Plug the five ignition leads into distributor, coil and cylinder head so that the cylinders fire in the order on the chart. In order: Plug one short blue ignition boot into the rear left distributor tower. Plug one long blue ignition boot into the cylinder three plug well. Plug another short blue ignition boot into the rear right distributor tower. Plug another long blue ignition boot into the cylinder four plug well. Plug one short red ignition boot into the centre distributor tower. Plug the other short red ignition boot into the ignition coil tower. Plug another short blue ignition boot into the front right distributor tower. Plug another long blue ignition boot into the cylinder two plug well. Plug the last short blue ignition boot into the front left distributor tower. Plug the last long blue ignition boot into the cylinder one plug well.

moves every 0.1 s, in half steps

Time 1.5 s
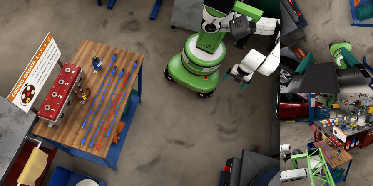C565 R627769389500600500415500552094e687722445

hold
R500496500
R500488500e500488500
R500476500e500476500
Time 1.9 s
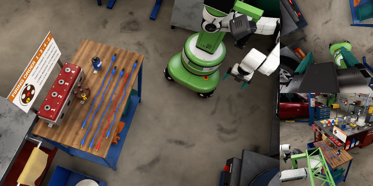C565 R627767389500600500415500552094e687721445

R500466500e500466500
R500458500e500462500
R500448502e498456500
R500452502e500458500
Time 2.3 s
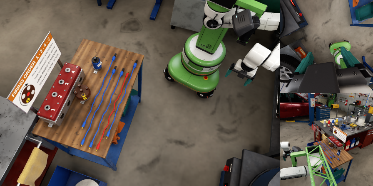C565 R627758389500600500415500552094e687713445

R500456500e500458500
R500462500e500460500
R498462500e500460500
R500462500e500460500
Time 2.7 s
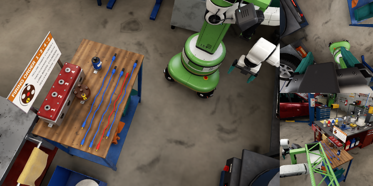C565 R627748389500600500415500552094e687704445

R500460500e500460500
R500460500e500462500
R500462500e500464500
R500464500e500464500
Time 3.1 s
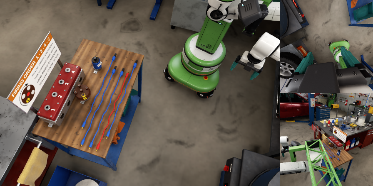C565 R627740389500600500415500552094e687695445

R500464502e500464500
R500462502e500462500
R500462500e500460500
R500460500e500460500
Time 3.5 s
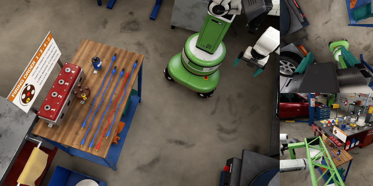C565 R627732389500600500415500552094e687687445

R500458500e500460500
R500458500e500460500
R500462500e500462500
R498466500e500464500
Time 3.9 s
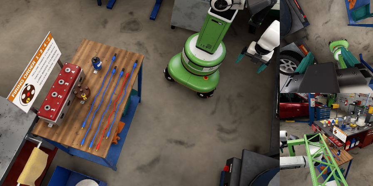C565 R627724389500600500415500552094e687678445

R498472500e502468500
R500482502e502476500
hold
R500498500
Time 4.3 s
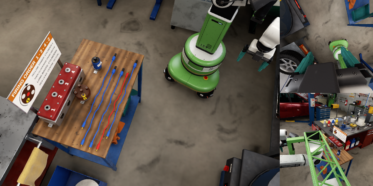C565 R627720389500600500415500552094e687673445

hold
hold
hold
hold
B502502498
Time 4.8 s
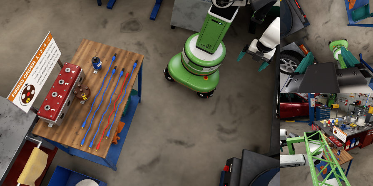C565 R627720389500600500415500552094e687674445

B506505495
B509508491
B512510488
B515513486
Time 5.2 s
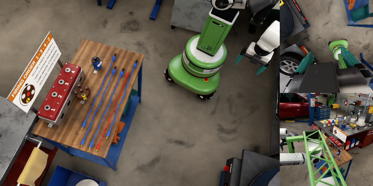C565 R623720384500600500416500555094e685673439

B518516482
B522519479
B525521476
B528523473
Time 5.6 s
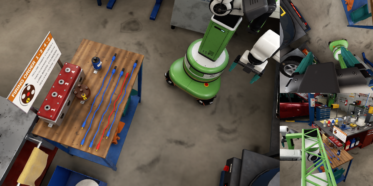C565 R614720374500600500420500560094e679673424

B530526471
B532528469
B535529467
B537531465
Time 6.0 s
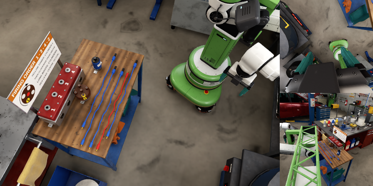C565 R598720357500600500427500568094e669673403

B539533463
B541534462
B542535461
B543535459
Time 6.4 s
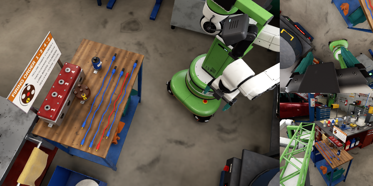C565 R577720341500600500436500577094e654673378

B544536458
B544537458
B544536458
B544536458
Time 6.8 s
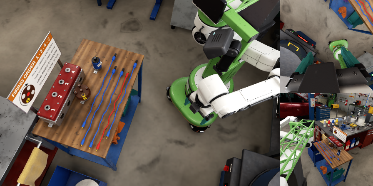C565 R557720328500600500445500583094e634673353

B544537459
B544536459
B542535460
B541534461
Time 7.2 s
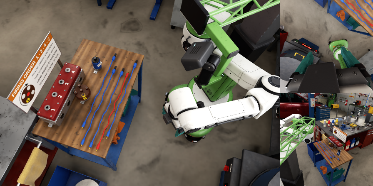C565 R528720315500600500457500590094e612673331

B540533462
B538532464
B536530466
B534528468
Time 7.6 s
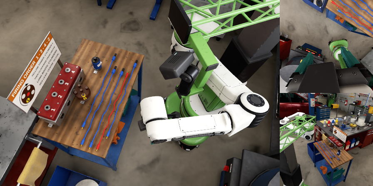C565 R508720309500600500467500594094e590673314

B532527470
B529525472
B526522475
B523520478
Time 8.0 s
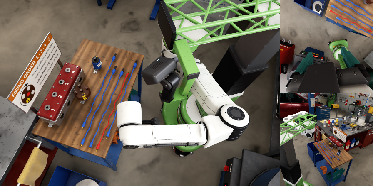C565 R490720305500600500475500597094e571673303

B520517481
B517514484
B514512486
B511510489
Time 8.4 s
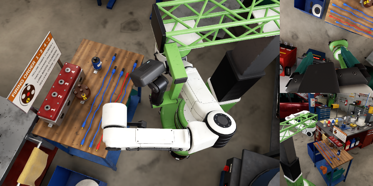C565 R478720304500600500480500598094e560673297

B507506493
B503503497
hold
hold
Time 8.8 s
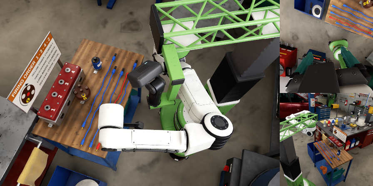C565 R476720303500600500481500598094e557673296

hold
hold
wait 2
R499500502500502500500
R497502503499504502500
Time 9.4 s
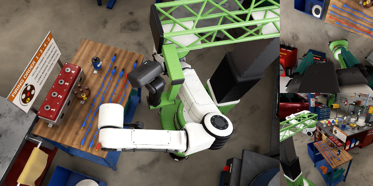C565 R476720303500600500482500598094e557674296

R495502503499508502500
R493502505500512503500e495518493
R491504505500516503500e492524491
R489506507497518503500e492524491
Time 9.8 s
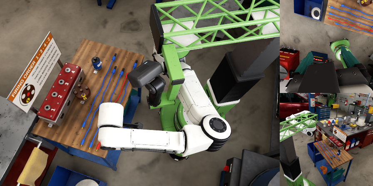C565 R474721304498600500490500600094e556677295

R488508508496522505500e492528491
R484508510498526506500e491532489
R481508510498528506500e486534488
R480510512496530507500e485536490
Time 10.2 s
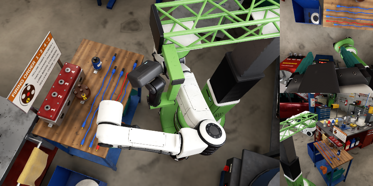C565 R471723306494600498509502600094e553683292

R478510513495534509500e482542490
R477510515494536510500e482548490
R474510515494538510500e476552491
R473512517492538509500
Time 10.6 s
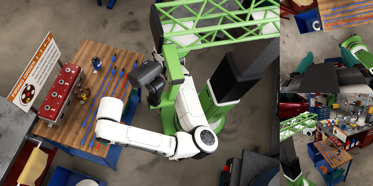C565 R466725309486599497535508593094e549693290

R472512518491540511500
R472510518490542515500
R469510518490542515500e461594496
R468510520488542514500e446610499
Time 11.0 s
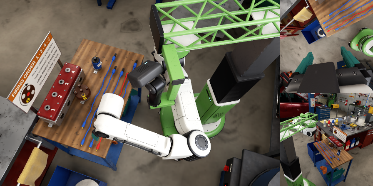C565 R459727313475597496561519577094e544705289

R465512523487542515500e454590505
R467508524486540517500e464576509
R465508526487536518500e459578515
R465508526489534519500e455580522
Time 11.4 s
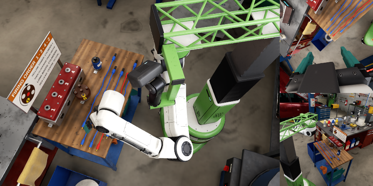C565 R452730318462592496577534553094e535723291

R467506527489532519500e457584526
R465508526489528519500e455580532
R456506528495516522500e449580538
R437502531509492526500e437580547
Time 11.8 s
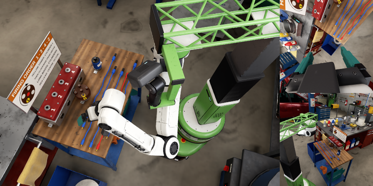C565 R445731323450586498581547535094e524741298

R419498531530466530500e427580556
R412500533544452532500e428582567
R415506533551446527500e433580577
R422514531556444524500e441576586
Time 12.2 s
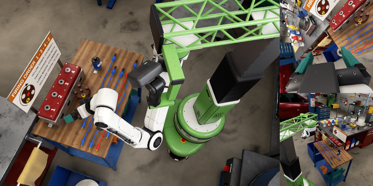C565 R425732330431572502552548571094e509758312

R429526529559444520500e454576595
R438538527561442515500e465572601
R448552527560442509500e477566606
R460568526560440503500e490564609
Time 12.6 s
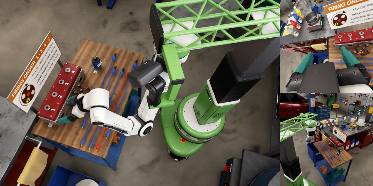C565 R413738336423564501516518597094e501774334

R471584525558440499500e504560610
R484598523555440494500e516552608
R495606522539448488500e526542600
R501602517505470481500e524530580
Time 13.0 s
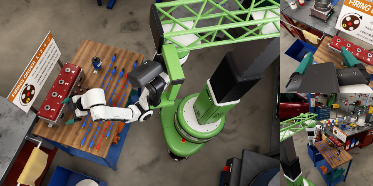C565 R407761341427568493469476592094e503785356

R505590509474496475500e515520560
R510580506459512471500e509514549
R513566506455520467500e506510542
R510544503453530469500e500504531
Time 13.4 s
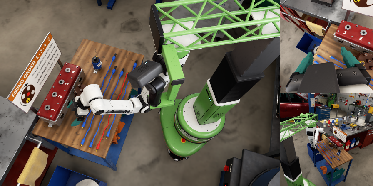C565 R409779343442578477471506596094e506788368

R504520501455538473500e492500522
R502508501459542474500e489498519
R500502503461542475500e487498518
R500504503462540473500e489498519
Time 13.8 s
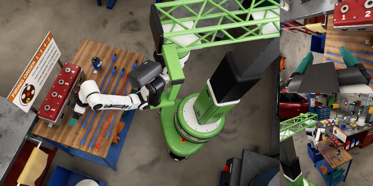C565 R410782343449580468505539592094e504788373

R503504503465540473500
R505504504466540472500e492498519
R506506502468538473500
R504506508469538471500e494500523
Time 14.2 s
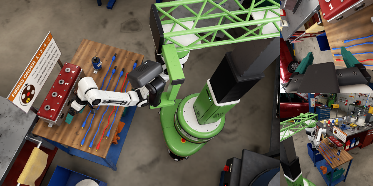C565 R410783344455581463536555575094e503788376

R507506504472536471500e494500523
R508506509475536471500e495500522
R510506506475536471500e497500519
R509508508476534472500e499500520
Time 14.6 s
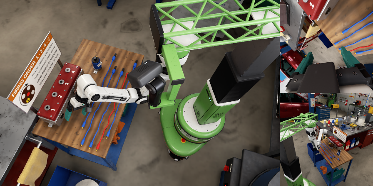C565 R412785346462582457569556545094e502788381

R510508506479532472500e500500518
R510506506481532473500e499498517
R510506506481530473500e501500517
R512508507483528473500e501500517
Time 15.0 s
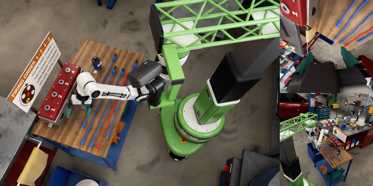C565 R414787347468582452588545518094e502788385

R512508507485526474500e501500514
R512506505487524476500e503500513
R512506505488524477500e503500513
R510506506490522478500e504500514
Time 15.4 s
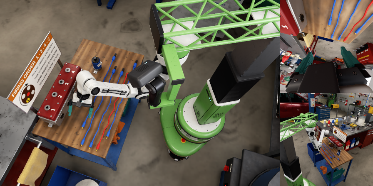C565 R417788348474582450596528496094e502788388

R510506506490520481500e504500514
R510504506491518482500e504500511
R510504503491518482500e504500508
R510504503493516484500e502500507
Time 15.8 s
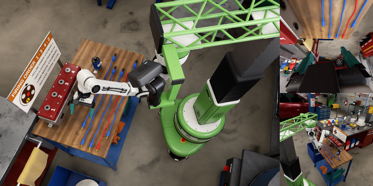C565 R419789349478582447597514480094e503788390

R507504504495512488500e502500507
R507502504496510489500e502500507
R506502502496510489500e500500506
R505502504496508492500
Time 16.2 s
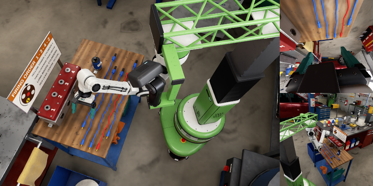C565 R421790350481582446596505473094e504788391

R504502501497506495500
R503500500498504496500
hold
hold
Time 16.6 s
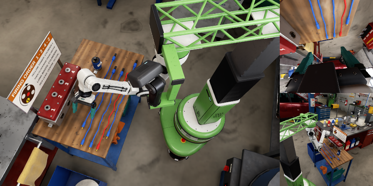C565 R421791350482582446595500469094e504788391

R500502500500500500460
R496516502500500500460
R493530502500500500460
R489548504
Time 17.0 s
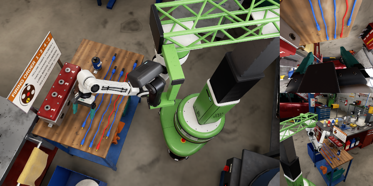C565 R420794350482582446595500469091e505788391

R483562504500502500460
R481570505500502500460
R482574503500502500460
R485570503500502500468
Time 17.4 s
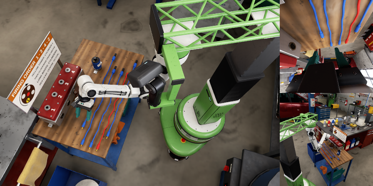C565 R416811351482582445595499468051e508789389

R486560501e506500502
R489546501
R492534504
R497518500500502500500
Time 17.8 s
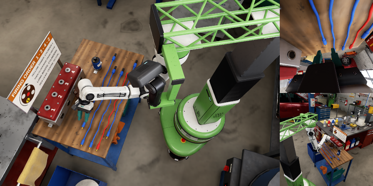C565 R414820351482582446594499467032e508789389

hold
hold
hold
R495520496
R491542492502498501500
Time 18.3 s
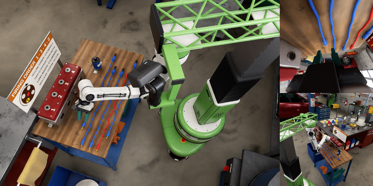C565 R413822351481582446594499467032e508789388

R492550488
R495546488500498500500
R496538489
R497528495
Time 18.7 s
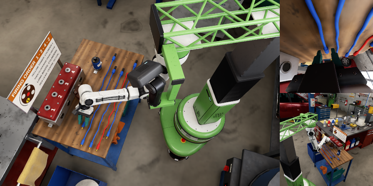C565 R412832349482582446595500468032e507789388

R498516496
R500510497
hold
R500508497500500500468
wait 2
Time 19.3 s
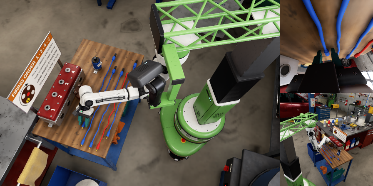C565 R412834348482582446595500468032e507789388

hold
hold
hold
hold
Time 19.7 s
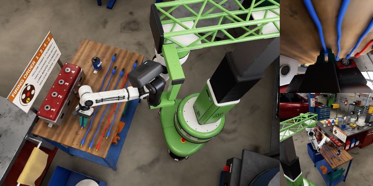C565 R412834348482582446595500468015e507789388

hold
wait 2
R500496497504502501500
R500486500509502505500
R499476507517502511500
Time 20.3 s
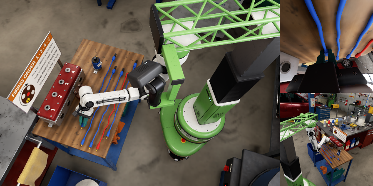C565 R411832349479584450594504467014e508789387

R498470514525504513500
R496468520531504516500
R492464528534502518500
R493464530534500518500
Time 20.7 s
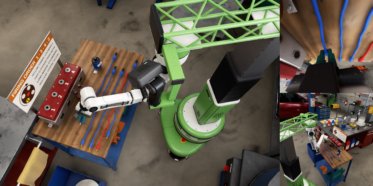C565 R410825354467590471592524469014e511790384

R493464530536500517500
R493464530536498517500
R491464529534498515500
R492468528535496514500
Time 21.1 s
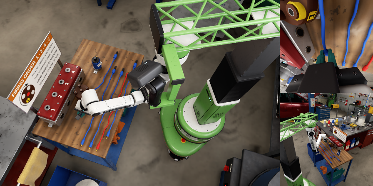C565 R409817360456590493588541479014e512790383

R491468529537494512500
R491468529537492512500
R491468529537492512500e499500504
R494470529535490511500e499500504
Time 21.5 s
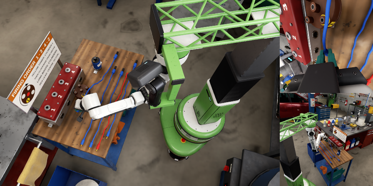C565 R407810366448584515585553497014e512790383

R493472530536488510500
R493474530535488508500
R494474529536486507500
R494476532535484506500
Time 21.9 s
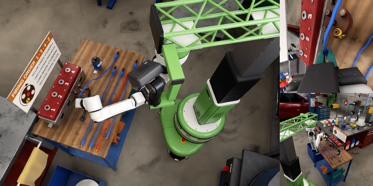C565 R405804373441575530581555521014e513791382

R494478532534484503500
R493480533534484503500
R494482532534482503500
R496482533534480500500
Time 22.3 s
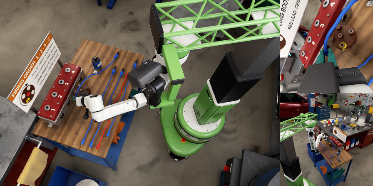C565 R404800380435565540575548544014e516791381

R496482533531480497500
R496484530531478494500
R496486530531478494500
R495490527529478493500
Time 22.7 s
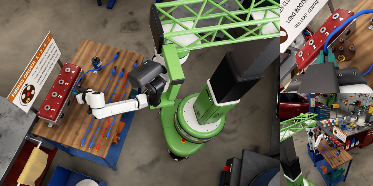C565 R403797387431558543568533566014e520792378

R497492526529476490500
R496494523527476489500
R495496519526476488500
R494500513523478488500
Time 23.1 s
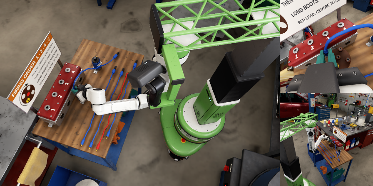C565 R402796391428556541556512582014e522792377

R495504512519480487500
R496504507515484489500
R496502505509488492500
R499502502
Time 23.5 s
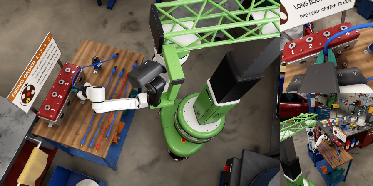C565 R401797393427557539547501588014e522792377

hold
R500500500501500498500
hold
hold
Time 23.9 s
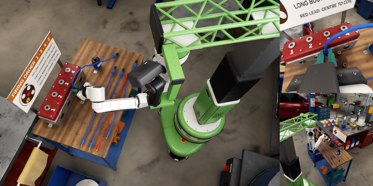C565 R401797393428557539547500588014e521792378

hold
hold
hold
hold
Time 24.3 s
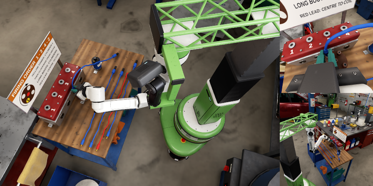C565 R401797393428557539547500588014e521792378

hold
hold
hold
hold
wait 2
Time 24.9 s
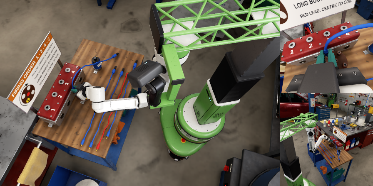C565 R401797393428557539547500588014e521792378

hold
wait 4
R500510500
R501520498
R500518500
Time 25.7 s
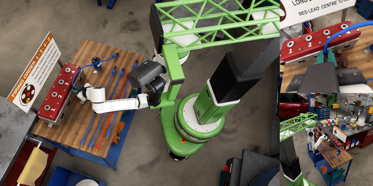C565 R401800392428557539547500588014e522792377

R500512500
R500508500
R500506500
R500508500
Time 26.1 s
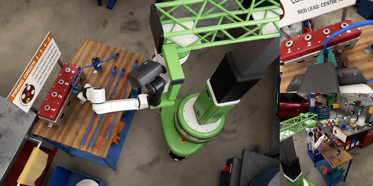C565 R401801393428557539547500588014e523792377

R501512498
R501510498
hold
hold
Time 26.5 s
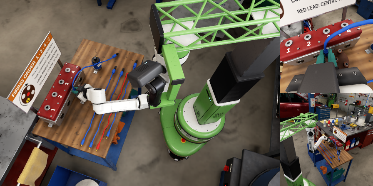C565 R401802393427556539547500588014e523792376

R501518498
R500530500
R500530500
R500526500
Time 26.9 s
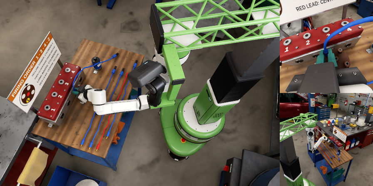C565 R401804393427556539547500588014e524792375

R501510498
R501500498
R500498500
hold
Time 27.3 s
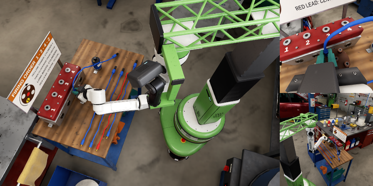C565 R401804393428557539547500588014e523792376

hold
R501496498
hold
hold
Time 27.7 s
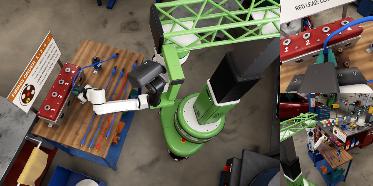C565 R400804393428557539547500588014e523792376

R503496500500500500512
hold
hold
hold
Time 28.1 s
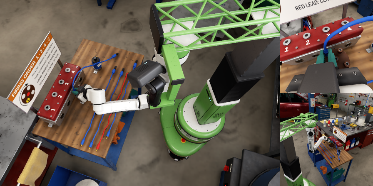C565 R400804393428557539547500588016e523792376

hold
R501500498
hold
R512494495
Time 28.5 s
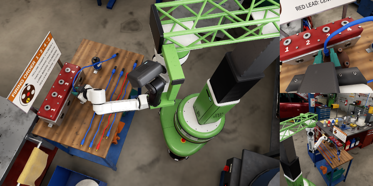C565 R401804392428557539547500588026e523792376

R527488486
R532486487504496493500
R528488498508492481500
R528490510510490472500
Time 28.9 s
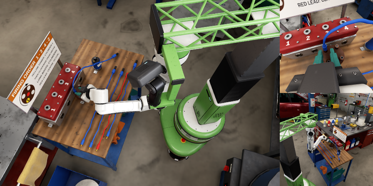C565 R407801391432562538543492590026e526792373

R532490521511488468510
R537488534513486466500
R542490543513486466500
R547492553511484468500
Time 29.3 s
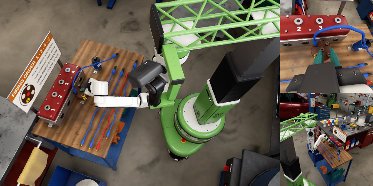C565 R416799399445574538529474592031e524792376

R548496558509484468500
R550500565509484468500
R550502571509484468500
R549504572507482467500
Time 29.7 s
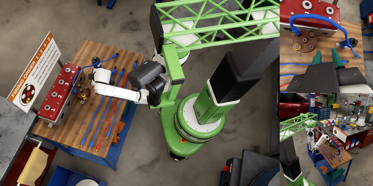C565 R427799413458583537510464593036e523792378

R548508577507482467500
R548514580506482468500
R547516581504482467500
R543518586503482469500
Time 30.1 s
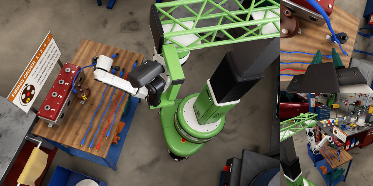C565 R437802431475590535487461591036e520792383

R540520586503480469500
R537520586501480467500
R534522586500480469500e481492554
R532522587500480469500
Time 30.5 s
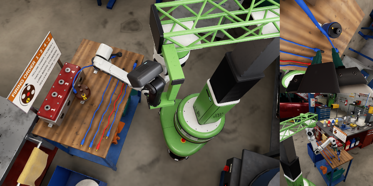C565 R445807450491594533465466587036e515790392

R530524583497480469500
R524524575497480469500
R520524572497480469500
R517526564494478469500
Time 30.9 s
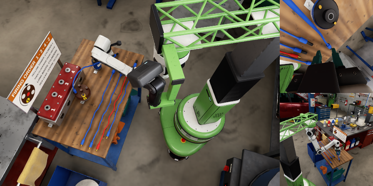C565 R450813466509595531444479581036e511787404

R513526556493480471500
R511524540493482474500
R507520526494482476500
R504516517495486481500
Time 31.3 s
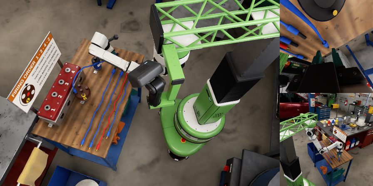C565 R452817474522593528432494573036e507784413

R504514508496490486500
R502508501498494493500
R500502500500498497500
hold
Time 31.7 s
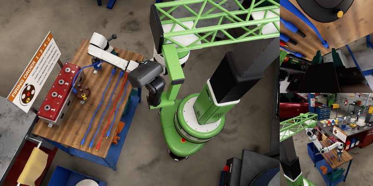C565 R452819475527592528429500570036e506783415

hold
R503502497502498507500
R504506495505496512500
R505510494506494518500
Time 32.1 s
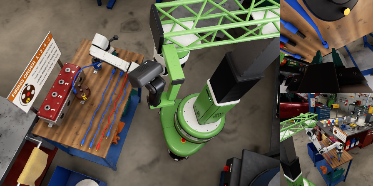C565 R453820474521593530427494568036e508784412

R505514494508492522500
R505522497509492526500
R501528498509492526500
R499534504507496516500
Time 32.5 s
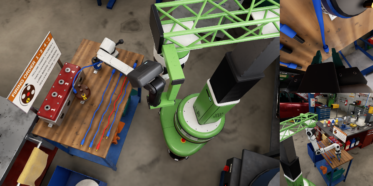C565 R453825474502593537426477563036e515789402

R499536507
R498530506502500501500
R498522506
R497514503
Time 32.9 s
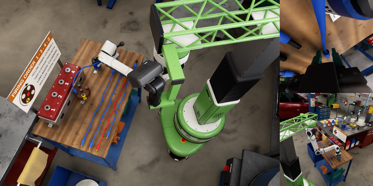C565 R453832475501593538427475563036e516789400

R499508502
hold
hold
R500500500500500500464
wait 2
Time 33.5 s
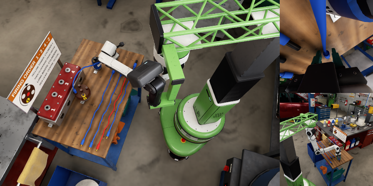C565 R453832475501593538427475563036e516789400

hold
hold
hold
hold
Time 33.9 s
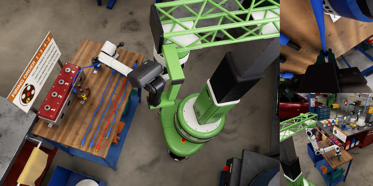C565 R453832475501593538427475563013e516789400

hold
hold
R500482500496500505500
R497462497489500509500
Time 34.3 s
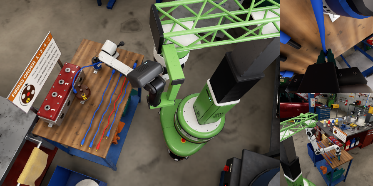C565 R452831475500593537427475563012e516789400

R487440494483500514500
R473426488477500518500
R459414481472500521500e486484551
R445410475469502524500e480478559
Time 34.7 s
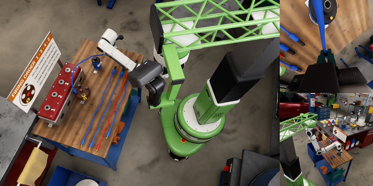C565 R446814472485597519431476568012e514787407

R432414472469502524500e472476558
R422420466469502524500
R414430462469502524500
R410440455468502525500
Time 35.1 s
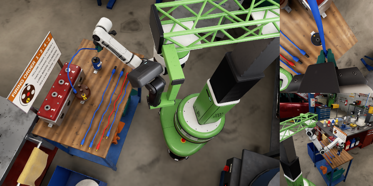C565 R428797464468595498436480574012e507782418

R409450450468502525500
R409458444471502525500
R411464435471504525500
R416470426469506524500
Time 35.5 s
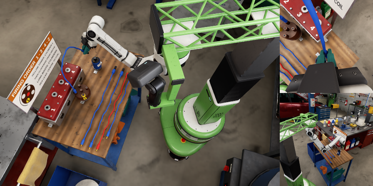C565 R409789452452585479441486580012e500778420

R420476417469506524500
R427480410472506524500
R434482405474506522500
R440486403476506519500
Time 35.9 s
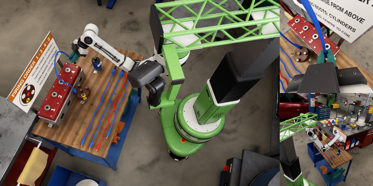C565 R393784432438570465446494584012e497780414

R443492403479508516500e504514464
R445496404483508514500
R449504415488508511500
R454512430491508508500
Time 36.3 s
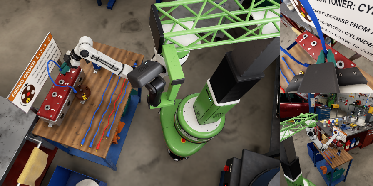C565 R382784413430560462451499587012e496782407

R462520452495508503500
R471522473499506502500
R485514487
R495504496499502502500
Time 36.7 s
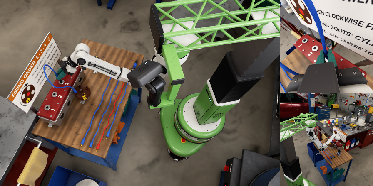C565 R377788407428558463454500589014e495783403

hold
hold
hold
R500510500
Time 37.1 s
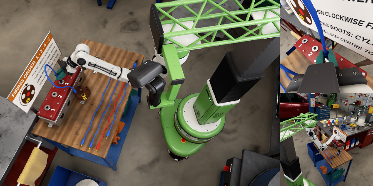C565 R377788407427558463455500589017e496783403

R502520501
R502518501
R500512500
R500508500
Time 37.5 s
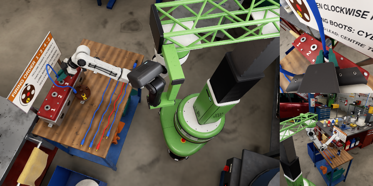C565 R376792407427558463455500589018e496783403

R500506500
R500508500
R500510500
R501506498501500498500
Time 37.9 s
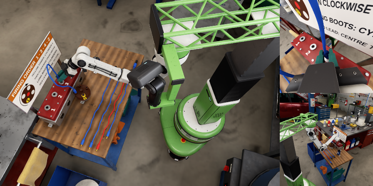C565 R376794407427558463455500589018e497784402

hold
hold
hold
R502514501
R502528501
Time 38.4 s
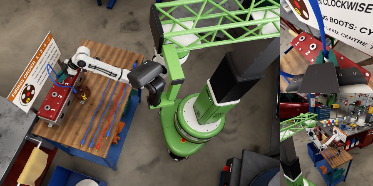C565 R376795407427558463455500589018e497784402

R502536501
R502536501
R500538500
R500528500
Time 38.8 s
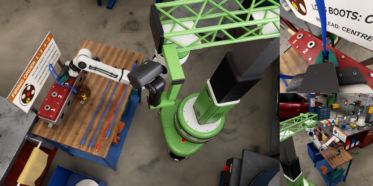C565 R376799407427557463455500589018e498784401

R498522499506500490500
R497520497509500484500
R498510499503502490500
R502498501500502500500
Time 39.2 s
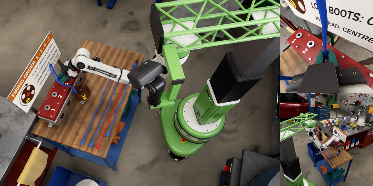C565 R376799407429561464455500589018e496784402

R502496501499500502500
R502496501499500502500
hold
hold
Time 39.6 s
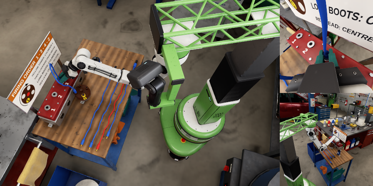C565 R376799407428560464455500589018e497784401

hold
R500496500500500500512
hold
hold
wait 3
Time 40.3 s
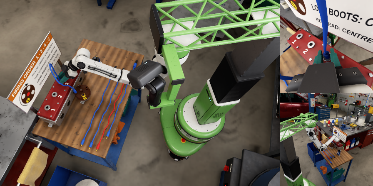C565 R376799407428560464455500589027e497784402

hold
hold
R512496505
R527490512
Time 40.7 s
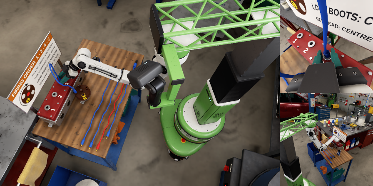C565 R377799407428560464455500589030e497784401

R531486516494504495500
R524490509485510487500
R519494505479514482500
R523492506475516479500
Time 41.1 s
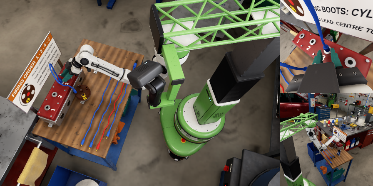C565 R383796410431562463463515592030e499785401

R530492504477518478500
R533492501477520478500
R534492500475520477500
R538492498475518477500
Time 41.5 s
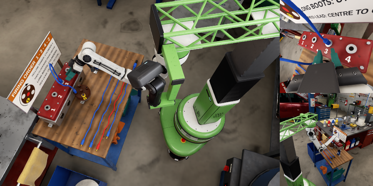C565 R389795411436566461479534592030e500785401

R541492495477518478500
R540494492477520478500
R542496488478522476500
R543496484478520476500
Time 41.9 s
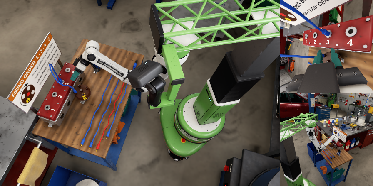C565 R398793409441569459500551586030e503787398

R542498481478520476500
R542500478479522475500
R542502472481522476500
R541504469481520476500
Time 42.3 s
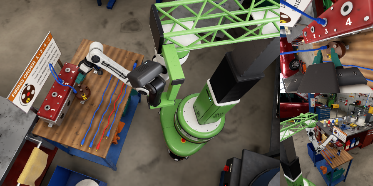C565 R408793404447573457524562575030e507788395

R538506467481520476500
R537508463481522476500
R538512458481522476500
R536512457482522475500
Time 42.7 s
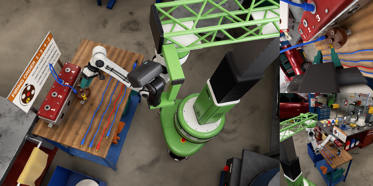C565 R417796395454576454550565557030e512790390

R534514453482524475500
R531518448484524476500
R529520446485522474500
R529522444483522473500
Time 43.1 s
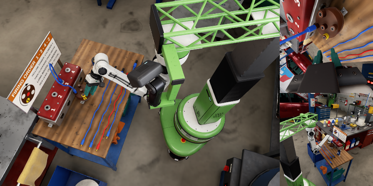C565 R424800384460578452570559539030e518791385

R529522441485524474500
R529524438485524474500
R527526437485524474500
R526528435487524476500
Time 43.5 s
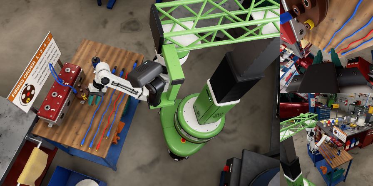C565 R430805370467580450586547518030e524792380

R527528434488524474500
R531528432488524474500
R532528430488524474500e532498472
R537528432488524474500
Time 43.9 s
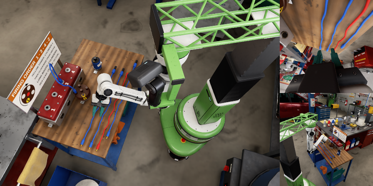C565 R437812355473581448595530498030e531792375

R540526434489526473500
R548526433491526474500
R550524440492524475500
R550520450492520478500
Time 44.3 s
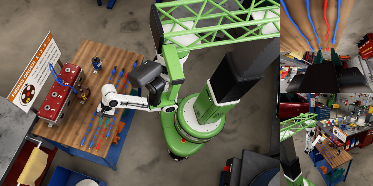C565 R445817343479582447597512480030e540791369

R541516464493516481500
R531516476494512485500
R517512486496508492500
hold
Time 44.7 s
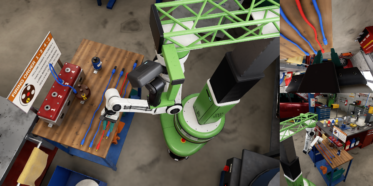C565 R452820337483582446595500470030e546789366

R501500498
R500500500500500500500
hold
R498512499
R497532495500502497500
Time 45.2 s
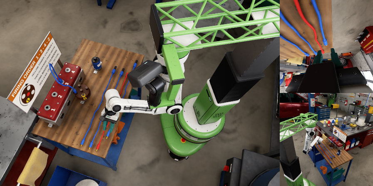C565 R452821337482582446595500470030e546789366

R498546490
R496548489
R496542489
R496534492
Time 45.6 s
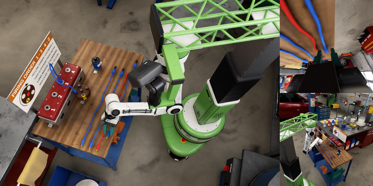C565 R451831334483582446595499469030e546789366

R500522494
R500512497
R498506499
R498506499500500500503
R498506499500500500470
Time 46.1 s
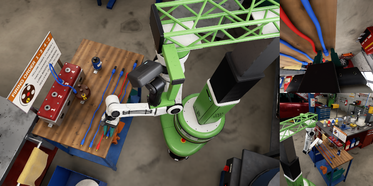C565 R451834333483582446595499469030e546789366

hold
hold
hold
hold
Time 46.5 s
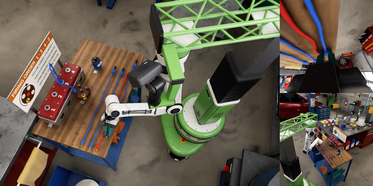C565 R450834334482582446595500469015e546789366

hold
hold
hold
R504498498504502501500
R504490498509502505500
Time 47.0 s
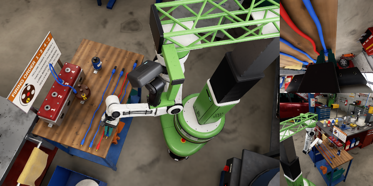C565 R451834333481583448595501468014e546789366

R500482503517504511500
R495480509524508518500
R491478514527508520500
R489474519530508520500
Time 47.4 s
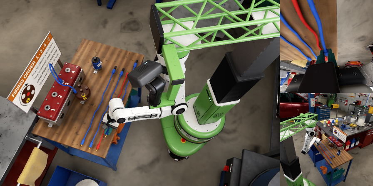C565 R450829336468588464592519465014e551788365

R485472527533506520500
R484472531533506520500
R482470534534504518500
R481468539536504517500
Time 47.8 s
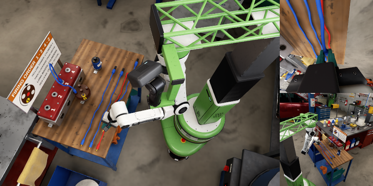C565 R446823343455588488586540470014e553787365

R477468543536502517500
R474466546537500515500
R474464549537498515500
R475464552537496512500
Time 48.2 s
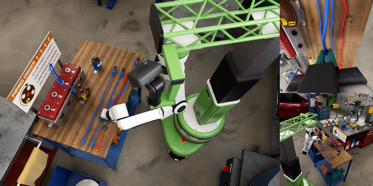C565 R441815353445583511581556484014e551788367

R472464555538496511500
R471464556538496511500
R472466558538494508500
R471464559536492507500
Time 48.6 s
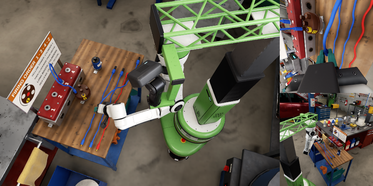C565 R434808365438573530577564504014e547790369

R470466558536490504500
R471468559537488502500
R470468558537486502500
R468470557537486500500
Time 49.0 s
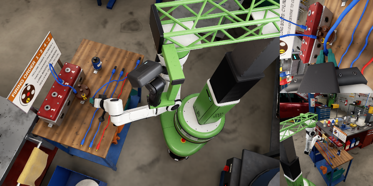C565 R428800378433561543574560529014e544790371

R468472557534484497500
R468476557534484494500
R466478553534482494500
R464482549533480491500
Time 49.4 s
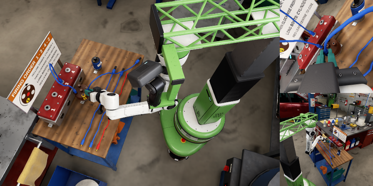C565 R420796390430552548571547552014e540791373

R466486544530480489500
R465490541529478488500
R465496539526476485500
R466498534525476482500
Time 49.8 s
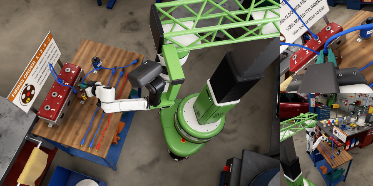C565 R413794398427550547565529570014e535792375

R466504529524476481500
R469508524520476480500
R473512519515478479500
R478514513513480482500
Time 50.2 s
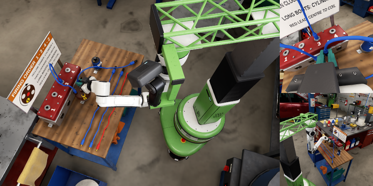C565 R406796404427555542553506584014e528792377

R485512508510484485500
R492508504506488490500
R497506503502494494500
hold
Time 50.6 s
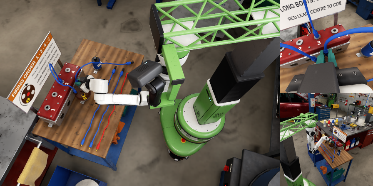C565 R404798405428558538547500588014e525792378

hold
R500498500
hold
hold
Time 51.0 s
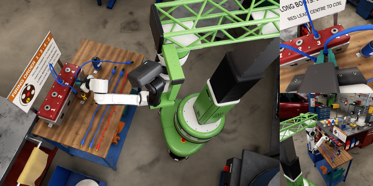C565 R404798405428558538547500588014e525792378

hold
hold
hold
hold
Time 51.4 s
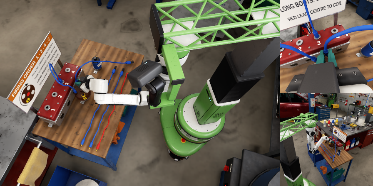C565 R404798405428558538547500588014e525792378

hold
hold
hold
R503508500
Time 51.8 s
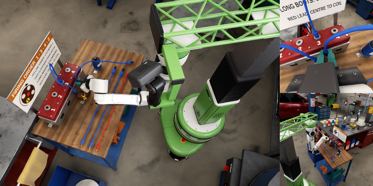C565 R404798405428558538547500588014e525792378

R503516500
R503516500
R502512501
R502508501
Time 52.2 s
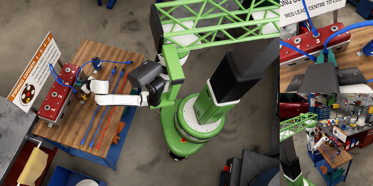C565 R405801405428558538547500588014e526792378

R500506500
R500508500
R501512498500500497500
hold
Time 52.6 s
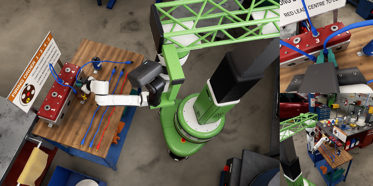C565 R404802405428557539547500588014e527792378

hold
hold
hold
hold
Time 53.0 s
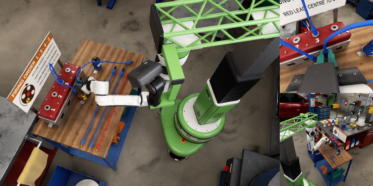C565 R404803405428557539547500588014e527792378

hold
hold
R503504500
R503516500
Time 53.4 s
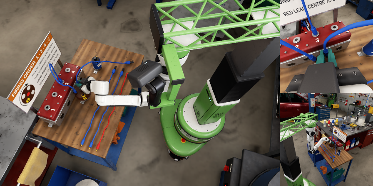C565 R404803405428557539547500588014e527792378

R501526498
R501530498
R500528500
R500510500
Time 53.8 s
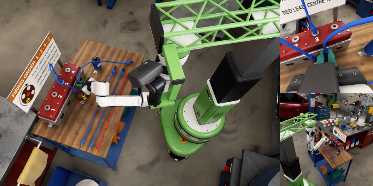C565 R404805405427556539547500588014e528792378

R500500500
R503498500
hold
hold
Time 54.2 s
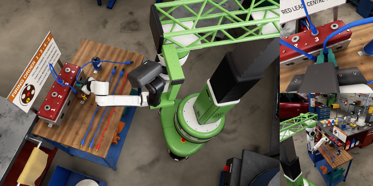C565 R404805405428558538547500588014e527792378

hold
hold
R501498498500500500512
hold
hold
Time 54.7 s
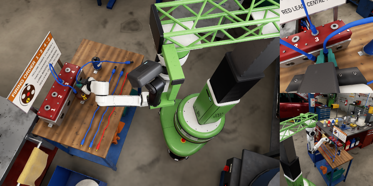C565 R404805405428557538547500588016e527792378

hold
hold
hold
R507496498
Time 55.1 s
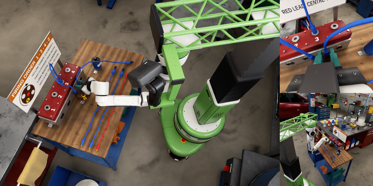C565 R405804404428558538547500588026e527792378

R522488490
R535484490501500493500
R541486501504498483500
R543490518506494474510
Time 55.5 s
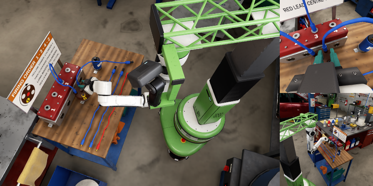C565 R410802403430560539547498588026e531792377

R548496530507492467500
R553502537506492465500
R557510538506492465500
R562516539506490465500
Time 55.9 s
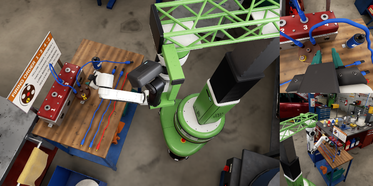C565 R421802410444573538539483590036e530792378

R564522538504490464500
R566524540503490466500
R569526542503490466500
R571528544503490466500
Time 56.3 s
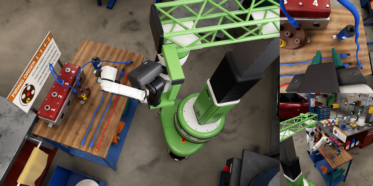C565 R437807419463586536524471593036e532792378

R572528548501490464500
R573524550500488466500
R572520558499488467500
R572518563499488467500
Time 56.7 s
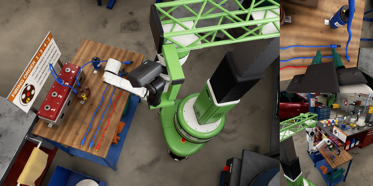C565 R453813430483592534507467594036e533792378

R573514569500488466500
R572508573497488466500
R571504578497488466500
R565502575496488468500
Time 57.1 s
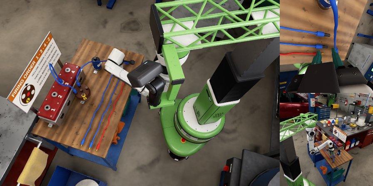C565 R468815446503595532490469594036e528792382

R554502563495490472500
R538506548497492476500
R524512528497492482500
R512512513499494489500
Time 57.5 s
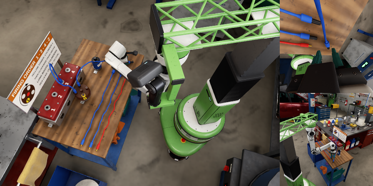C565 R477817457518594529478475594036e523792385

R505506507500498494500
hold
hold
hold
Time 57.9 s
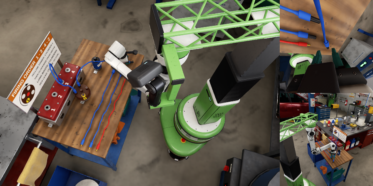C565 R478818458520594529477476594036e522792386

R498520509500498503500
R497540516500496506500
R499548517
R498546514500498503500
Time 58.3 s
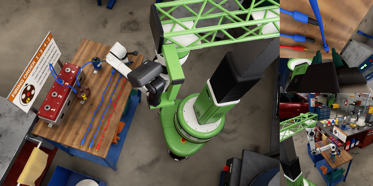C565 R478825460518594529476476594036e523792385

R501538511
R502528507
R500518506
R500510503
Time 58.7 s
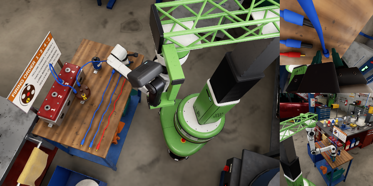C565 R478831462517594529475475594036e524792385

hold
hold
R500500500500500500464
hold
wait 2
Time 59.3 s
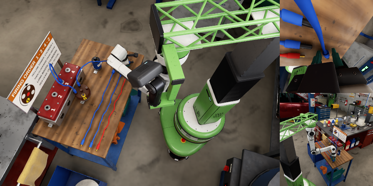C565 R478832462517594529475475594032e524792385

hold
hold
hold
hold
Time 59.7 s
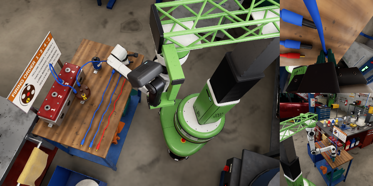C565 R478832462517594529475475594013e524792385

hold
hold
R496484499498500506500
R489468501495500512500
R469454506492498519500
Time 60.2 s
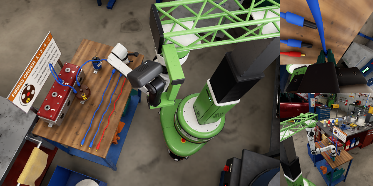C565 R476829462513595528476476594012e524792386

R447444507489498525500
R429436510488500527500
R419434510487500528500
R411434509488500529500e450486541
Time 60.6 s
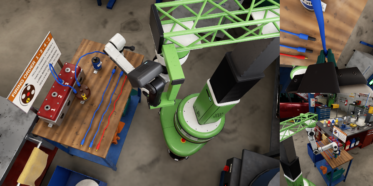C565 R462816464493598519480480596012e514790392

R410436505488500529500
R409438502487498531500
R406440494487498531500
R407440487486498532500
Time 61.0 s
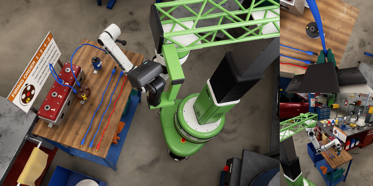C565 R442802465472595510483485597012e504786400

R407442480487498534500
R411446469487498534500
R413450458486498535500
R413456448486498535500
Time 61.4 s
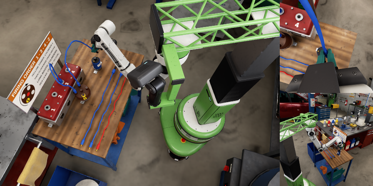C565 R422790458449586500485491598012e498784401

R415462442487498534500
R419470435487496531500
R421478429487496531500
R420490427490496528500
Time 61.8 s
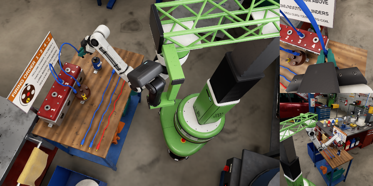C565 R404784444430571491484497599012e497785397

R420500430492496525500
R428510440493496518500
R438518453494496513500
R452524470498496509500
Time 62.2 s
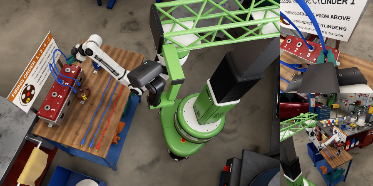C565 R388785431421560485481500598012e496785393

R467524483
R482516493
R496506499500500500500
R502500501
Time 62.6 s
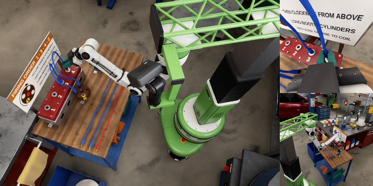C565 R383789429420558484480500598014e496785393

hold
hold
R502510501
R502518501
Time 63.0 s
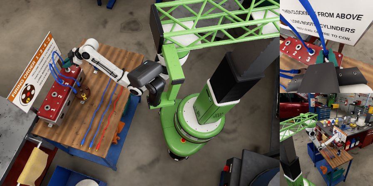C565 R383789429420558484480500598017e496785393

R502518501
R499514502
R500510500
R500506500
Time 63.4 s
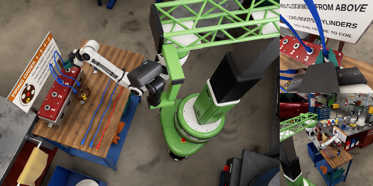C565 R383793429420558484480500598018e497785393

R502506501
R500508500
hold
hold
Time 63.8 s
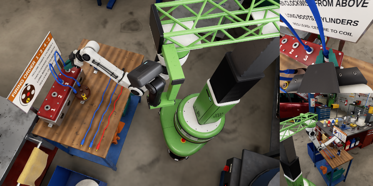C565 R383794429420558484480500598018e497785393

hold
R500514500
R500528500
R500536500
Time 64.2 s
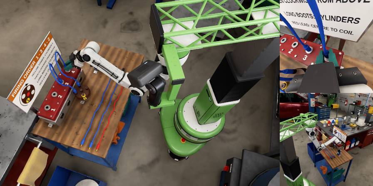C565 R383797429420558484480500598018e498786392

R500536500
R500538500
R500530500
R497524500502500488500
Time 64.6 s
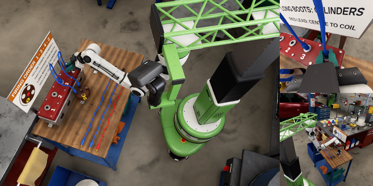C565 R383800429420557484480500598018e499786392

R496520499504500483500
R497510500503500490500
R500500500500500500500
R500498500500500503500
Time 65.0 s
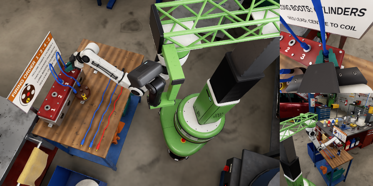C565 R383800429422560484480500598018e498786392

hold
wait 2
R499498502500500500512
hold
hold
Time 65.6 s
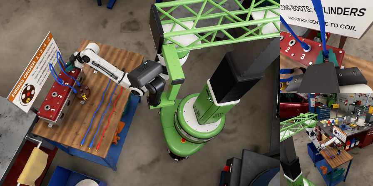C565 R383800429422560484480500598018e498786392

hold
hold
hold
R504498501
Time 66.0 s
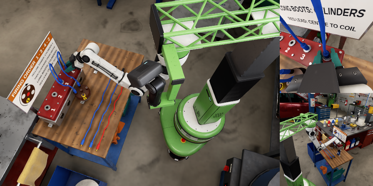C565 R383799429421560484480500598030e497786392

R520492504
R539486507498502499500
R556484511490506494500
R568488515478512489500
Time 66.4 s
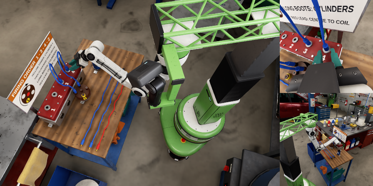C565 R393796431423561484483505598030e502787392

R577496515473514485500
R582506509470516483500
R578516497469518481500
R573526491470518483500
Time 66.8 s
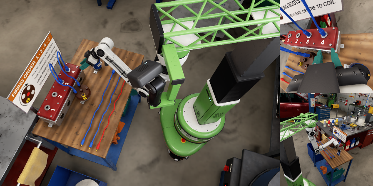C565 R409799432428566479498528596030e509789391

R568532481471518481500
R564534473471518481500
R555536463471518481500
R550538456473518480500
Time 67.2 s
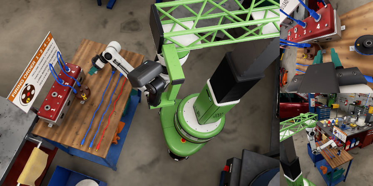C565 R421805427433570475514545588030e520791387

R542538449474518481500
R538538443474520481500
R533536436475520479500
R528534432475520479500
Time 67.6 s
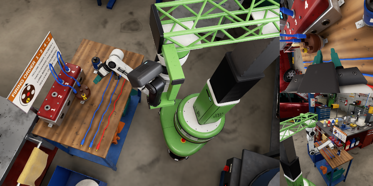C565 R430814413441575470537558573030e531792382

R522532430475520479500
R519528425477520478500
R516524419477520478500
R511520415478522479500
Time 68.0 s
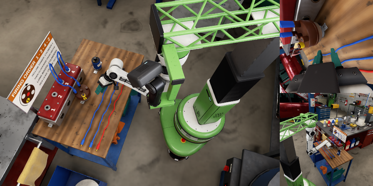C565 R434820396449578465557562555030e538792379

R508518413478522479500
R505514410477522478500
R505508410478522476500
R503504406481522476500
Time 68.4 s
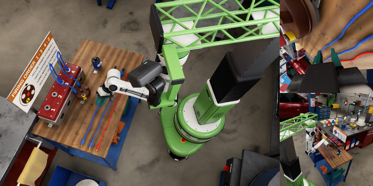C565 R435823376456580460575558534030e542791377

R503500403481522476500
R503498403481522476500
R503494403481522476500
R501492402481522476500
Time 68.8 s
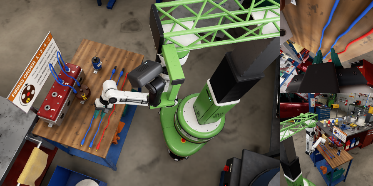C565 R436822355464582456588546513030e541791377

R503490403482522475500
R504488405485524474500
R505486407485524474500
R508488413484524476500
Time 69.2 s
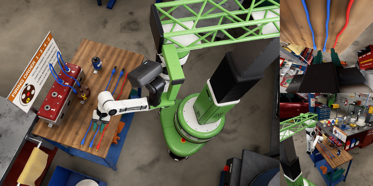C565 R437820334471583452596528492030e535792376

R507490420485522474500
R508494428485522474500
R507500445487520476500
R505502463490518478500
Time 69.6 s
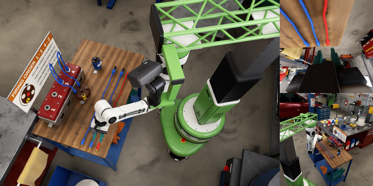C565 R438819320479582447596508474030e530792376

R504506477491514482500
R500506487493510489500
R500504494497506495500
hold
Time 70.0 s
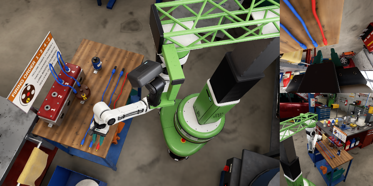C565 R438820318481582446595500468030e528792376

hold
R497520495500502500500
R495540488500504500500
R496548486
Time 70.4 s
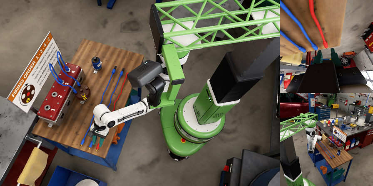C565 R438825316481582446594500466030e528792376

R497546487
R498538490
R498526493
R498516496
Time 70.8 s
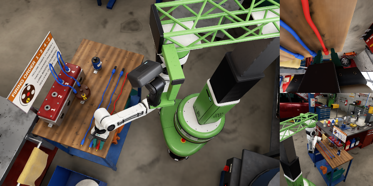C565 R437834314481582446594500466030e528792376

R498510496
R498504499
R500504500498500499469
hold
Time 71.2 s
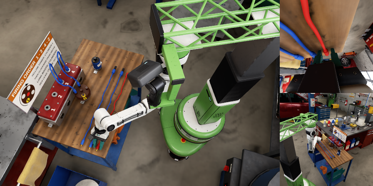C565 R437834314481582446594500466030e527792376

hold
R501504498
R505504497500500500500
hold
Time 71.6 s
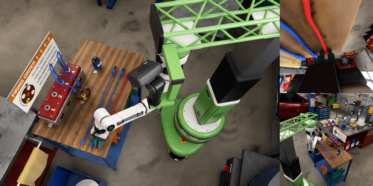C565 R436834314480582446594501466014e527792376

hold
hold
R508496512
R514488527501500498500
R512484536509502505500
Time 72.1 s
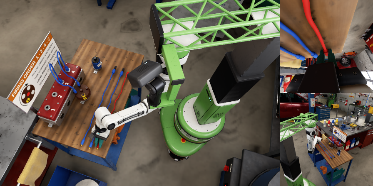C565 R438833317480582446594500466014e530792376

R510488535517504511500
R505488528523506516500
R500486521529508519500
R497484519533508520500
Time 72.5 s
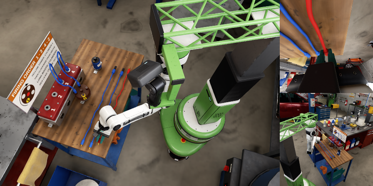C565 R439830323469587461592516463014e536792376

R498482522533506520500
R496482523534504518500
R495482525534504518500
R494480526534502518500
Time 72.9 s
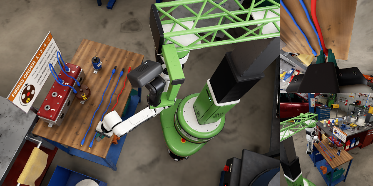C565 R438827327457588481587535466014e537792376

R492478528536500517500
R490478528537498515500
R488478529535498514500
R489476532537498512500
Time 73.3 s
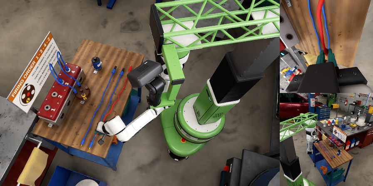C565 R436822334445583507581555480014e536792376

R486474532537496512500
R485476534536494510500
R485474537536492510500
R483474538538490508500
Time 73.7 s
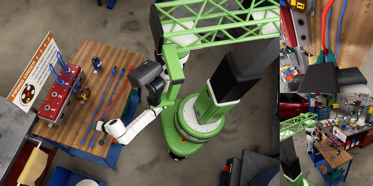C565 R433816342438574526577564500014e534792376

R481472539537490505500
R478472542536488504500
R476472545536486504500
R476472548536486501500
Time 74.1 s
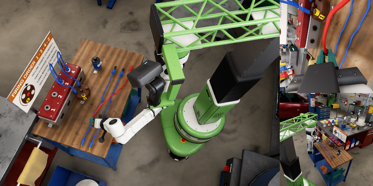C565 R428810351432563539573563525014e533792376

R473470548535484498500
R471470554534482497500
R470470558532482496500
R470470561531480494500
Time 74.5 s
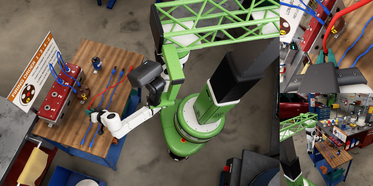C565 R422804362428554545570552549014e534792377

R470470564532478493500
R471472569529478490500
R471474572529478488500
R472478573527476486500
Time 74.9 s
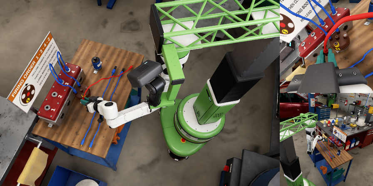C565 R415798377425549544563534570014e535792378

R475484573526474485500
R480492567523474482500
R484498560520476480500
R485504545517476480500
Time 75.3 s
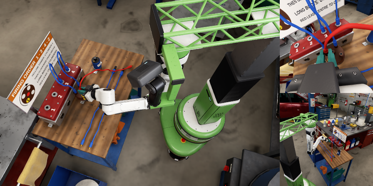C565 R411796392423552538551513585014e534792379

R489508532514478483500
R490510521509484486500
R492510509506490490500
R496506502504494493500
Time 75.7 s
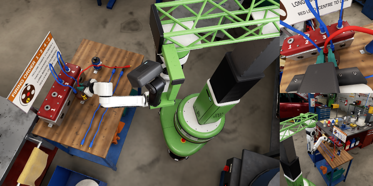C565 R408798396424557532541502591014e531792379

R500502500
R500498500500500500500
hold
R500500500
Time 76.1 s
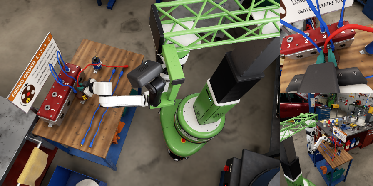C565 R408798396425558531539500592014e531792379

hold
hold
hold
hold
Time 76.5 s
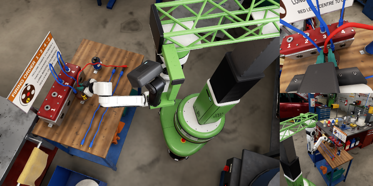C565 R408798396425558532539501592014e531792379

hold
hold
hold
hold
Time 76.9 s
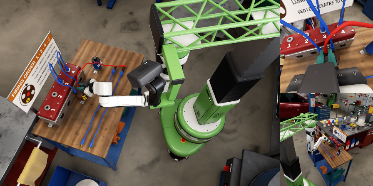C565 R408798396425558532539501592014e531792379

hold
hold
hold
hold
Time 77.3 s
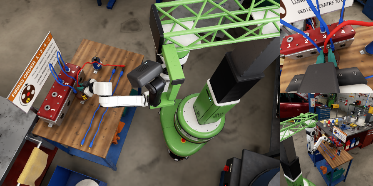C565 R408798396425558532539501592014e531792379

hold
hold
R502508501
R504516501
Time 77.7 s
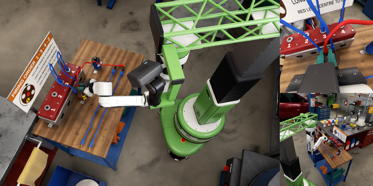C565 R408799396425558531539501592014e531792379

R504516501
R502512501
R502508501
R502506501
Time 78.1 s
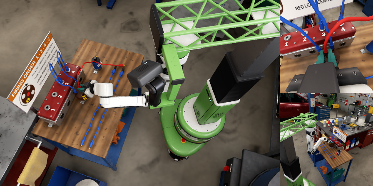C565 R409802397425558532539501592014e533792379

R500508500
R500512500
hold
hold
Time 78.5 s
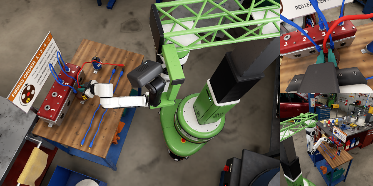C565 R408803397424557532539501592014e533792379

hold
hold
hold
hold
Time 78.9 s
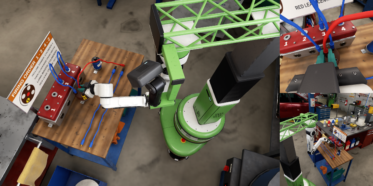C565 R409803397424557532539501592014e533792379

hold
hold
hold
R502518501
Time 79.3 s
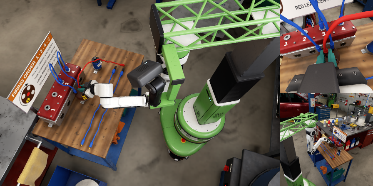C565 R409803397424557532539501592014e533792379

R502530501
R502528501
R502528501
R502510501
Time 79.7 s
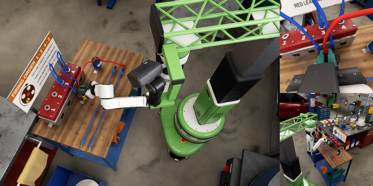C565 R409805397424556532539501592014e534792379

R502500501
R502496501
hold
hold
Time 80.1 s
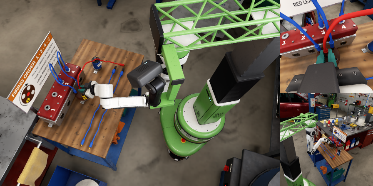C565 R408805397425558531539501592014e533792379

hold
hold
hold
hold
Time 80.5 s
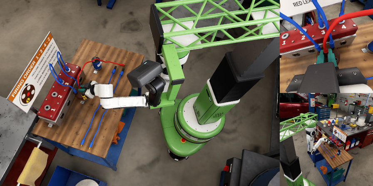C565 R408805397425558531539501592014e533792379

R502496501500500500512
hold
hold
hold
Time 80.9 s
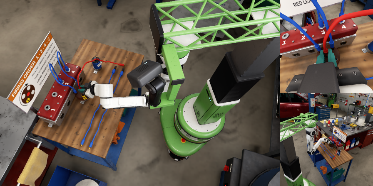C565 R408805397425558531539501592014e533792379

hold
hold
R501500498
R514494493
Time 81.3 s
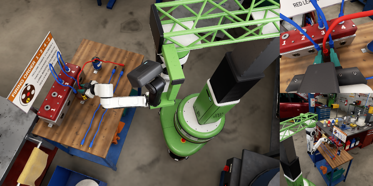C565 R409805397425558531539501592026e534792379

R532488487501500498506
R558494494502498491500e542498491
R574508508503496481500e549496491
R580530526503496471500e545494496
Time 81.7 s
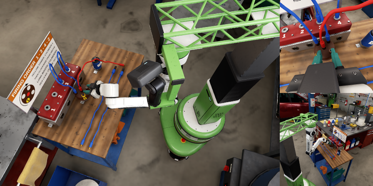C565 R420804396429563531537497593032e542791378

R577546542504494467500
R570554556503492466500
R564554561501492464500
R560548566501492464500
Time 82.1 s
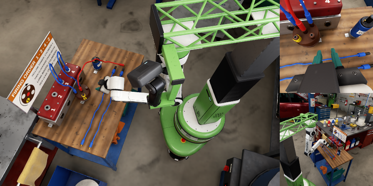C565 R435815407445578529530486594032e548790378

R559540570501490464500
R561526577500490466500
R561512583499490467500
R560498584499490470500
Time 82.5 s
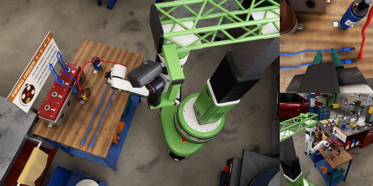C565 R449821424464590525518480596032e545791379

R560488581500492472500
R558478583499492473500
R555474583498492475500
R551478577498494477500
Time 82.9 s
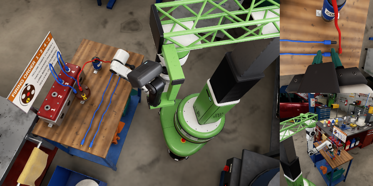C565 R460818439479595523509479597032e536792382

R543484567498494480500
R530500551499494483500
R516514534499496486500
R507512516499498492500
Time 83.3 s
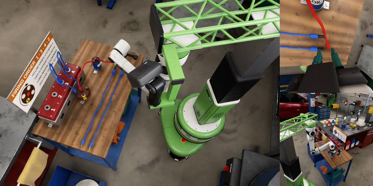C565 R468817453492598520500480598032e527792385

R503504505
R500500500501500498500
hold
hold
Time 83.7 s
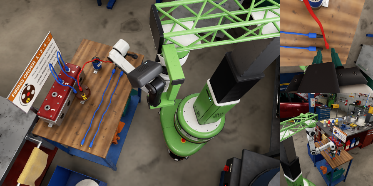C565 R468818454493598520500480598032e526792385

R500502503496496499500
R498504506490490499500
R495508509484484497500
R495510509481482495500
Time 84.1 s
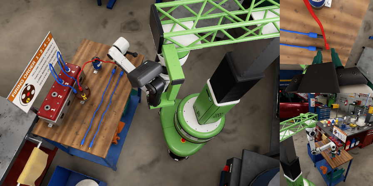C565 R468819455493599513493486599032e522792387

R498508509484484494500
R498506506488488498500
R499504510491490498500
R499504510493492496500e459492499
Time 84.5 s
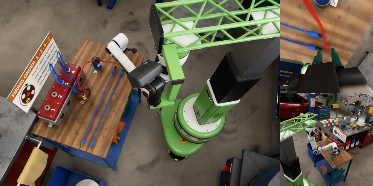C565 R467820457495600503482497598032e515791390

R496504507491492498500e439488485
R496510505490490497500e411480472
R500518497487488497500e410476474
R501520493485488496500e437480489
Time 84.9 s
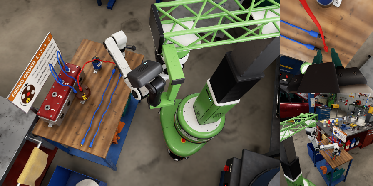C565 R467823457497600494475505597032e499787386

R501524498490490497500e469490503
R502532501494494498500
R502534501
R500528500
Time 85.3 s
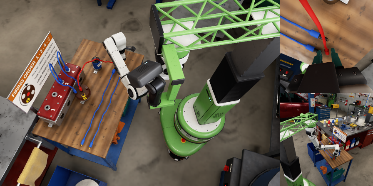C565 R467829457499599489470511595032e495786386

R501518498500500500500
R501510498
R500506500
hold
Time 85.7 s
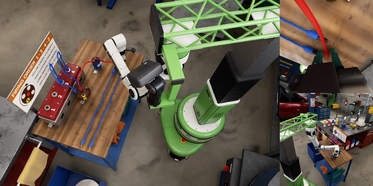C565 R467832457499599488470511595032e497786386

hold
R500498500500500500468
hold
hold
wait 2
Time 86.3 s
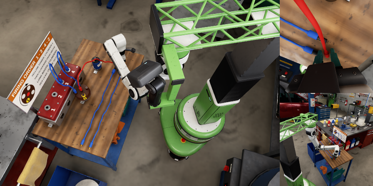C565 R467832457499599488470511595023e497786386

hold
hold
hold
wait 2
R497488500500500506500
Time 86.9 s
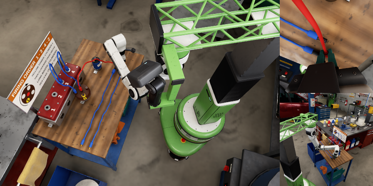C565 R467832457499599488470511595014e497786386

R493476499500502513500
R484468500500504521500
R474464499500504528500
R467460496499506533500
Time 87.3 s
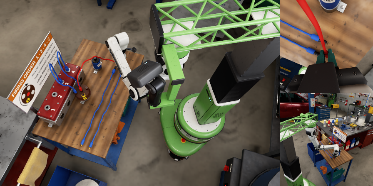C565 R464827457488599489471507595014e497787385

R461458493499508536500e486494486
R458454494498508537500e480492483
R457452495498510537500
R457450498497512534500
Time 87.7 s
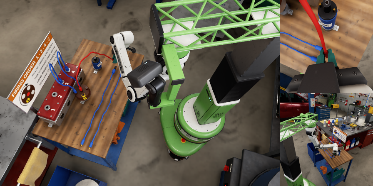C565 R456817456461592489475501597014e494785381

R454448498497512534500
R452446499497514534500
R450446500497516534500
R446446502499518533500e454474474
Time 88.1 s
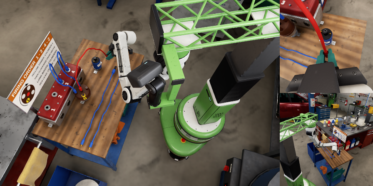C565 R444805455436576494487497599014e487782377

R443446502497520531500
R440452500497524529500
R440462497498526524500
R447478495499528517500
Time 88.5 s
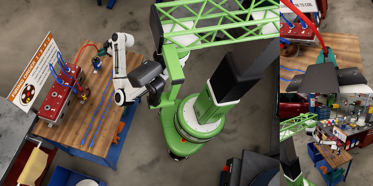C565 R431795455421561505505498600014e478776369

R457492495499528510500
R471502497499522504500
R483508499499516502500
hold
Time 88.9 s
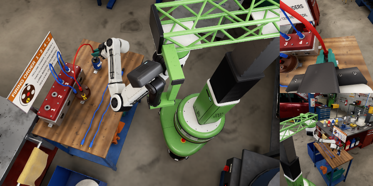C565 R425794455420557517521500598014e474771360

hold
hold
R501510498500500500500e497496495
R501520498
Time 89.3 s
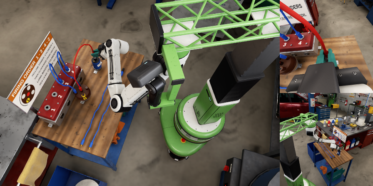C565 R424796455420557519523500597014e474771359

R500520497
R501512498
R500508500
R502510501
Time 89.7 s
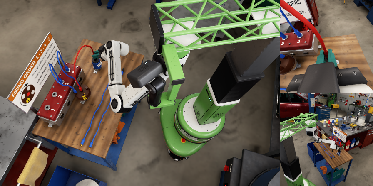C565 R424798454420556519523500597014e475771359

R502512501
R500516500
R501516498
hold
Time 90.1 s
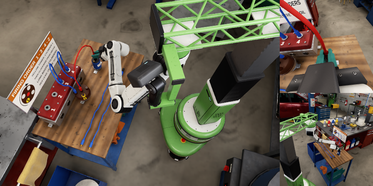C565 R424798454419555519523499597014e475771359

hold
R500506500
R497498500
R498496499
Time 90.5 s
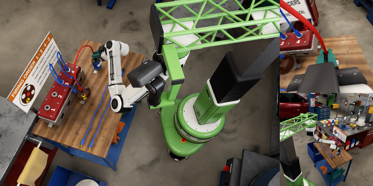C565 R424798454419556519523500597014e475771359

R498498499
R500508500
R500516500
R500516500
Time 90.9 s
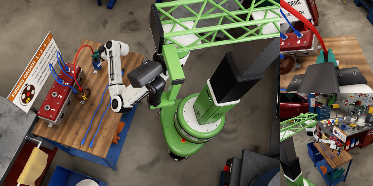C565 R424798454419556519523500597014e475771359

R500516500
hold
hold
R503506500
R504498498
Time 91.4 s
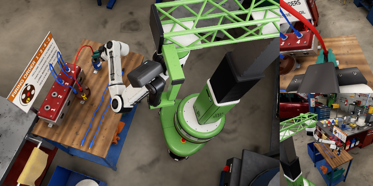C565 R424798454419556519523500597014e475772359

R504496498
R504498498
R503508500
R503516500
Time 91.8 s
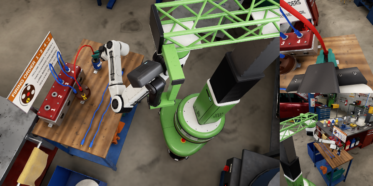C565 R424798454419556519523500597014e475772359

R501518498
hold
hold
hold
R497508500
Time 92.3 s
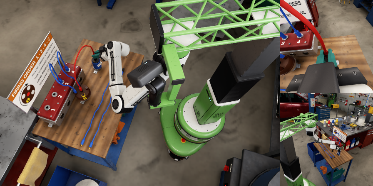C565 R424798454419555519523499597014e476772358

R493500502e489492504
R493498502e490492502
R497500500e496496499
R500508500e501502498
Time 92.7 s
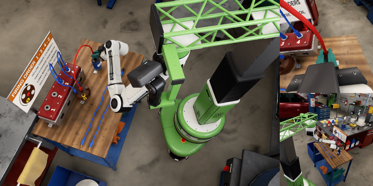C565 R423798454420557519523500597014e474771359

R500516500
R500518500
hold
hold
R501508498
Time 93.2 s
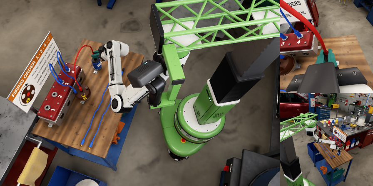C565 R424798454419555519523500597014e475771359

R504500495
R501496496
R501498496498500499500
R501508498
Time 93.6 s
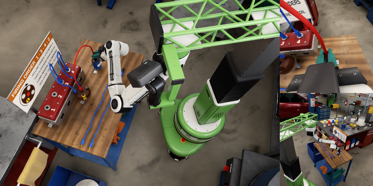C565 R424798454420557519523500597014e475771358

R501516498
R501518498
hold
hold
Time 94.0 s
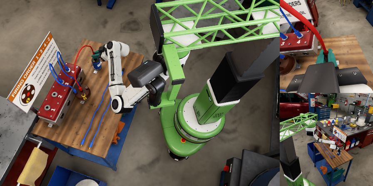C565 R424798454419555520523499597014e476771358

hold
R502508501
R500500503
R502498504
R502500501
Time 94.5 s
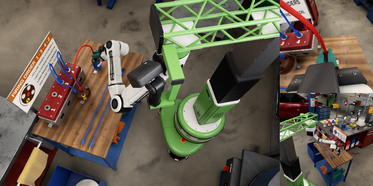C565 R424798454420557519523500597014e475772359

R500508500
R500514500
R503514500
R503508500
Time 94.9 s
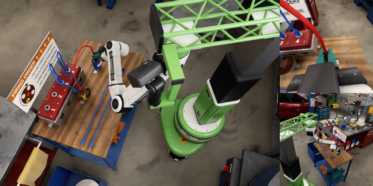C565 R424800455420556519523500597014e476772359

hold
hold
R502516501
R500528500
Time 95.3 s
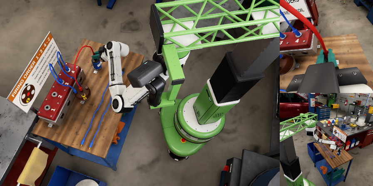C565 R424801455419556519523500597014e476772359

R500530500e501500498
R500524500498500496500
R499526502496500486500
R497524500495500481500
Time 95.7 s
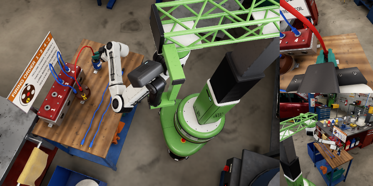C565 R424802455420557519523500597014e476772359

R499512502496500489500
R500502500498500499500
R500500500502500501500
hold
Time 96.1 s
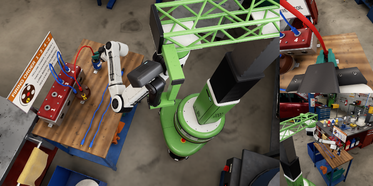C565 R424802455421558519523499597014e476772359

R500500500
hold
R500500500500500500512
hold
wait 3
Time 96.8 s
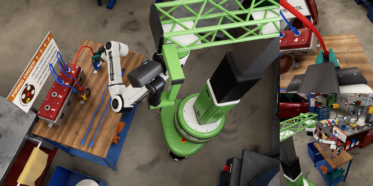C565 R424802455421558519523499597020e476772359

hold
R503498500
R519492495498500499500
R533486491496502499500
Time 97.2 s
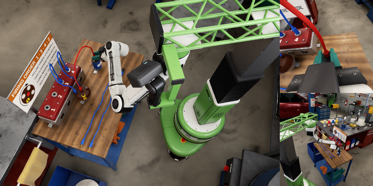C565 R424801454421558519523500597026e476772359

R529488490487506497500
R516494487475510495500e473482504
R510496479468512491500e465474502
R506498471466514490506
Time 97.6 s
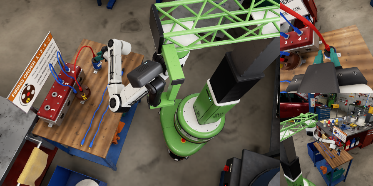C565 R430799451424564514530514594026e472769359

R502498463466514490500
R500500456466514490500
R498500449465516489500
R496500442466516487500
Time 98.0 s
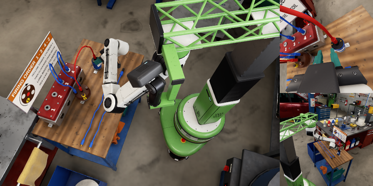C565 R430799442431572505542535584032e466762355

R494502435466516487500e477458462
R491504430469516487500e479454459
R491504424468516486500
R489504420469518484500
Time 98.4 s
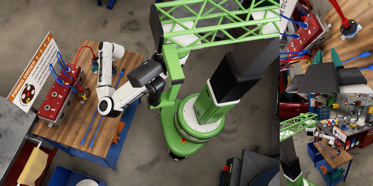C565 R428800426438578495555549567032e462753346

R490506416469518484500
R489506410472518484500
R489506407472518484500
R489508402470518483500e504442443
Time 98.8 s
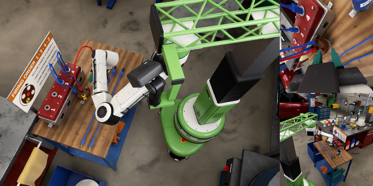C565 R426801407446583485570554547032e462742333

R490510397471518481500e506436443
R491510393473518480500
R492510391473520480500
R492510389474520481500
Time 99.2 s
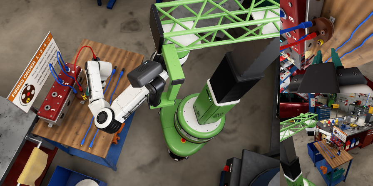C565 R424803387454585475581552527032e465729321

R490512387475520479500
R490514387475520479500
R490514387477518478500e516444469
R490516387477518478500
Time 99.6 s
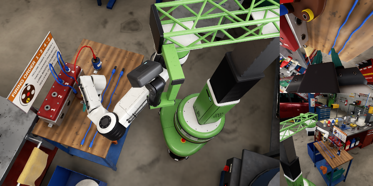C565 R422807359464586464592539503032e470717312

R488518390477520478500
R487522395477520475500
R483526402478520474500
R478528414479520475500
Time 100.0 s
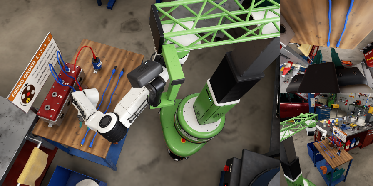C565 R419812336474585454596521483032e471710309

R477530431482516477500
R480532449485514480500
R486530470487512484500
R493524484491508489500
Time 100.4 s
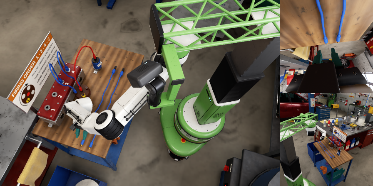C565 R414819324481583447596503471032e467712313

R496514492495504493500
R500504497
hold
hold
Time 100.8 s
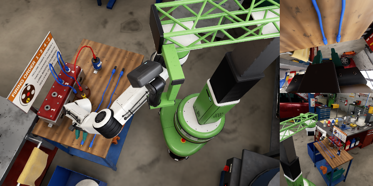C565 R414820323483582445595499469032e466714314

hold
hold
R500520500
R498542499e512546502
R497550495
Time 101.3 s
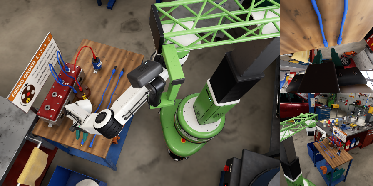C565 R414825323483582445595500469032e467719315

R498546490
R498538490
R498528493
R500516497
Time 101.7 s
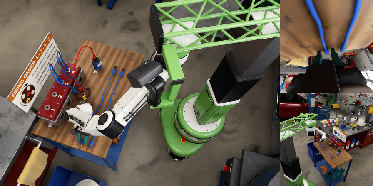C565 R413833321483582445595500469032e468726316

R500508500
R500506500
hold
R500506500500502500468
hold
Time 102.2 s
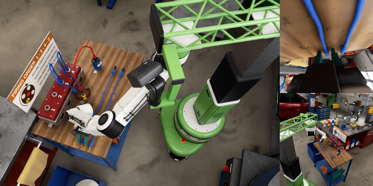C565 R413834321482582445595500469032e468726317

hold
hold
hold
hold
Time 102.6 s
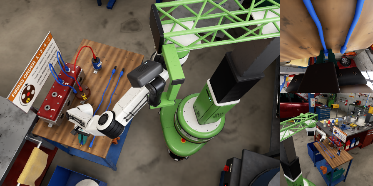C565 R413834321482582445595500469015e468726316

hold
hold
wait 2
R503498513
R510490529
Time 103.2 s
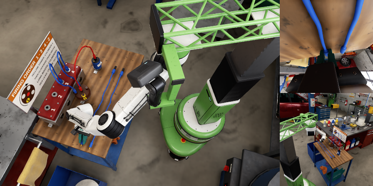C565 R413834321482582445595500469014e468726317

R518488557
R525492576
R529492587503500503500
R529486584509500508500
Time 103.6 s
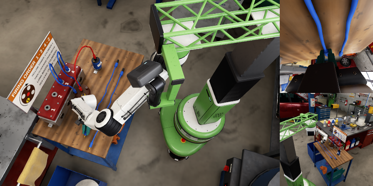C565 R418832337481582446595501468014e465727319

R519470574518502513500e505484488
R511456562527502518500
R506448555530502520500
R507448550532502521500
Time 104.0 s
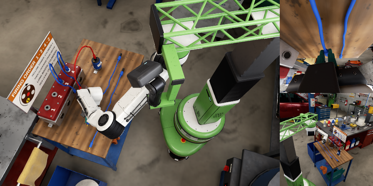C565 R421824351470587462593518469014e469723314

R506450549532502521500
R507452545531500519500
R505456541531498519500
R503460537533496520500
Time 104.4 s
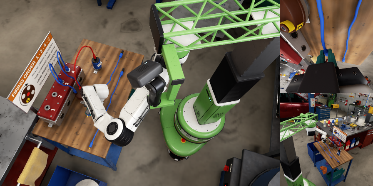C565 R423813361457588482589539476014e479720306

R502466535534496518500
R500468534533494517500
R499472533533494517500
R496474530534492515500
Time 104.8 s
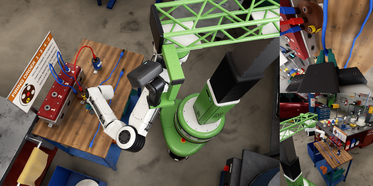C565 R423806369445584502583555491014e491724300

R496476530534490515500
R494478532532490514500
R494480532534488513500
R493482530534486513500
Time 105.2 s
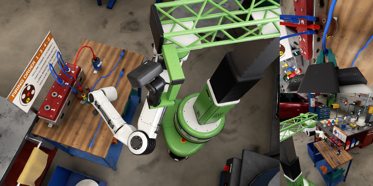C565 R421801375436575517577562513014e502732298

R494484532534486510500
R494486532532486509500
R494486532532484509500
R494488532533482507500
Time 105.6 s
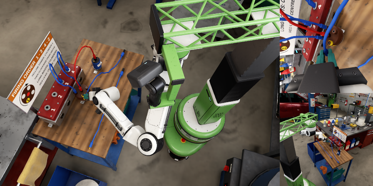C565 R420798382429565526570562537014e512744301

R494490532532480506500
R494492532530480504500
R496492530530478502500
R497494529531478500500
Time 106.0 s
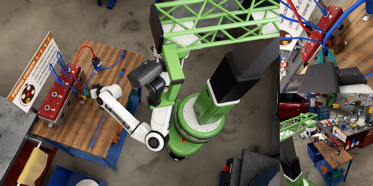C565 R419796389423556529560552560014e520758310

R497496529530478499500
R497496529528476498500
R498498527527474496500
R499500523527474496500
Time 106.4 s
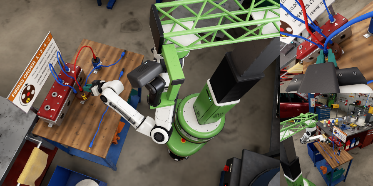C565 R418796395418551526548536580014e527771322

R499502520526474493500
R497502519526474491500
R499504517523474488500
R500504513520474488500
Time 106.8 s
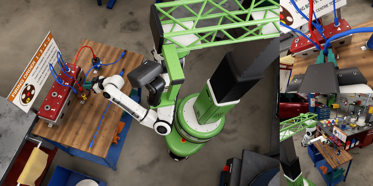C565 R417796399417552520533516593014e531780336

R498504509517474489500
R496506507517478489500
R497504503513484490500
R499504502508488494500
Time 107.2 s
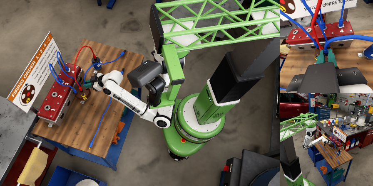C565 R417797400419557513518502598014e531785345

R499502502504492495500
hold
hold
hold
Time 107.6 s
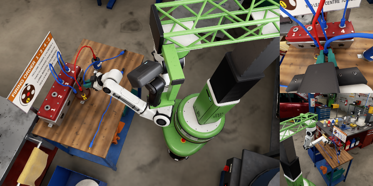C565 R417798401419558511514500599014e531786348

hold
hold
hold
hold
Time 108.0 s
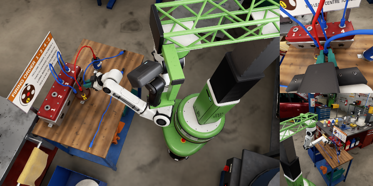C565 R417798401419558512514500599014e531786348

hold
hold
hold
hold
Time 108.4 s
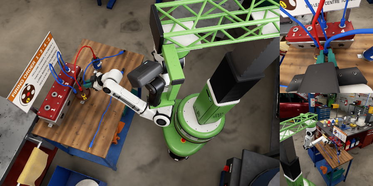C565 R417798401419558512514500599014e531786348

hold
hold
hold
hold
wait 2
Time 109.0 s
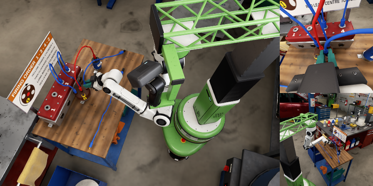C565 R417798401419558512514500599014e531786348

R500508500
R500518500
R500518500
R502512501
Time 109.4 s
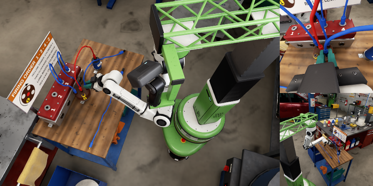C565 R417801401419558512514501599014e531786347

R502508501
R500506500
R501508498
R501512498
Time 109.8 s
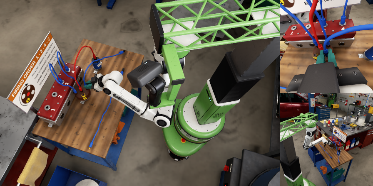C565 R417801401419557512515500599014e531785346

hold
hold
hold
hold
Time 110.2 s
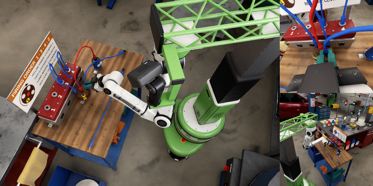C565 R417801401418556512515500599014e532785346

R501506498e502502507
R503500500e501502508
R503500500e500502503
R503508500e501500498
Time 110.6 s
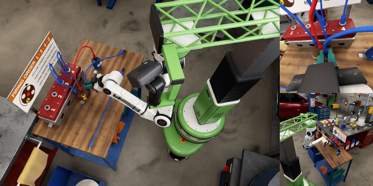C565 R417802401419557512515500599014e532785347

R503510500e503498497
Re501500498
hold
hold
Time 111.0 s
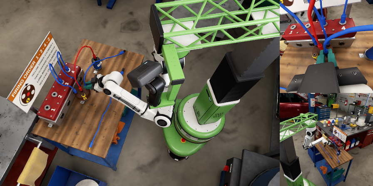C565 R417803401419557512514500599014e532785346

hold
hold
R503504500
R503514500
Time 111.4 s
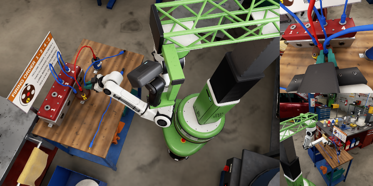C565 R417803401419557512514500599014e532785346

R501526498
R501528498
R500524500
R501510498
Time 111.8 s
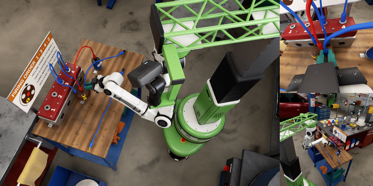C565 R417804401418556512514500599014e532785345

R501500498
R501496498
hold
hold
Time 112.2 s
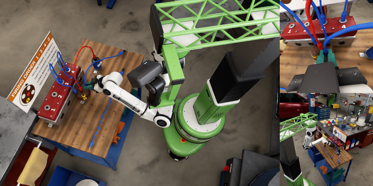C565 R417804401419558512515500599014e532785346

R503496500500500500500
hold
hold
hold
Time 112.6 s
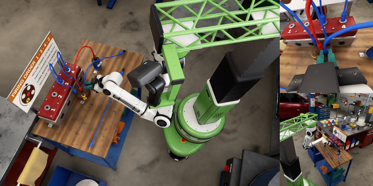C565 R417804401419558512515500599014e532785346

hold
R501496498500500500512
hold
hold
hold
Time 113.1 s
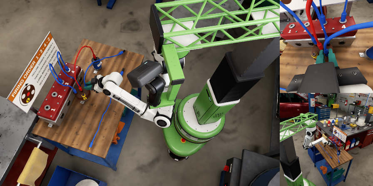C565 R417804400419558512515500599021e532785346

hold
hold
R502500501
R513494500
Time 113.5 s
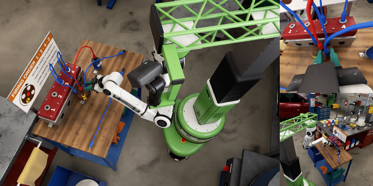C565 R417804400419558512515500599026e532785346

R529488496e519492484
R534492500504498493500e518496491
R529502509510494482510
R526514525516492474500
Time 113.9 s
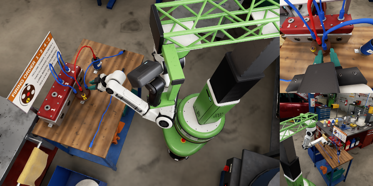C565 R423803401423562513513496599026e534784344

R530524536519490471500
R535530548517490470500
R542530556517490470500
R545526561516490469500
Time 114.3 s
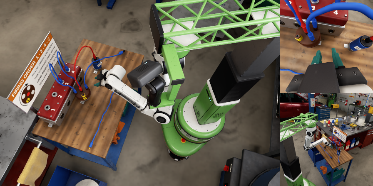C565 R431809411437576517503481598036e532787352

R551524564514488470500e475508526
R554520569514486470500e469506521
R555514572513486469500e470508532
R555508578513488469500e471510546
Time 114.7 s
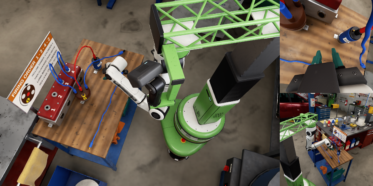C565 R444813428456587521486470594036e526789358

R555504583513488469500e475512558
R553502586511486468500e479512571
R549500591509486468500
R545498595509486468500
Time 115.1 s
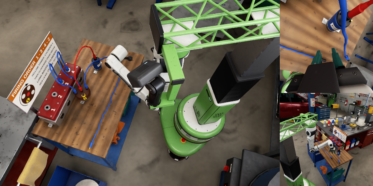C565 R454814444472593524471468590036e522791373

R541498597509486468500
R534500594509484468500
R529502593507484470500
R526506584506486468500
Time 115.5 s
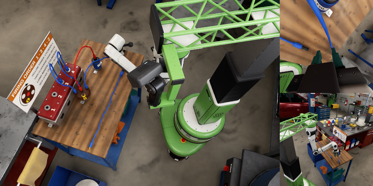C565 R462814468495596528451473583036e522791395

R524508575506486468500
R518510557503486471500
R512512539502488476500
R506512524502490478500
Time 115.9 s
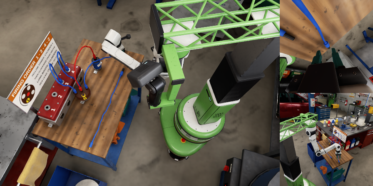C565 R465817478510595530440482578036e521787410

R504512511501492483500
R502508504
R502502501501498498500
R500500500
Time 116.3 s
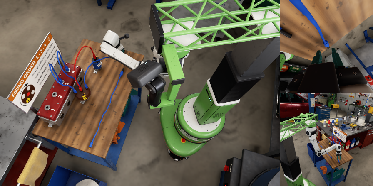C565 R466818480517593531436486575036e521786413

R500500500500500500500
hold
R500502500499498504500
R498508499499494510500
R500518500500488516500
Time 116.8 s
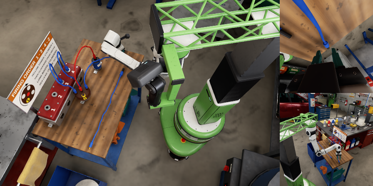C565 R466819480514594531435485574036e522787411

R500528503500484521500
R498538506500486518500
R495542509499492510500
R496536507
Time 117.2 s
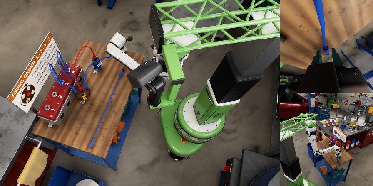C565 R465826481499595532430477568036e524789404

R498526506
R499518504
R499510504
R500504503
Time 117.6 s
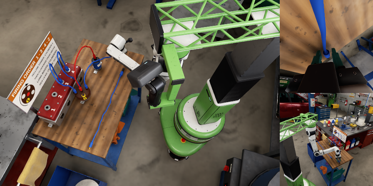C565 R465831482499595531430477568036e524789404

R500502500
hold
R500500500500500500464
R500498500
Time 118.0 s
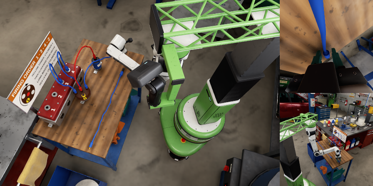C565 R465832482499595532430476568036e524789404

hold
hold
hold
hold
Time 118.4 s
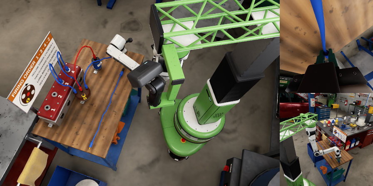C565 R465832482499595532430476568014e524789404

hold
hold
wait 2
Re512498510
Re523496519
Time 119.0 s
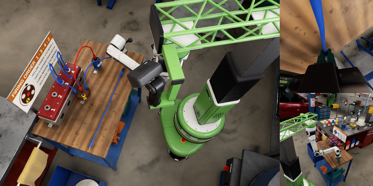C565 R465832482499595532430476568012e525789405

Re526494525
Re528490529
Re531488534
Re536486538
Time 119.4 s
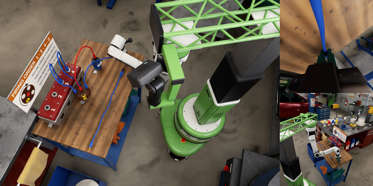C565 R465832482499595532430476568012e531787411

Re536482544
R500500500499500502500e537478546
Re536474551
Re535468555
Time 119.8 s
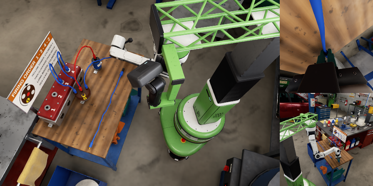C565 R465832482498595532430476568012e539782421

Re533464557
Re529460559
Re524458559
Re521454559
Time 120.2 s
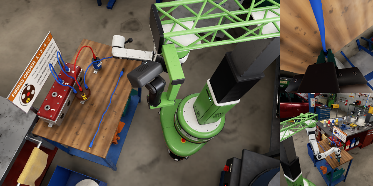C565 R465832482498595532430476568012e546774434

Re516450558
Re511446559
R500498500499500502500e510452547
R500490500496502507500e515474523
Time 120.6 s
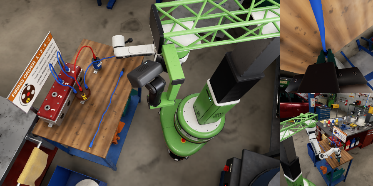C565 R465832482498595531431476568012e548763446

R497482497494504513500
R494476495492506522500
R492476491490508528500
R490476487487510531500
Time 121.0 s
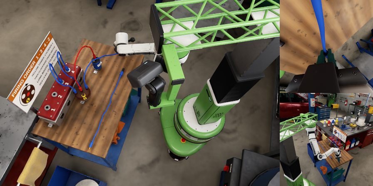C565 R464828481487595527436471572012e555763444

R485478480486510532500
R482480472486512532500
R481482466487514531500
R480486462487516531500
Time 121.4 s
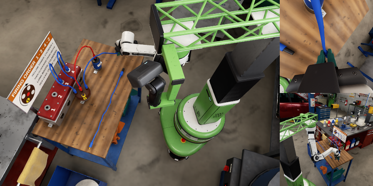C565 R460823475464591519453465581012e561768435

R478488455486518530500
R477490449487518528500
R478492442487518528500
R477492437487520528500
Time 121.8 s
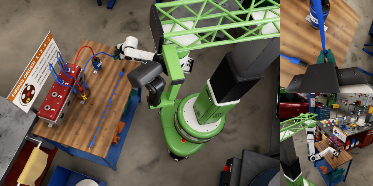C565 R455821464447583516472465590012e564776420

R477492431488522527500
R475494424488524524500
R476494420488526524500
R475492414488526524500
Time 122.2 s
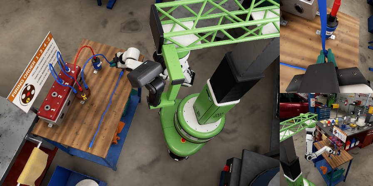C565 R451819450436575519493470595012e566782402

R475492408488526521500
R477492403487528518500
R477488400489528519500
R476484399490528518500
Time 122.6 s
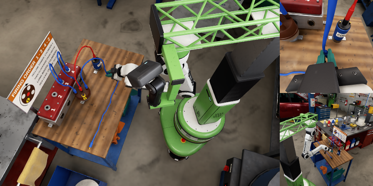C565 R445817427429565528520480596012e567784386

R474482400490528515500
R473480402490530512500
R469476403491530511500
R463470407494530510500
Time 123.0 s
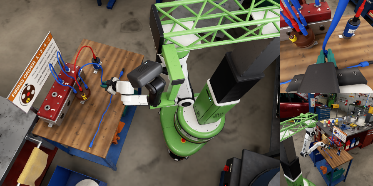C565 R439812406431560539543490590012e562786375

R460466411494530508500
R454462417495530506500
R447458427495530506500
R436454436496528505500
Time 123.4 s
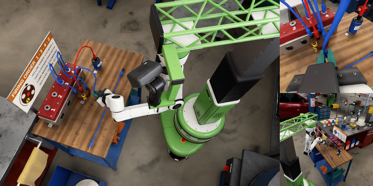C565 R431805390437559551560496580012e544791373

R429452445496526502500
R423452458497526500500
R415454470497524500500
R408456482497522500500
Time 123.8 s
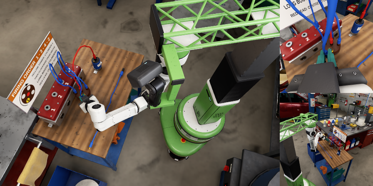C565 R413794378448558563577499564012e511790377

R404460493497520500500
R402464504497516500500
R400470513499514502500
R401480521500514500500
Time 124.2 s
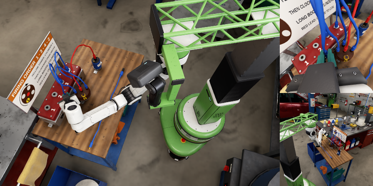C565 R391786379458558569585500552012e484780377

R406490528500510500500
R416500534499508502500
R433510533497506500500
R454518527
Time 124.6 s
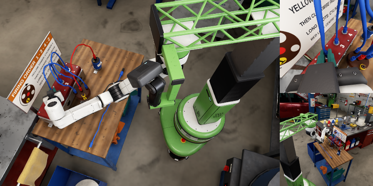C565 R375785385463558572589500545012e469770376

R475520521500500500500
R490512512
hold
hold
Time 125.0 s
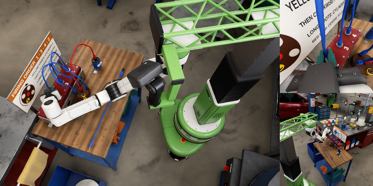C565 R370788388464559573590500544015e467768376

hold
R502510501
R503520500
R503518500
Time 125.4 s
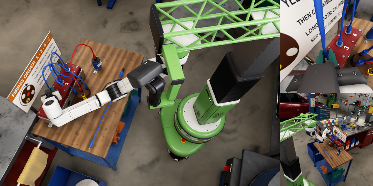C565 R370791388464559573589500545018e468769376

R500512500
R500508500
R500506500
R500508500
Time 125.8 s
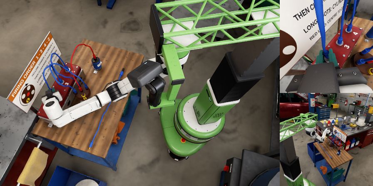C565 R370793388464559573589500545018e468769376

R500508500
hold
R500502500
hold
hold
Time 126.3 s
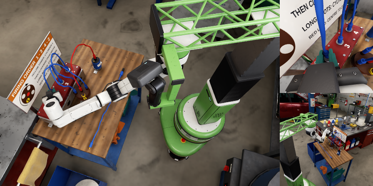C565 R370794388464559573589500545018e468769376

R500514500
R500528500
R500536500
R500536500
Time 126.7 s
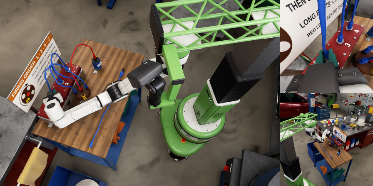C565 R370797388464557573590500544018e469769375

R499540502
R499530502496498499500
R497524503488498495500
R498522506482498493500
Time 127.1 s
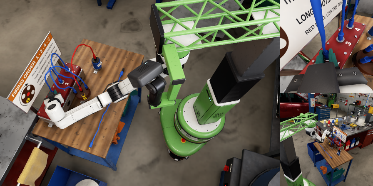C565 R370799388464558573590500544018e469769375

R499512504488498495500
R499502502499500502500
R500498500502500501500
hold
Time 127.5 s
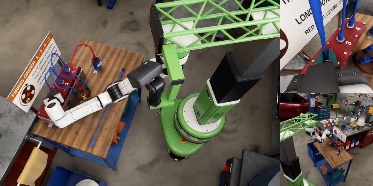C565 R370799388464560571589500545018e469770375

hold
R499498502500500500512
hold
hold
hold
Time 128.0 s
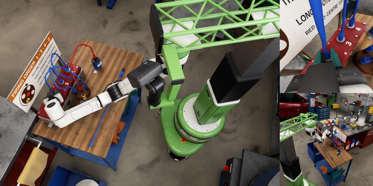C565 R370799388464560571589500545029e469770375

hold
hold
R503500497
R510492485
R517486470497500500500
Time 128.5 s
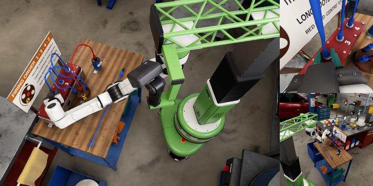C565 R371798386464560571589500545030e469770375

R517486467487502503500
R517492470475506505500
R523496470468508504500
R528500466463508503500
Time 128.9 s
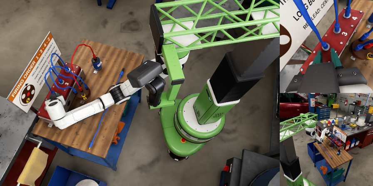C565 R376797379465572560591511540030e472772373

R532502462463508503500
R538506461463510503500
R543510458465510502500
R544512456465510502500
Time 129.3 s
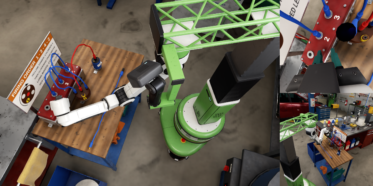C565 R384798370466585540593523529030e478776372

R547514453464510499500
R548518452464510499500
R550520450464512499500e536520501
R551522449463512498500
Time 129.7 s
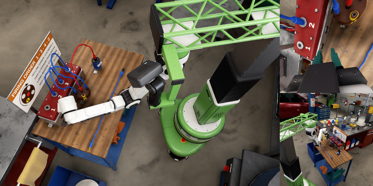C565 R395802359469593518595529514030e485781371

R551524446464512496500
R550524443464512496500
R549524445465512494500
R550526443465512494500
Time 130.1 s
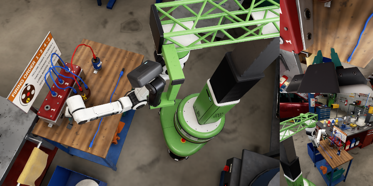C565 R406808347473596496596527498030e495785371

R550526440464510493500
R549524442464510493500
R550524440465512492500
R550524440466512490500
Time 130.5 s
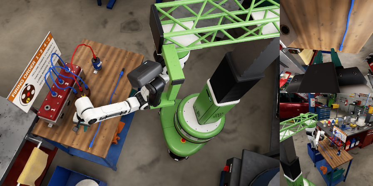C565 R417813334477593473597519483030e505788372

R549522442465510489500
R545520446465510489500
R539520457469510490500
R531518466474508491500
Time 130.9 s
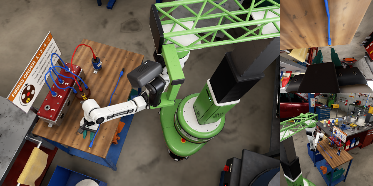C565 R426818323481586453596506473030e514791375

R518516479478506492500
R507514488484504494500
R502508494491502498500
hold
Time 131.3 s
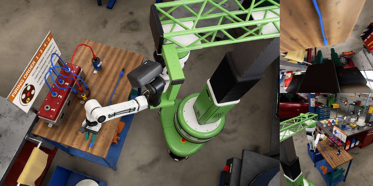C565 R428820321483582445595500470030e518791376

hold
R498520493
R497540485501502498500
R497550482
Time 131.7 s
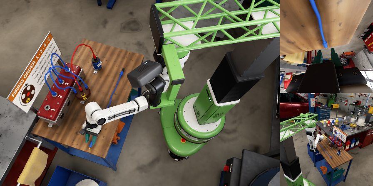C565 R427825319483582445595500469030e518791376

R497546485
R498538490
R498528493
R498518496
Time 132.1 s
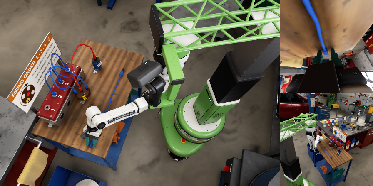C565 R427834316483582445595499469030e517791375

R498510499
R500504500500502500503
R500504500500502500503
R500504500500500500500
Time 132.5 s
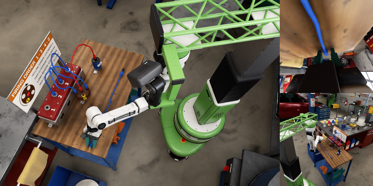C565 R426834316482582445595500468030e518791375

R500504500500500500470
hold
hold
hold
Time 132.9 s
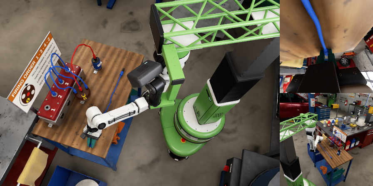C565 R426834316482582445595500468014e518791375

hold
hold
R504496514
R511488527503500500500
R510484532510502506500
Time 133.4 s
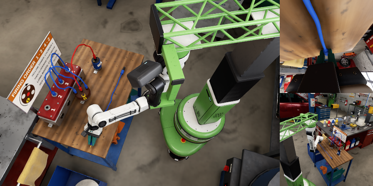C565 R428832320481583447595501468013e519792376

R505484528521504512500
R502484525528506516500
R499484526533506517500
R497482526534506518500
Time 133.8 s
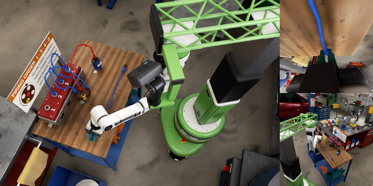C565 R428829326469589466592519467014e523792377

R496482530534504518500
R494482535534502515500
R492482535535502514500
R490482536537500515500
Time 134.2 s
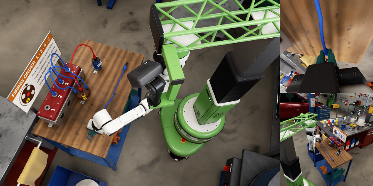C565 R426825333458590491588538473014e524792376

R492480538538498514500
R492478540537498512500
R490478543536496510500
R490476546536494510500
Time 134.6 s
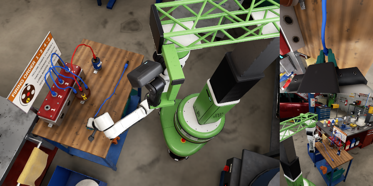C565 R425821341451586511585550486014e523792375

R490474546538492508500
R490474546539492507500
R489474548537490505500
R490474549536488504500
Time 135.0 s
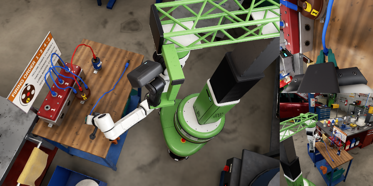C565 R422815352444576532582556509014e523792375

R490474552536488501500
R489472551537486500500
R488472552535486498500
R488472552534484497500
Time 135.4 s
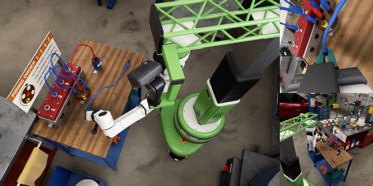C565 R420809364441566545580550532014e524792376

R488472552534482494500
R488472552533480491500
R486474551532480490500
R486474551530480489500
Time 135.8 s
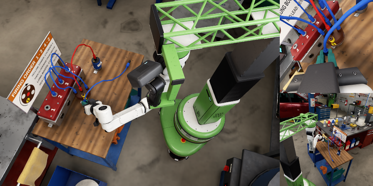C565 R416803375437559551577534555014e526792378

R487474549529478488500
R489476548526478485500
R488480545524478484500
R489486535523480482500
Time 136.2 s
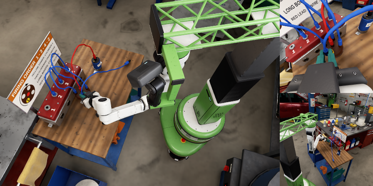C565 R414799385435556552569513571014e527792379

R491494526518482484500
R493500518513486488500
R495504512509490489500
R497502503505494494500
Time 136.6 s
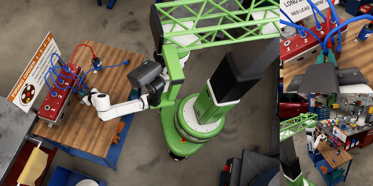C565 R412799388436557551562500578014e526792379

hold
R500500500
hold
hold
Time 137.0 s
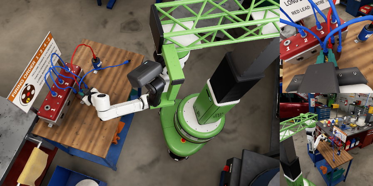C565 R412799388435557551562500579014e526792379

hold
hold
hold
hold
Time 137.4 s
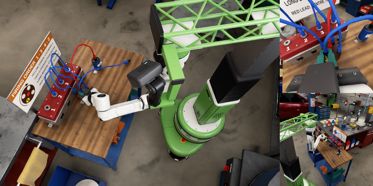C565 R412799388435557551562500579014e526792379

hold
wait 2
R503508500
R504516501
R504516501
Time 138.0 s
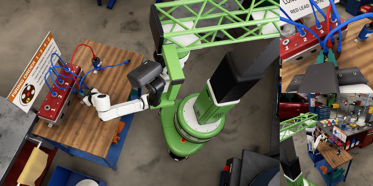C565 R413800388436557551562500579014e527792379

R502512501
R500508500
R500506500
R500510500
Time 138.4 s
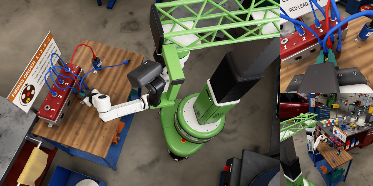C565 R413802389435557551562500579014e528792380

R500512500
R501512498
hold
hold
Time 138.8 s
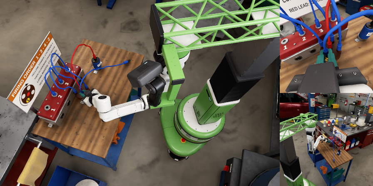C565 R413802389435556551562500579014e528792380

hold
hold
R503506500
R504496498
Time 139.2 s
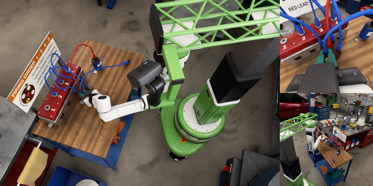C565 R412803389435556551562500579014e528792380

R504500498
R504506498
R504510498
hold
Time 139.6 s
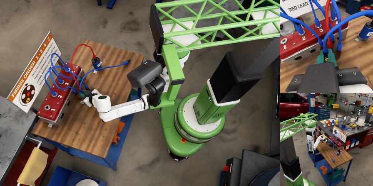C565 R412803389435556551562501579014e528792380

R504506498498500496500
hold
R504504498
R504514498
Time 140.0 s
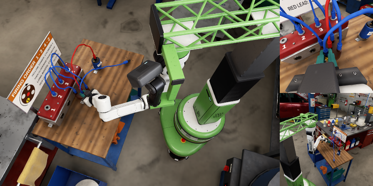C565 R412804389435557551562500579014e528792380

R501526498
R501530498
R501526498
R503510500
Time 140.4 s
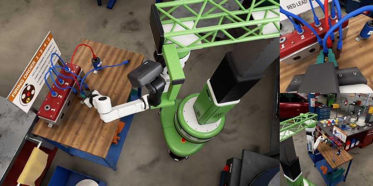C565 R413805389434555552562500578014e529792380

R503500500
R503498500
hold
hold
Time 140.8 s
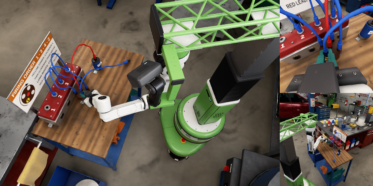C565 R412805389435557550562500579014e528792380

hold
hold
hold
hold
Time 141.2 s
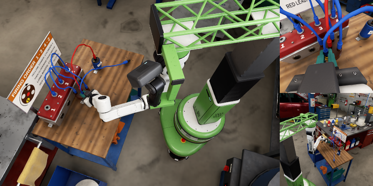C565 R412805389435557550562500579014e528792380

hold
hold
hold
R501498498500500500512
hold
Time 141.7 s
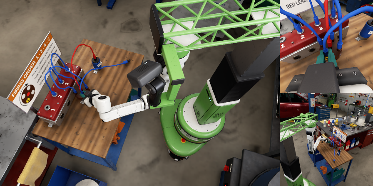C565 R412805389435557550562500579014e528792380

hold
hold
hold
hold
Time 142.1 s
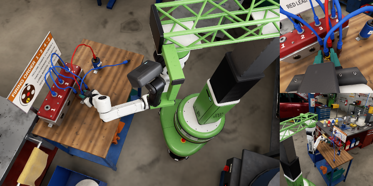C565 R413805388435557550562500579026e528792380

R507496495
R520490485500500497500
R531488482501498493500
R533494489504494483500
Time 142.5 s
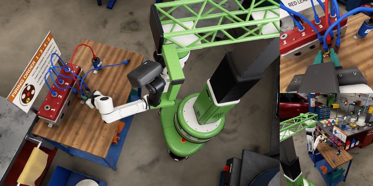C565 R417803386437559550560497580026e530792380

R535504506508490475510
R537512521507488470500
R544520532507488467500
R549524538508486465500
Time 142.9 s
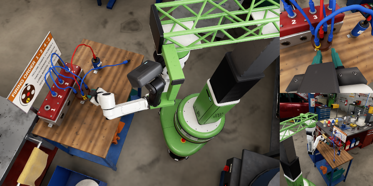C565 R426807390447570548550480584036e533792381

R552524544508484465500
R554524551506484465500
R556522555504484467500
R556520558504484467500
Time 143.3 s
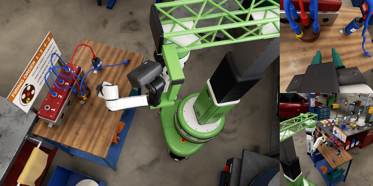C565 R438812402460580546532465588036e539792383

R556518560503482466500
R555516565501482467500
R554514569501482467500
R555512572501482467500
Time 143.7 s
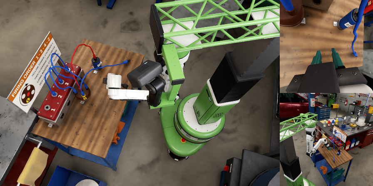C565 R450815416475587542510459591036e543791385

R552508575500480469500
R548504577497480469500
R545502580497480469500
R544502581497480469500
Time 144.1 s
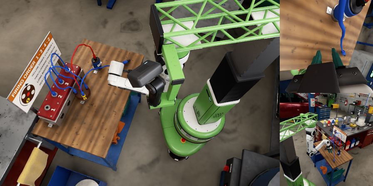C565 R461816433490592538486461591036e542791386

R544502581496480468500
R540500580496480468500
R535498576494478469500
R533500570493478471500
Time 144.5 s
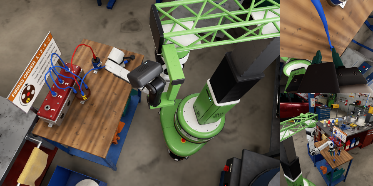C565 R468817448504594534466469589036e531792386

R529502561493480471500
R521504546493482474500
R515506531492484478500
R509506518496488483500
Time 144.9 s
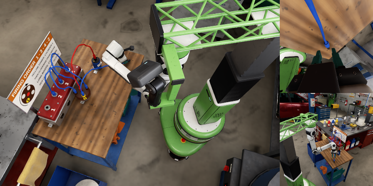C565 R473818459518594529449483585036e518791386

R504506508497492487500
hold
hold
hold
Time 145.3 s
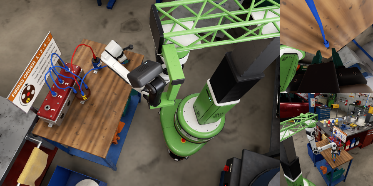C565 R474819460522593529446487583036e516791386

R502506501503498505500
R502514501505498512500
R502526504506496518500
R499540507506494521500
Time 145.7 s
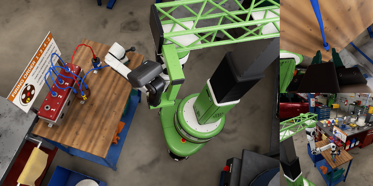C565 R474823460512594533445479581036e523792386

R499542510506496515500
R499538510
R498530509
R499522507
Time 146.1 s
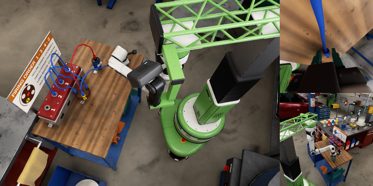C565 R473831462508594534445475580036e530792386

R500512503
R502506501
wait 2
R500500500500500500464
hold
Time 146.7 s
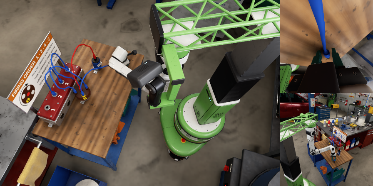C565 R473832463508594534445475580036e530792386

hold
hold
hold
hold
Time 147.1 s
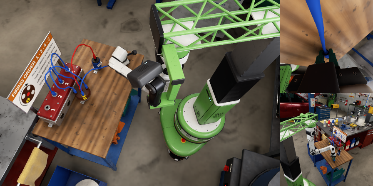C565 R473832463508594534445475580018e530792386

hold
hold
hold
hold
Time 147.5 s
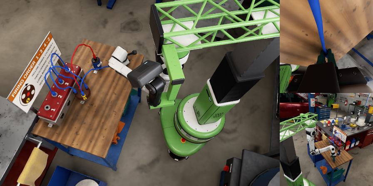C565 R473832463508594534445475580012e530792386

R499494502498502506500
R494486500495502512500
R487482497493502520500
R477480496491504526500
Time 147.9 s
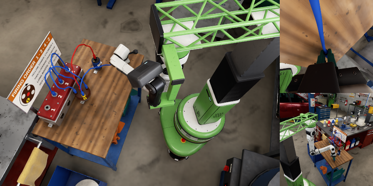C565 R471829462497595531450472582012e531792387

R467478493489506532500
R455474488489508535500
R450476482489508535500
R446478478487510534500
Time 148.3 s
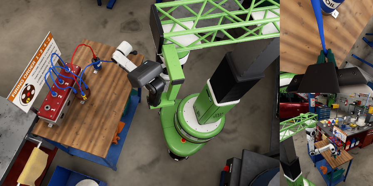C565 R462825459475594523463468587012e532792386

R446478471487512534500
R447480461489512535500
R452484452487512534500
R453486445487514534500
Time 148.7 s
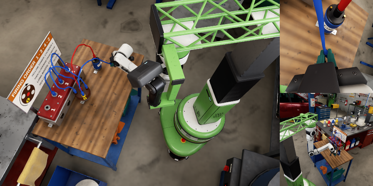C565 R452821452456588519477469592012e537792386

R457490436489516532500
R465492424489516532500
R471492413487518531500
R476494404488520529500
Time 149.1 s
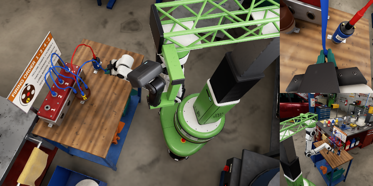C565 R443819433438576519499475597012e551790383

R481496398488520527500
R485492396489520525500
R487490395490522521500
R487488395492522519500
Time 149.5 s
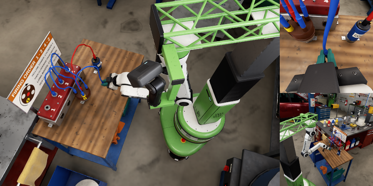C565 R440817410429566524519484597012e562786377

R484484395491520516500
R481480395493520515500
R473474402494520513500
R465468405494520510500
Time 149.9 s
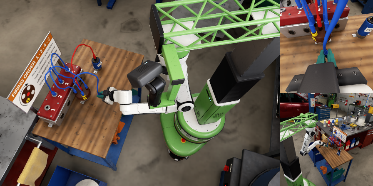C565 R435812388427560532535492594012e561785368

R456464413495520509500e443516484
R446460421496520507500
R434456429495518506500
R425454440496516505500
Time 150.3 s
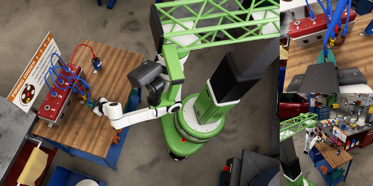C565 R422803371429557541548497587012e544790368

R418454452497514503500
R413456461497514500500
R408458470497512500500
R403460479497512500500
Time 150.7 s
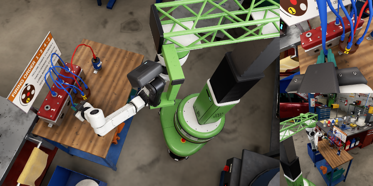C565 R403794363433556548558499582012e510790379

R399462486497510500500
R397466492500510500500
R398472498500508500500
R398478503497508500500
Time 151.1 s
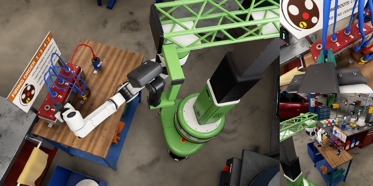C565 R380787362437556554564499576012e483780380

R407490511497506500500
R420500514500506500500
R440510515500504500500e457466498
R460516516
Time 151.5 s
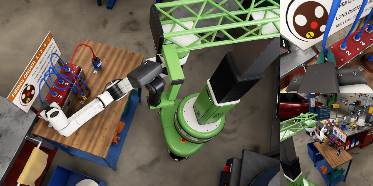C565 R364788365440556557568499573012e469770378

R480514512498500499500
hold
R501500498500500500500
hold
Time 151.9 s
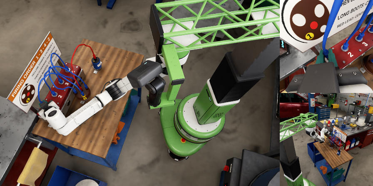C565 R363789366440556557568499573016e467768378

R500502500
R500512500
R501520498
R501520498
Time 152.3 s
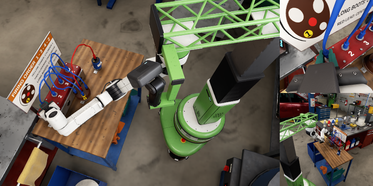C565 R363791366440556557568499573018e468769378

R500514500
R500508500
R500506500
R502510501
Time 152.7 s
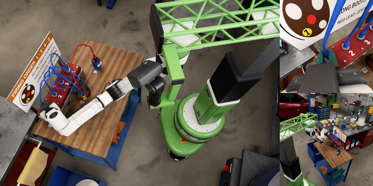C565 R363793366440556557569499573018e468769377

R502514501
hold
R501502498
hold
hold
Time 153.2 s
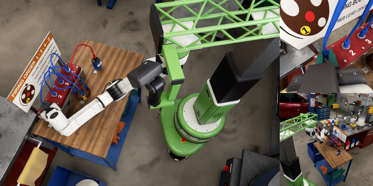C565 R363795366440556557568499573018e468769377

R501514498
R500528500
R501536498
R501536498
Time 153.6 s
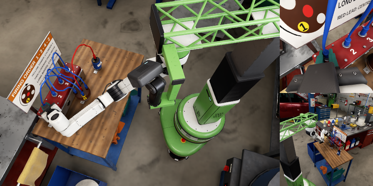C565 R363798366440555558569499573018e469770377

R500538500
R500528500495498496500
R499524502491498492500
R497522503488498487500
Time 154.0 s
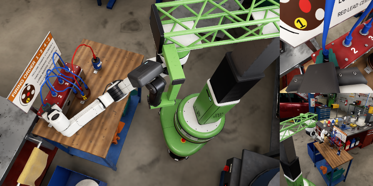C565 R363800366440557556568500573018e469770376

R499512502492500491500
R500502500498500499500
R501498498
hold
hold
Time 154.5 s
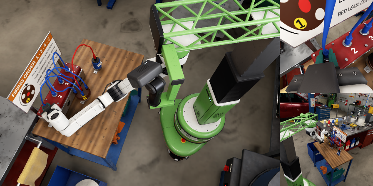C565 R363800366441558556568500573018e469770377

R500498500500500500512
hold
hold
hold
hold
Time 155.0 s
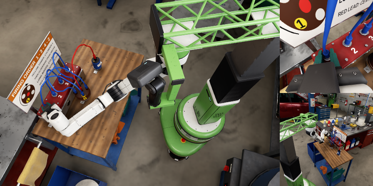C565 R363800366440558556568500573029e469770377

hold
R501500498
R511494491
R521488481
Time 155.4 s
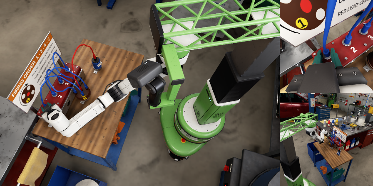C565 R363799365441558556568500573030e469770376

R534482469
R545476459500500500530
R557470448e518512491
R565466442
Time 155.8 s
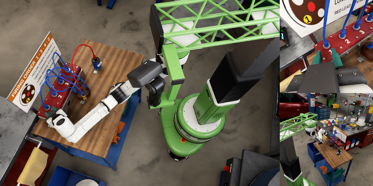C565 R375793355440558556568500573039e473773375

R565466442
R557470448
R542478462
R526484475
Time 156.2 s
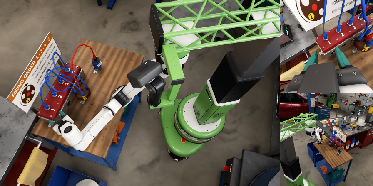C565 R385788345440558556568500573060e476775371

R513490488
hold
hold
hold
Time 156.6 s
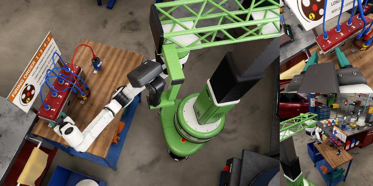C565 R387787344440558556568500573060e476775370

hold
R500500500
hold
hold
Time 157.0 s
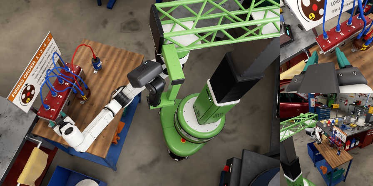C565 R386787344441558556568500573060e476775370

hold
hold
hold
hold
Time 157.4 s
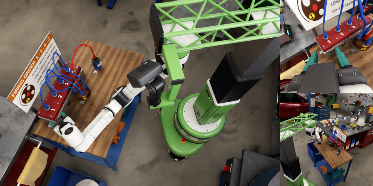C565 R386787344441558556568500573060e476775370

done
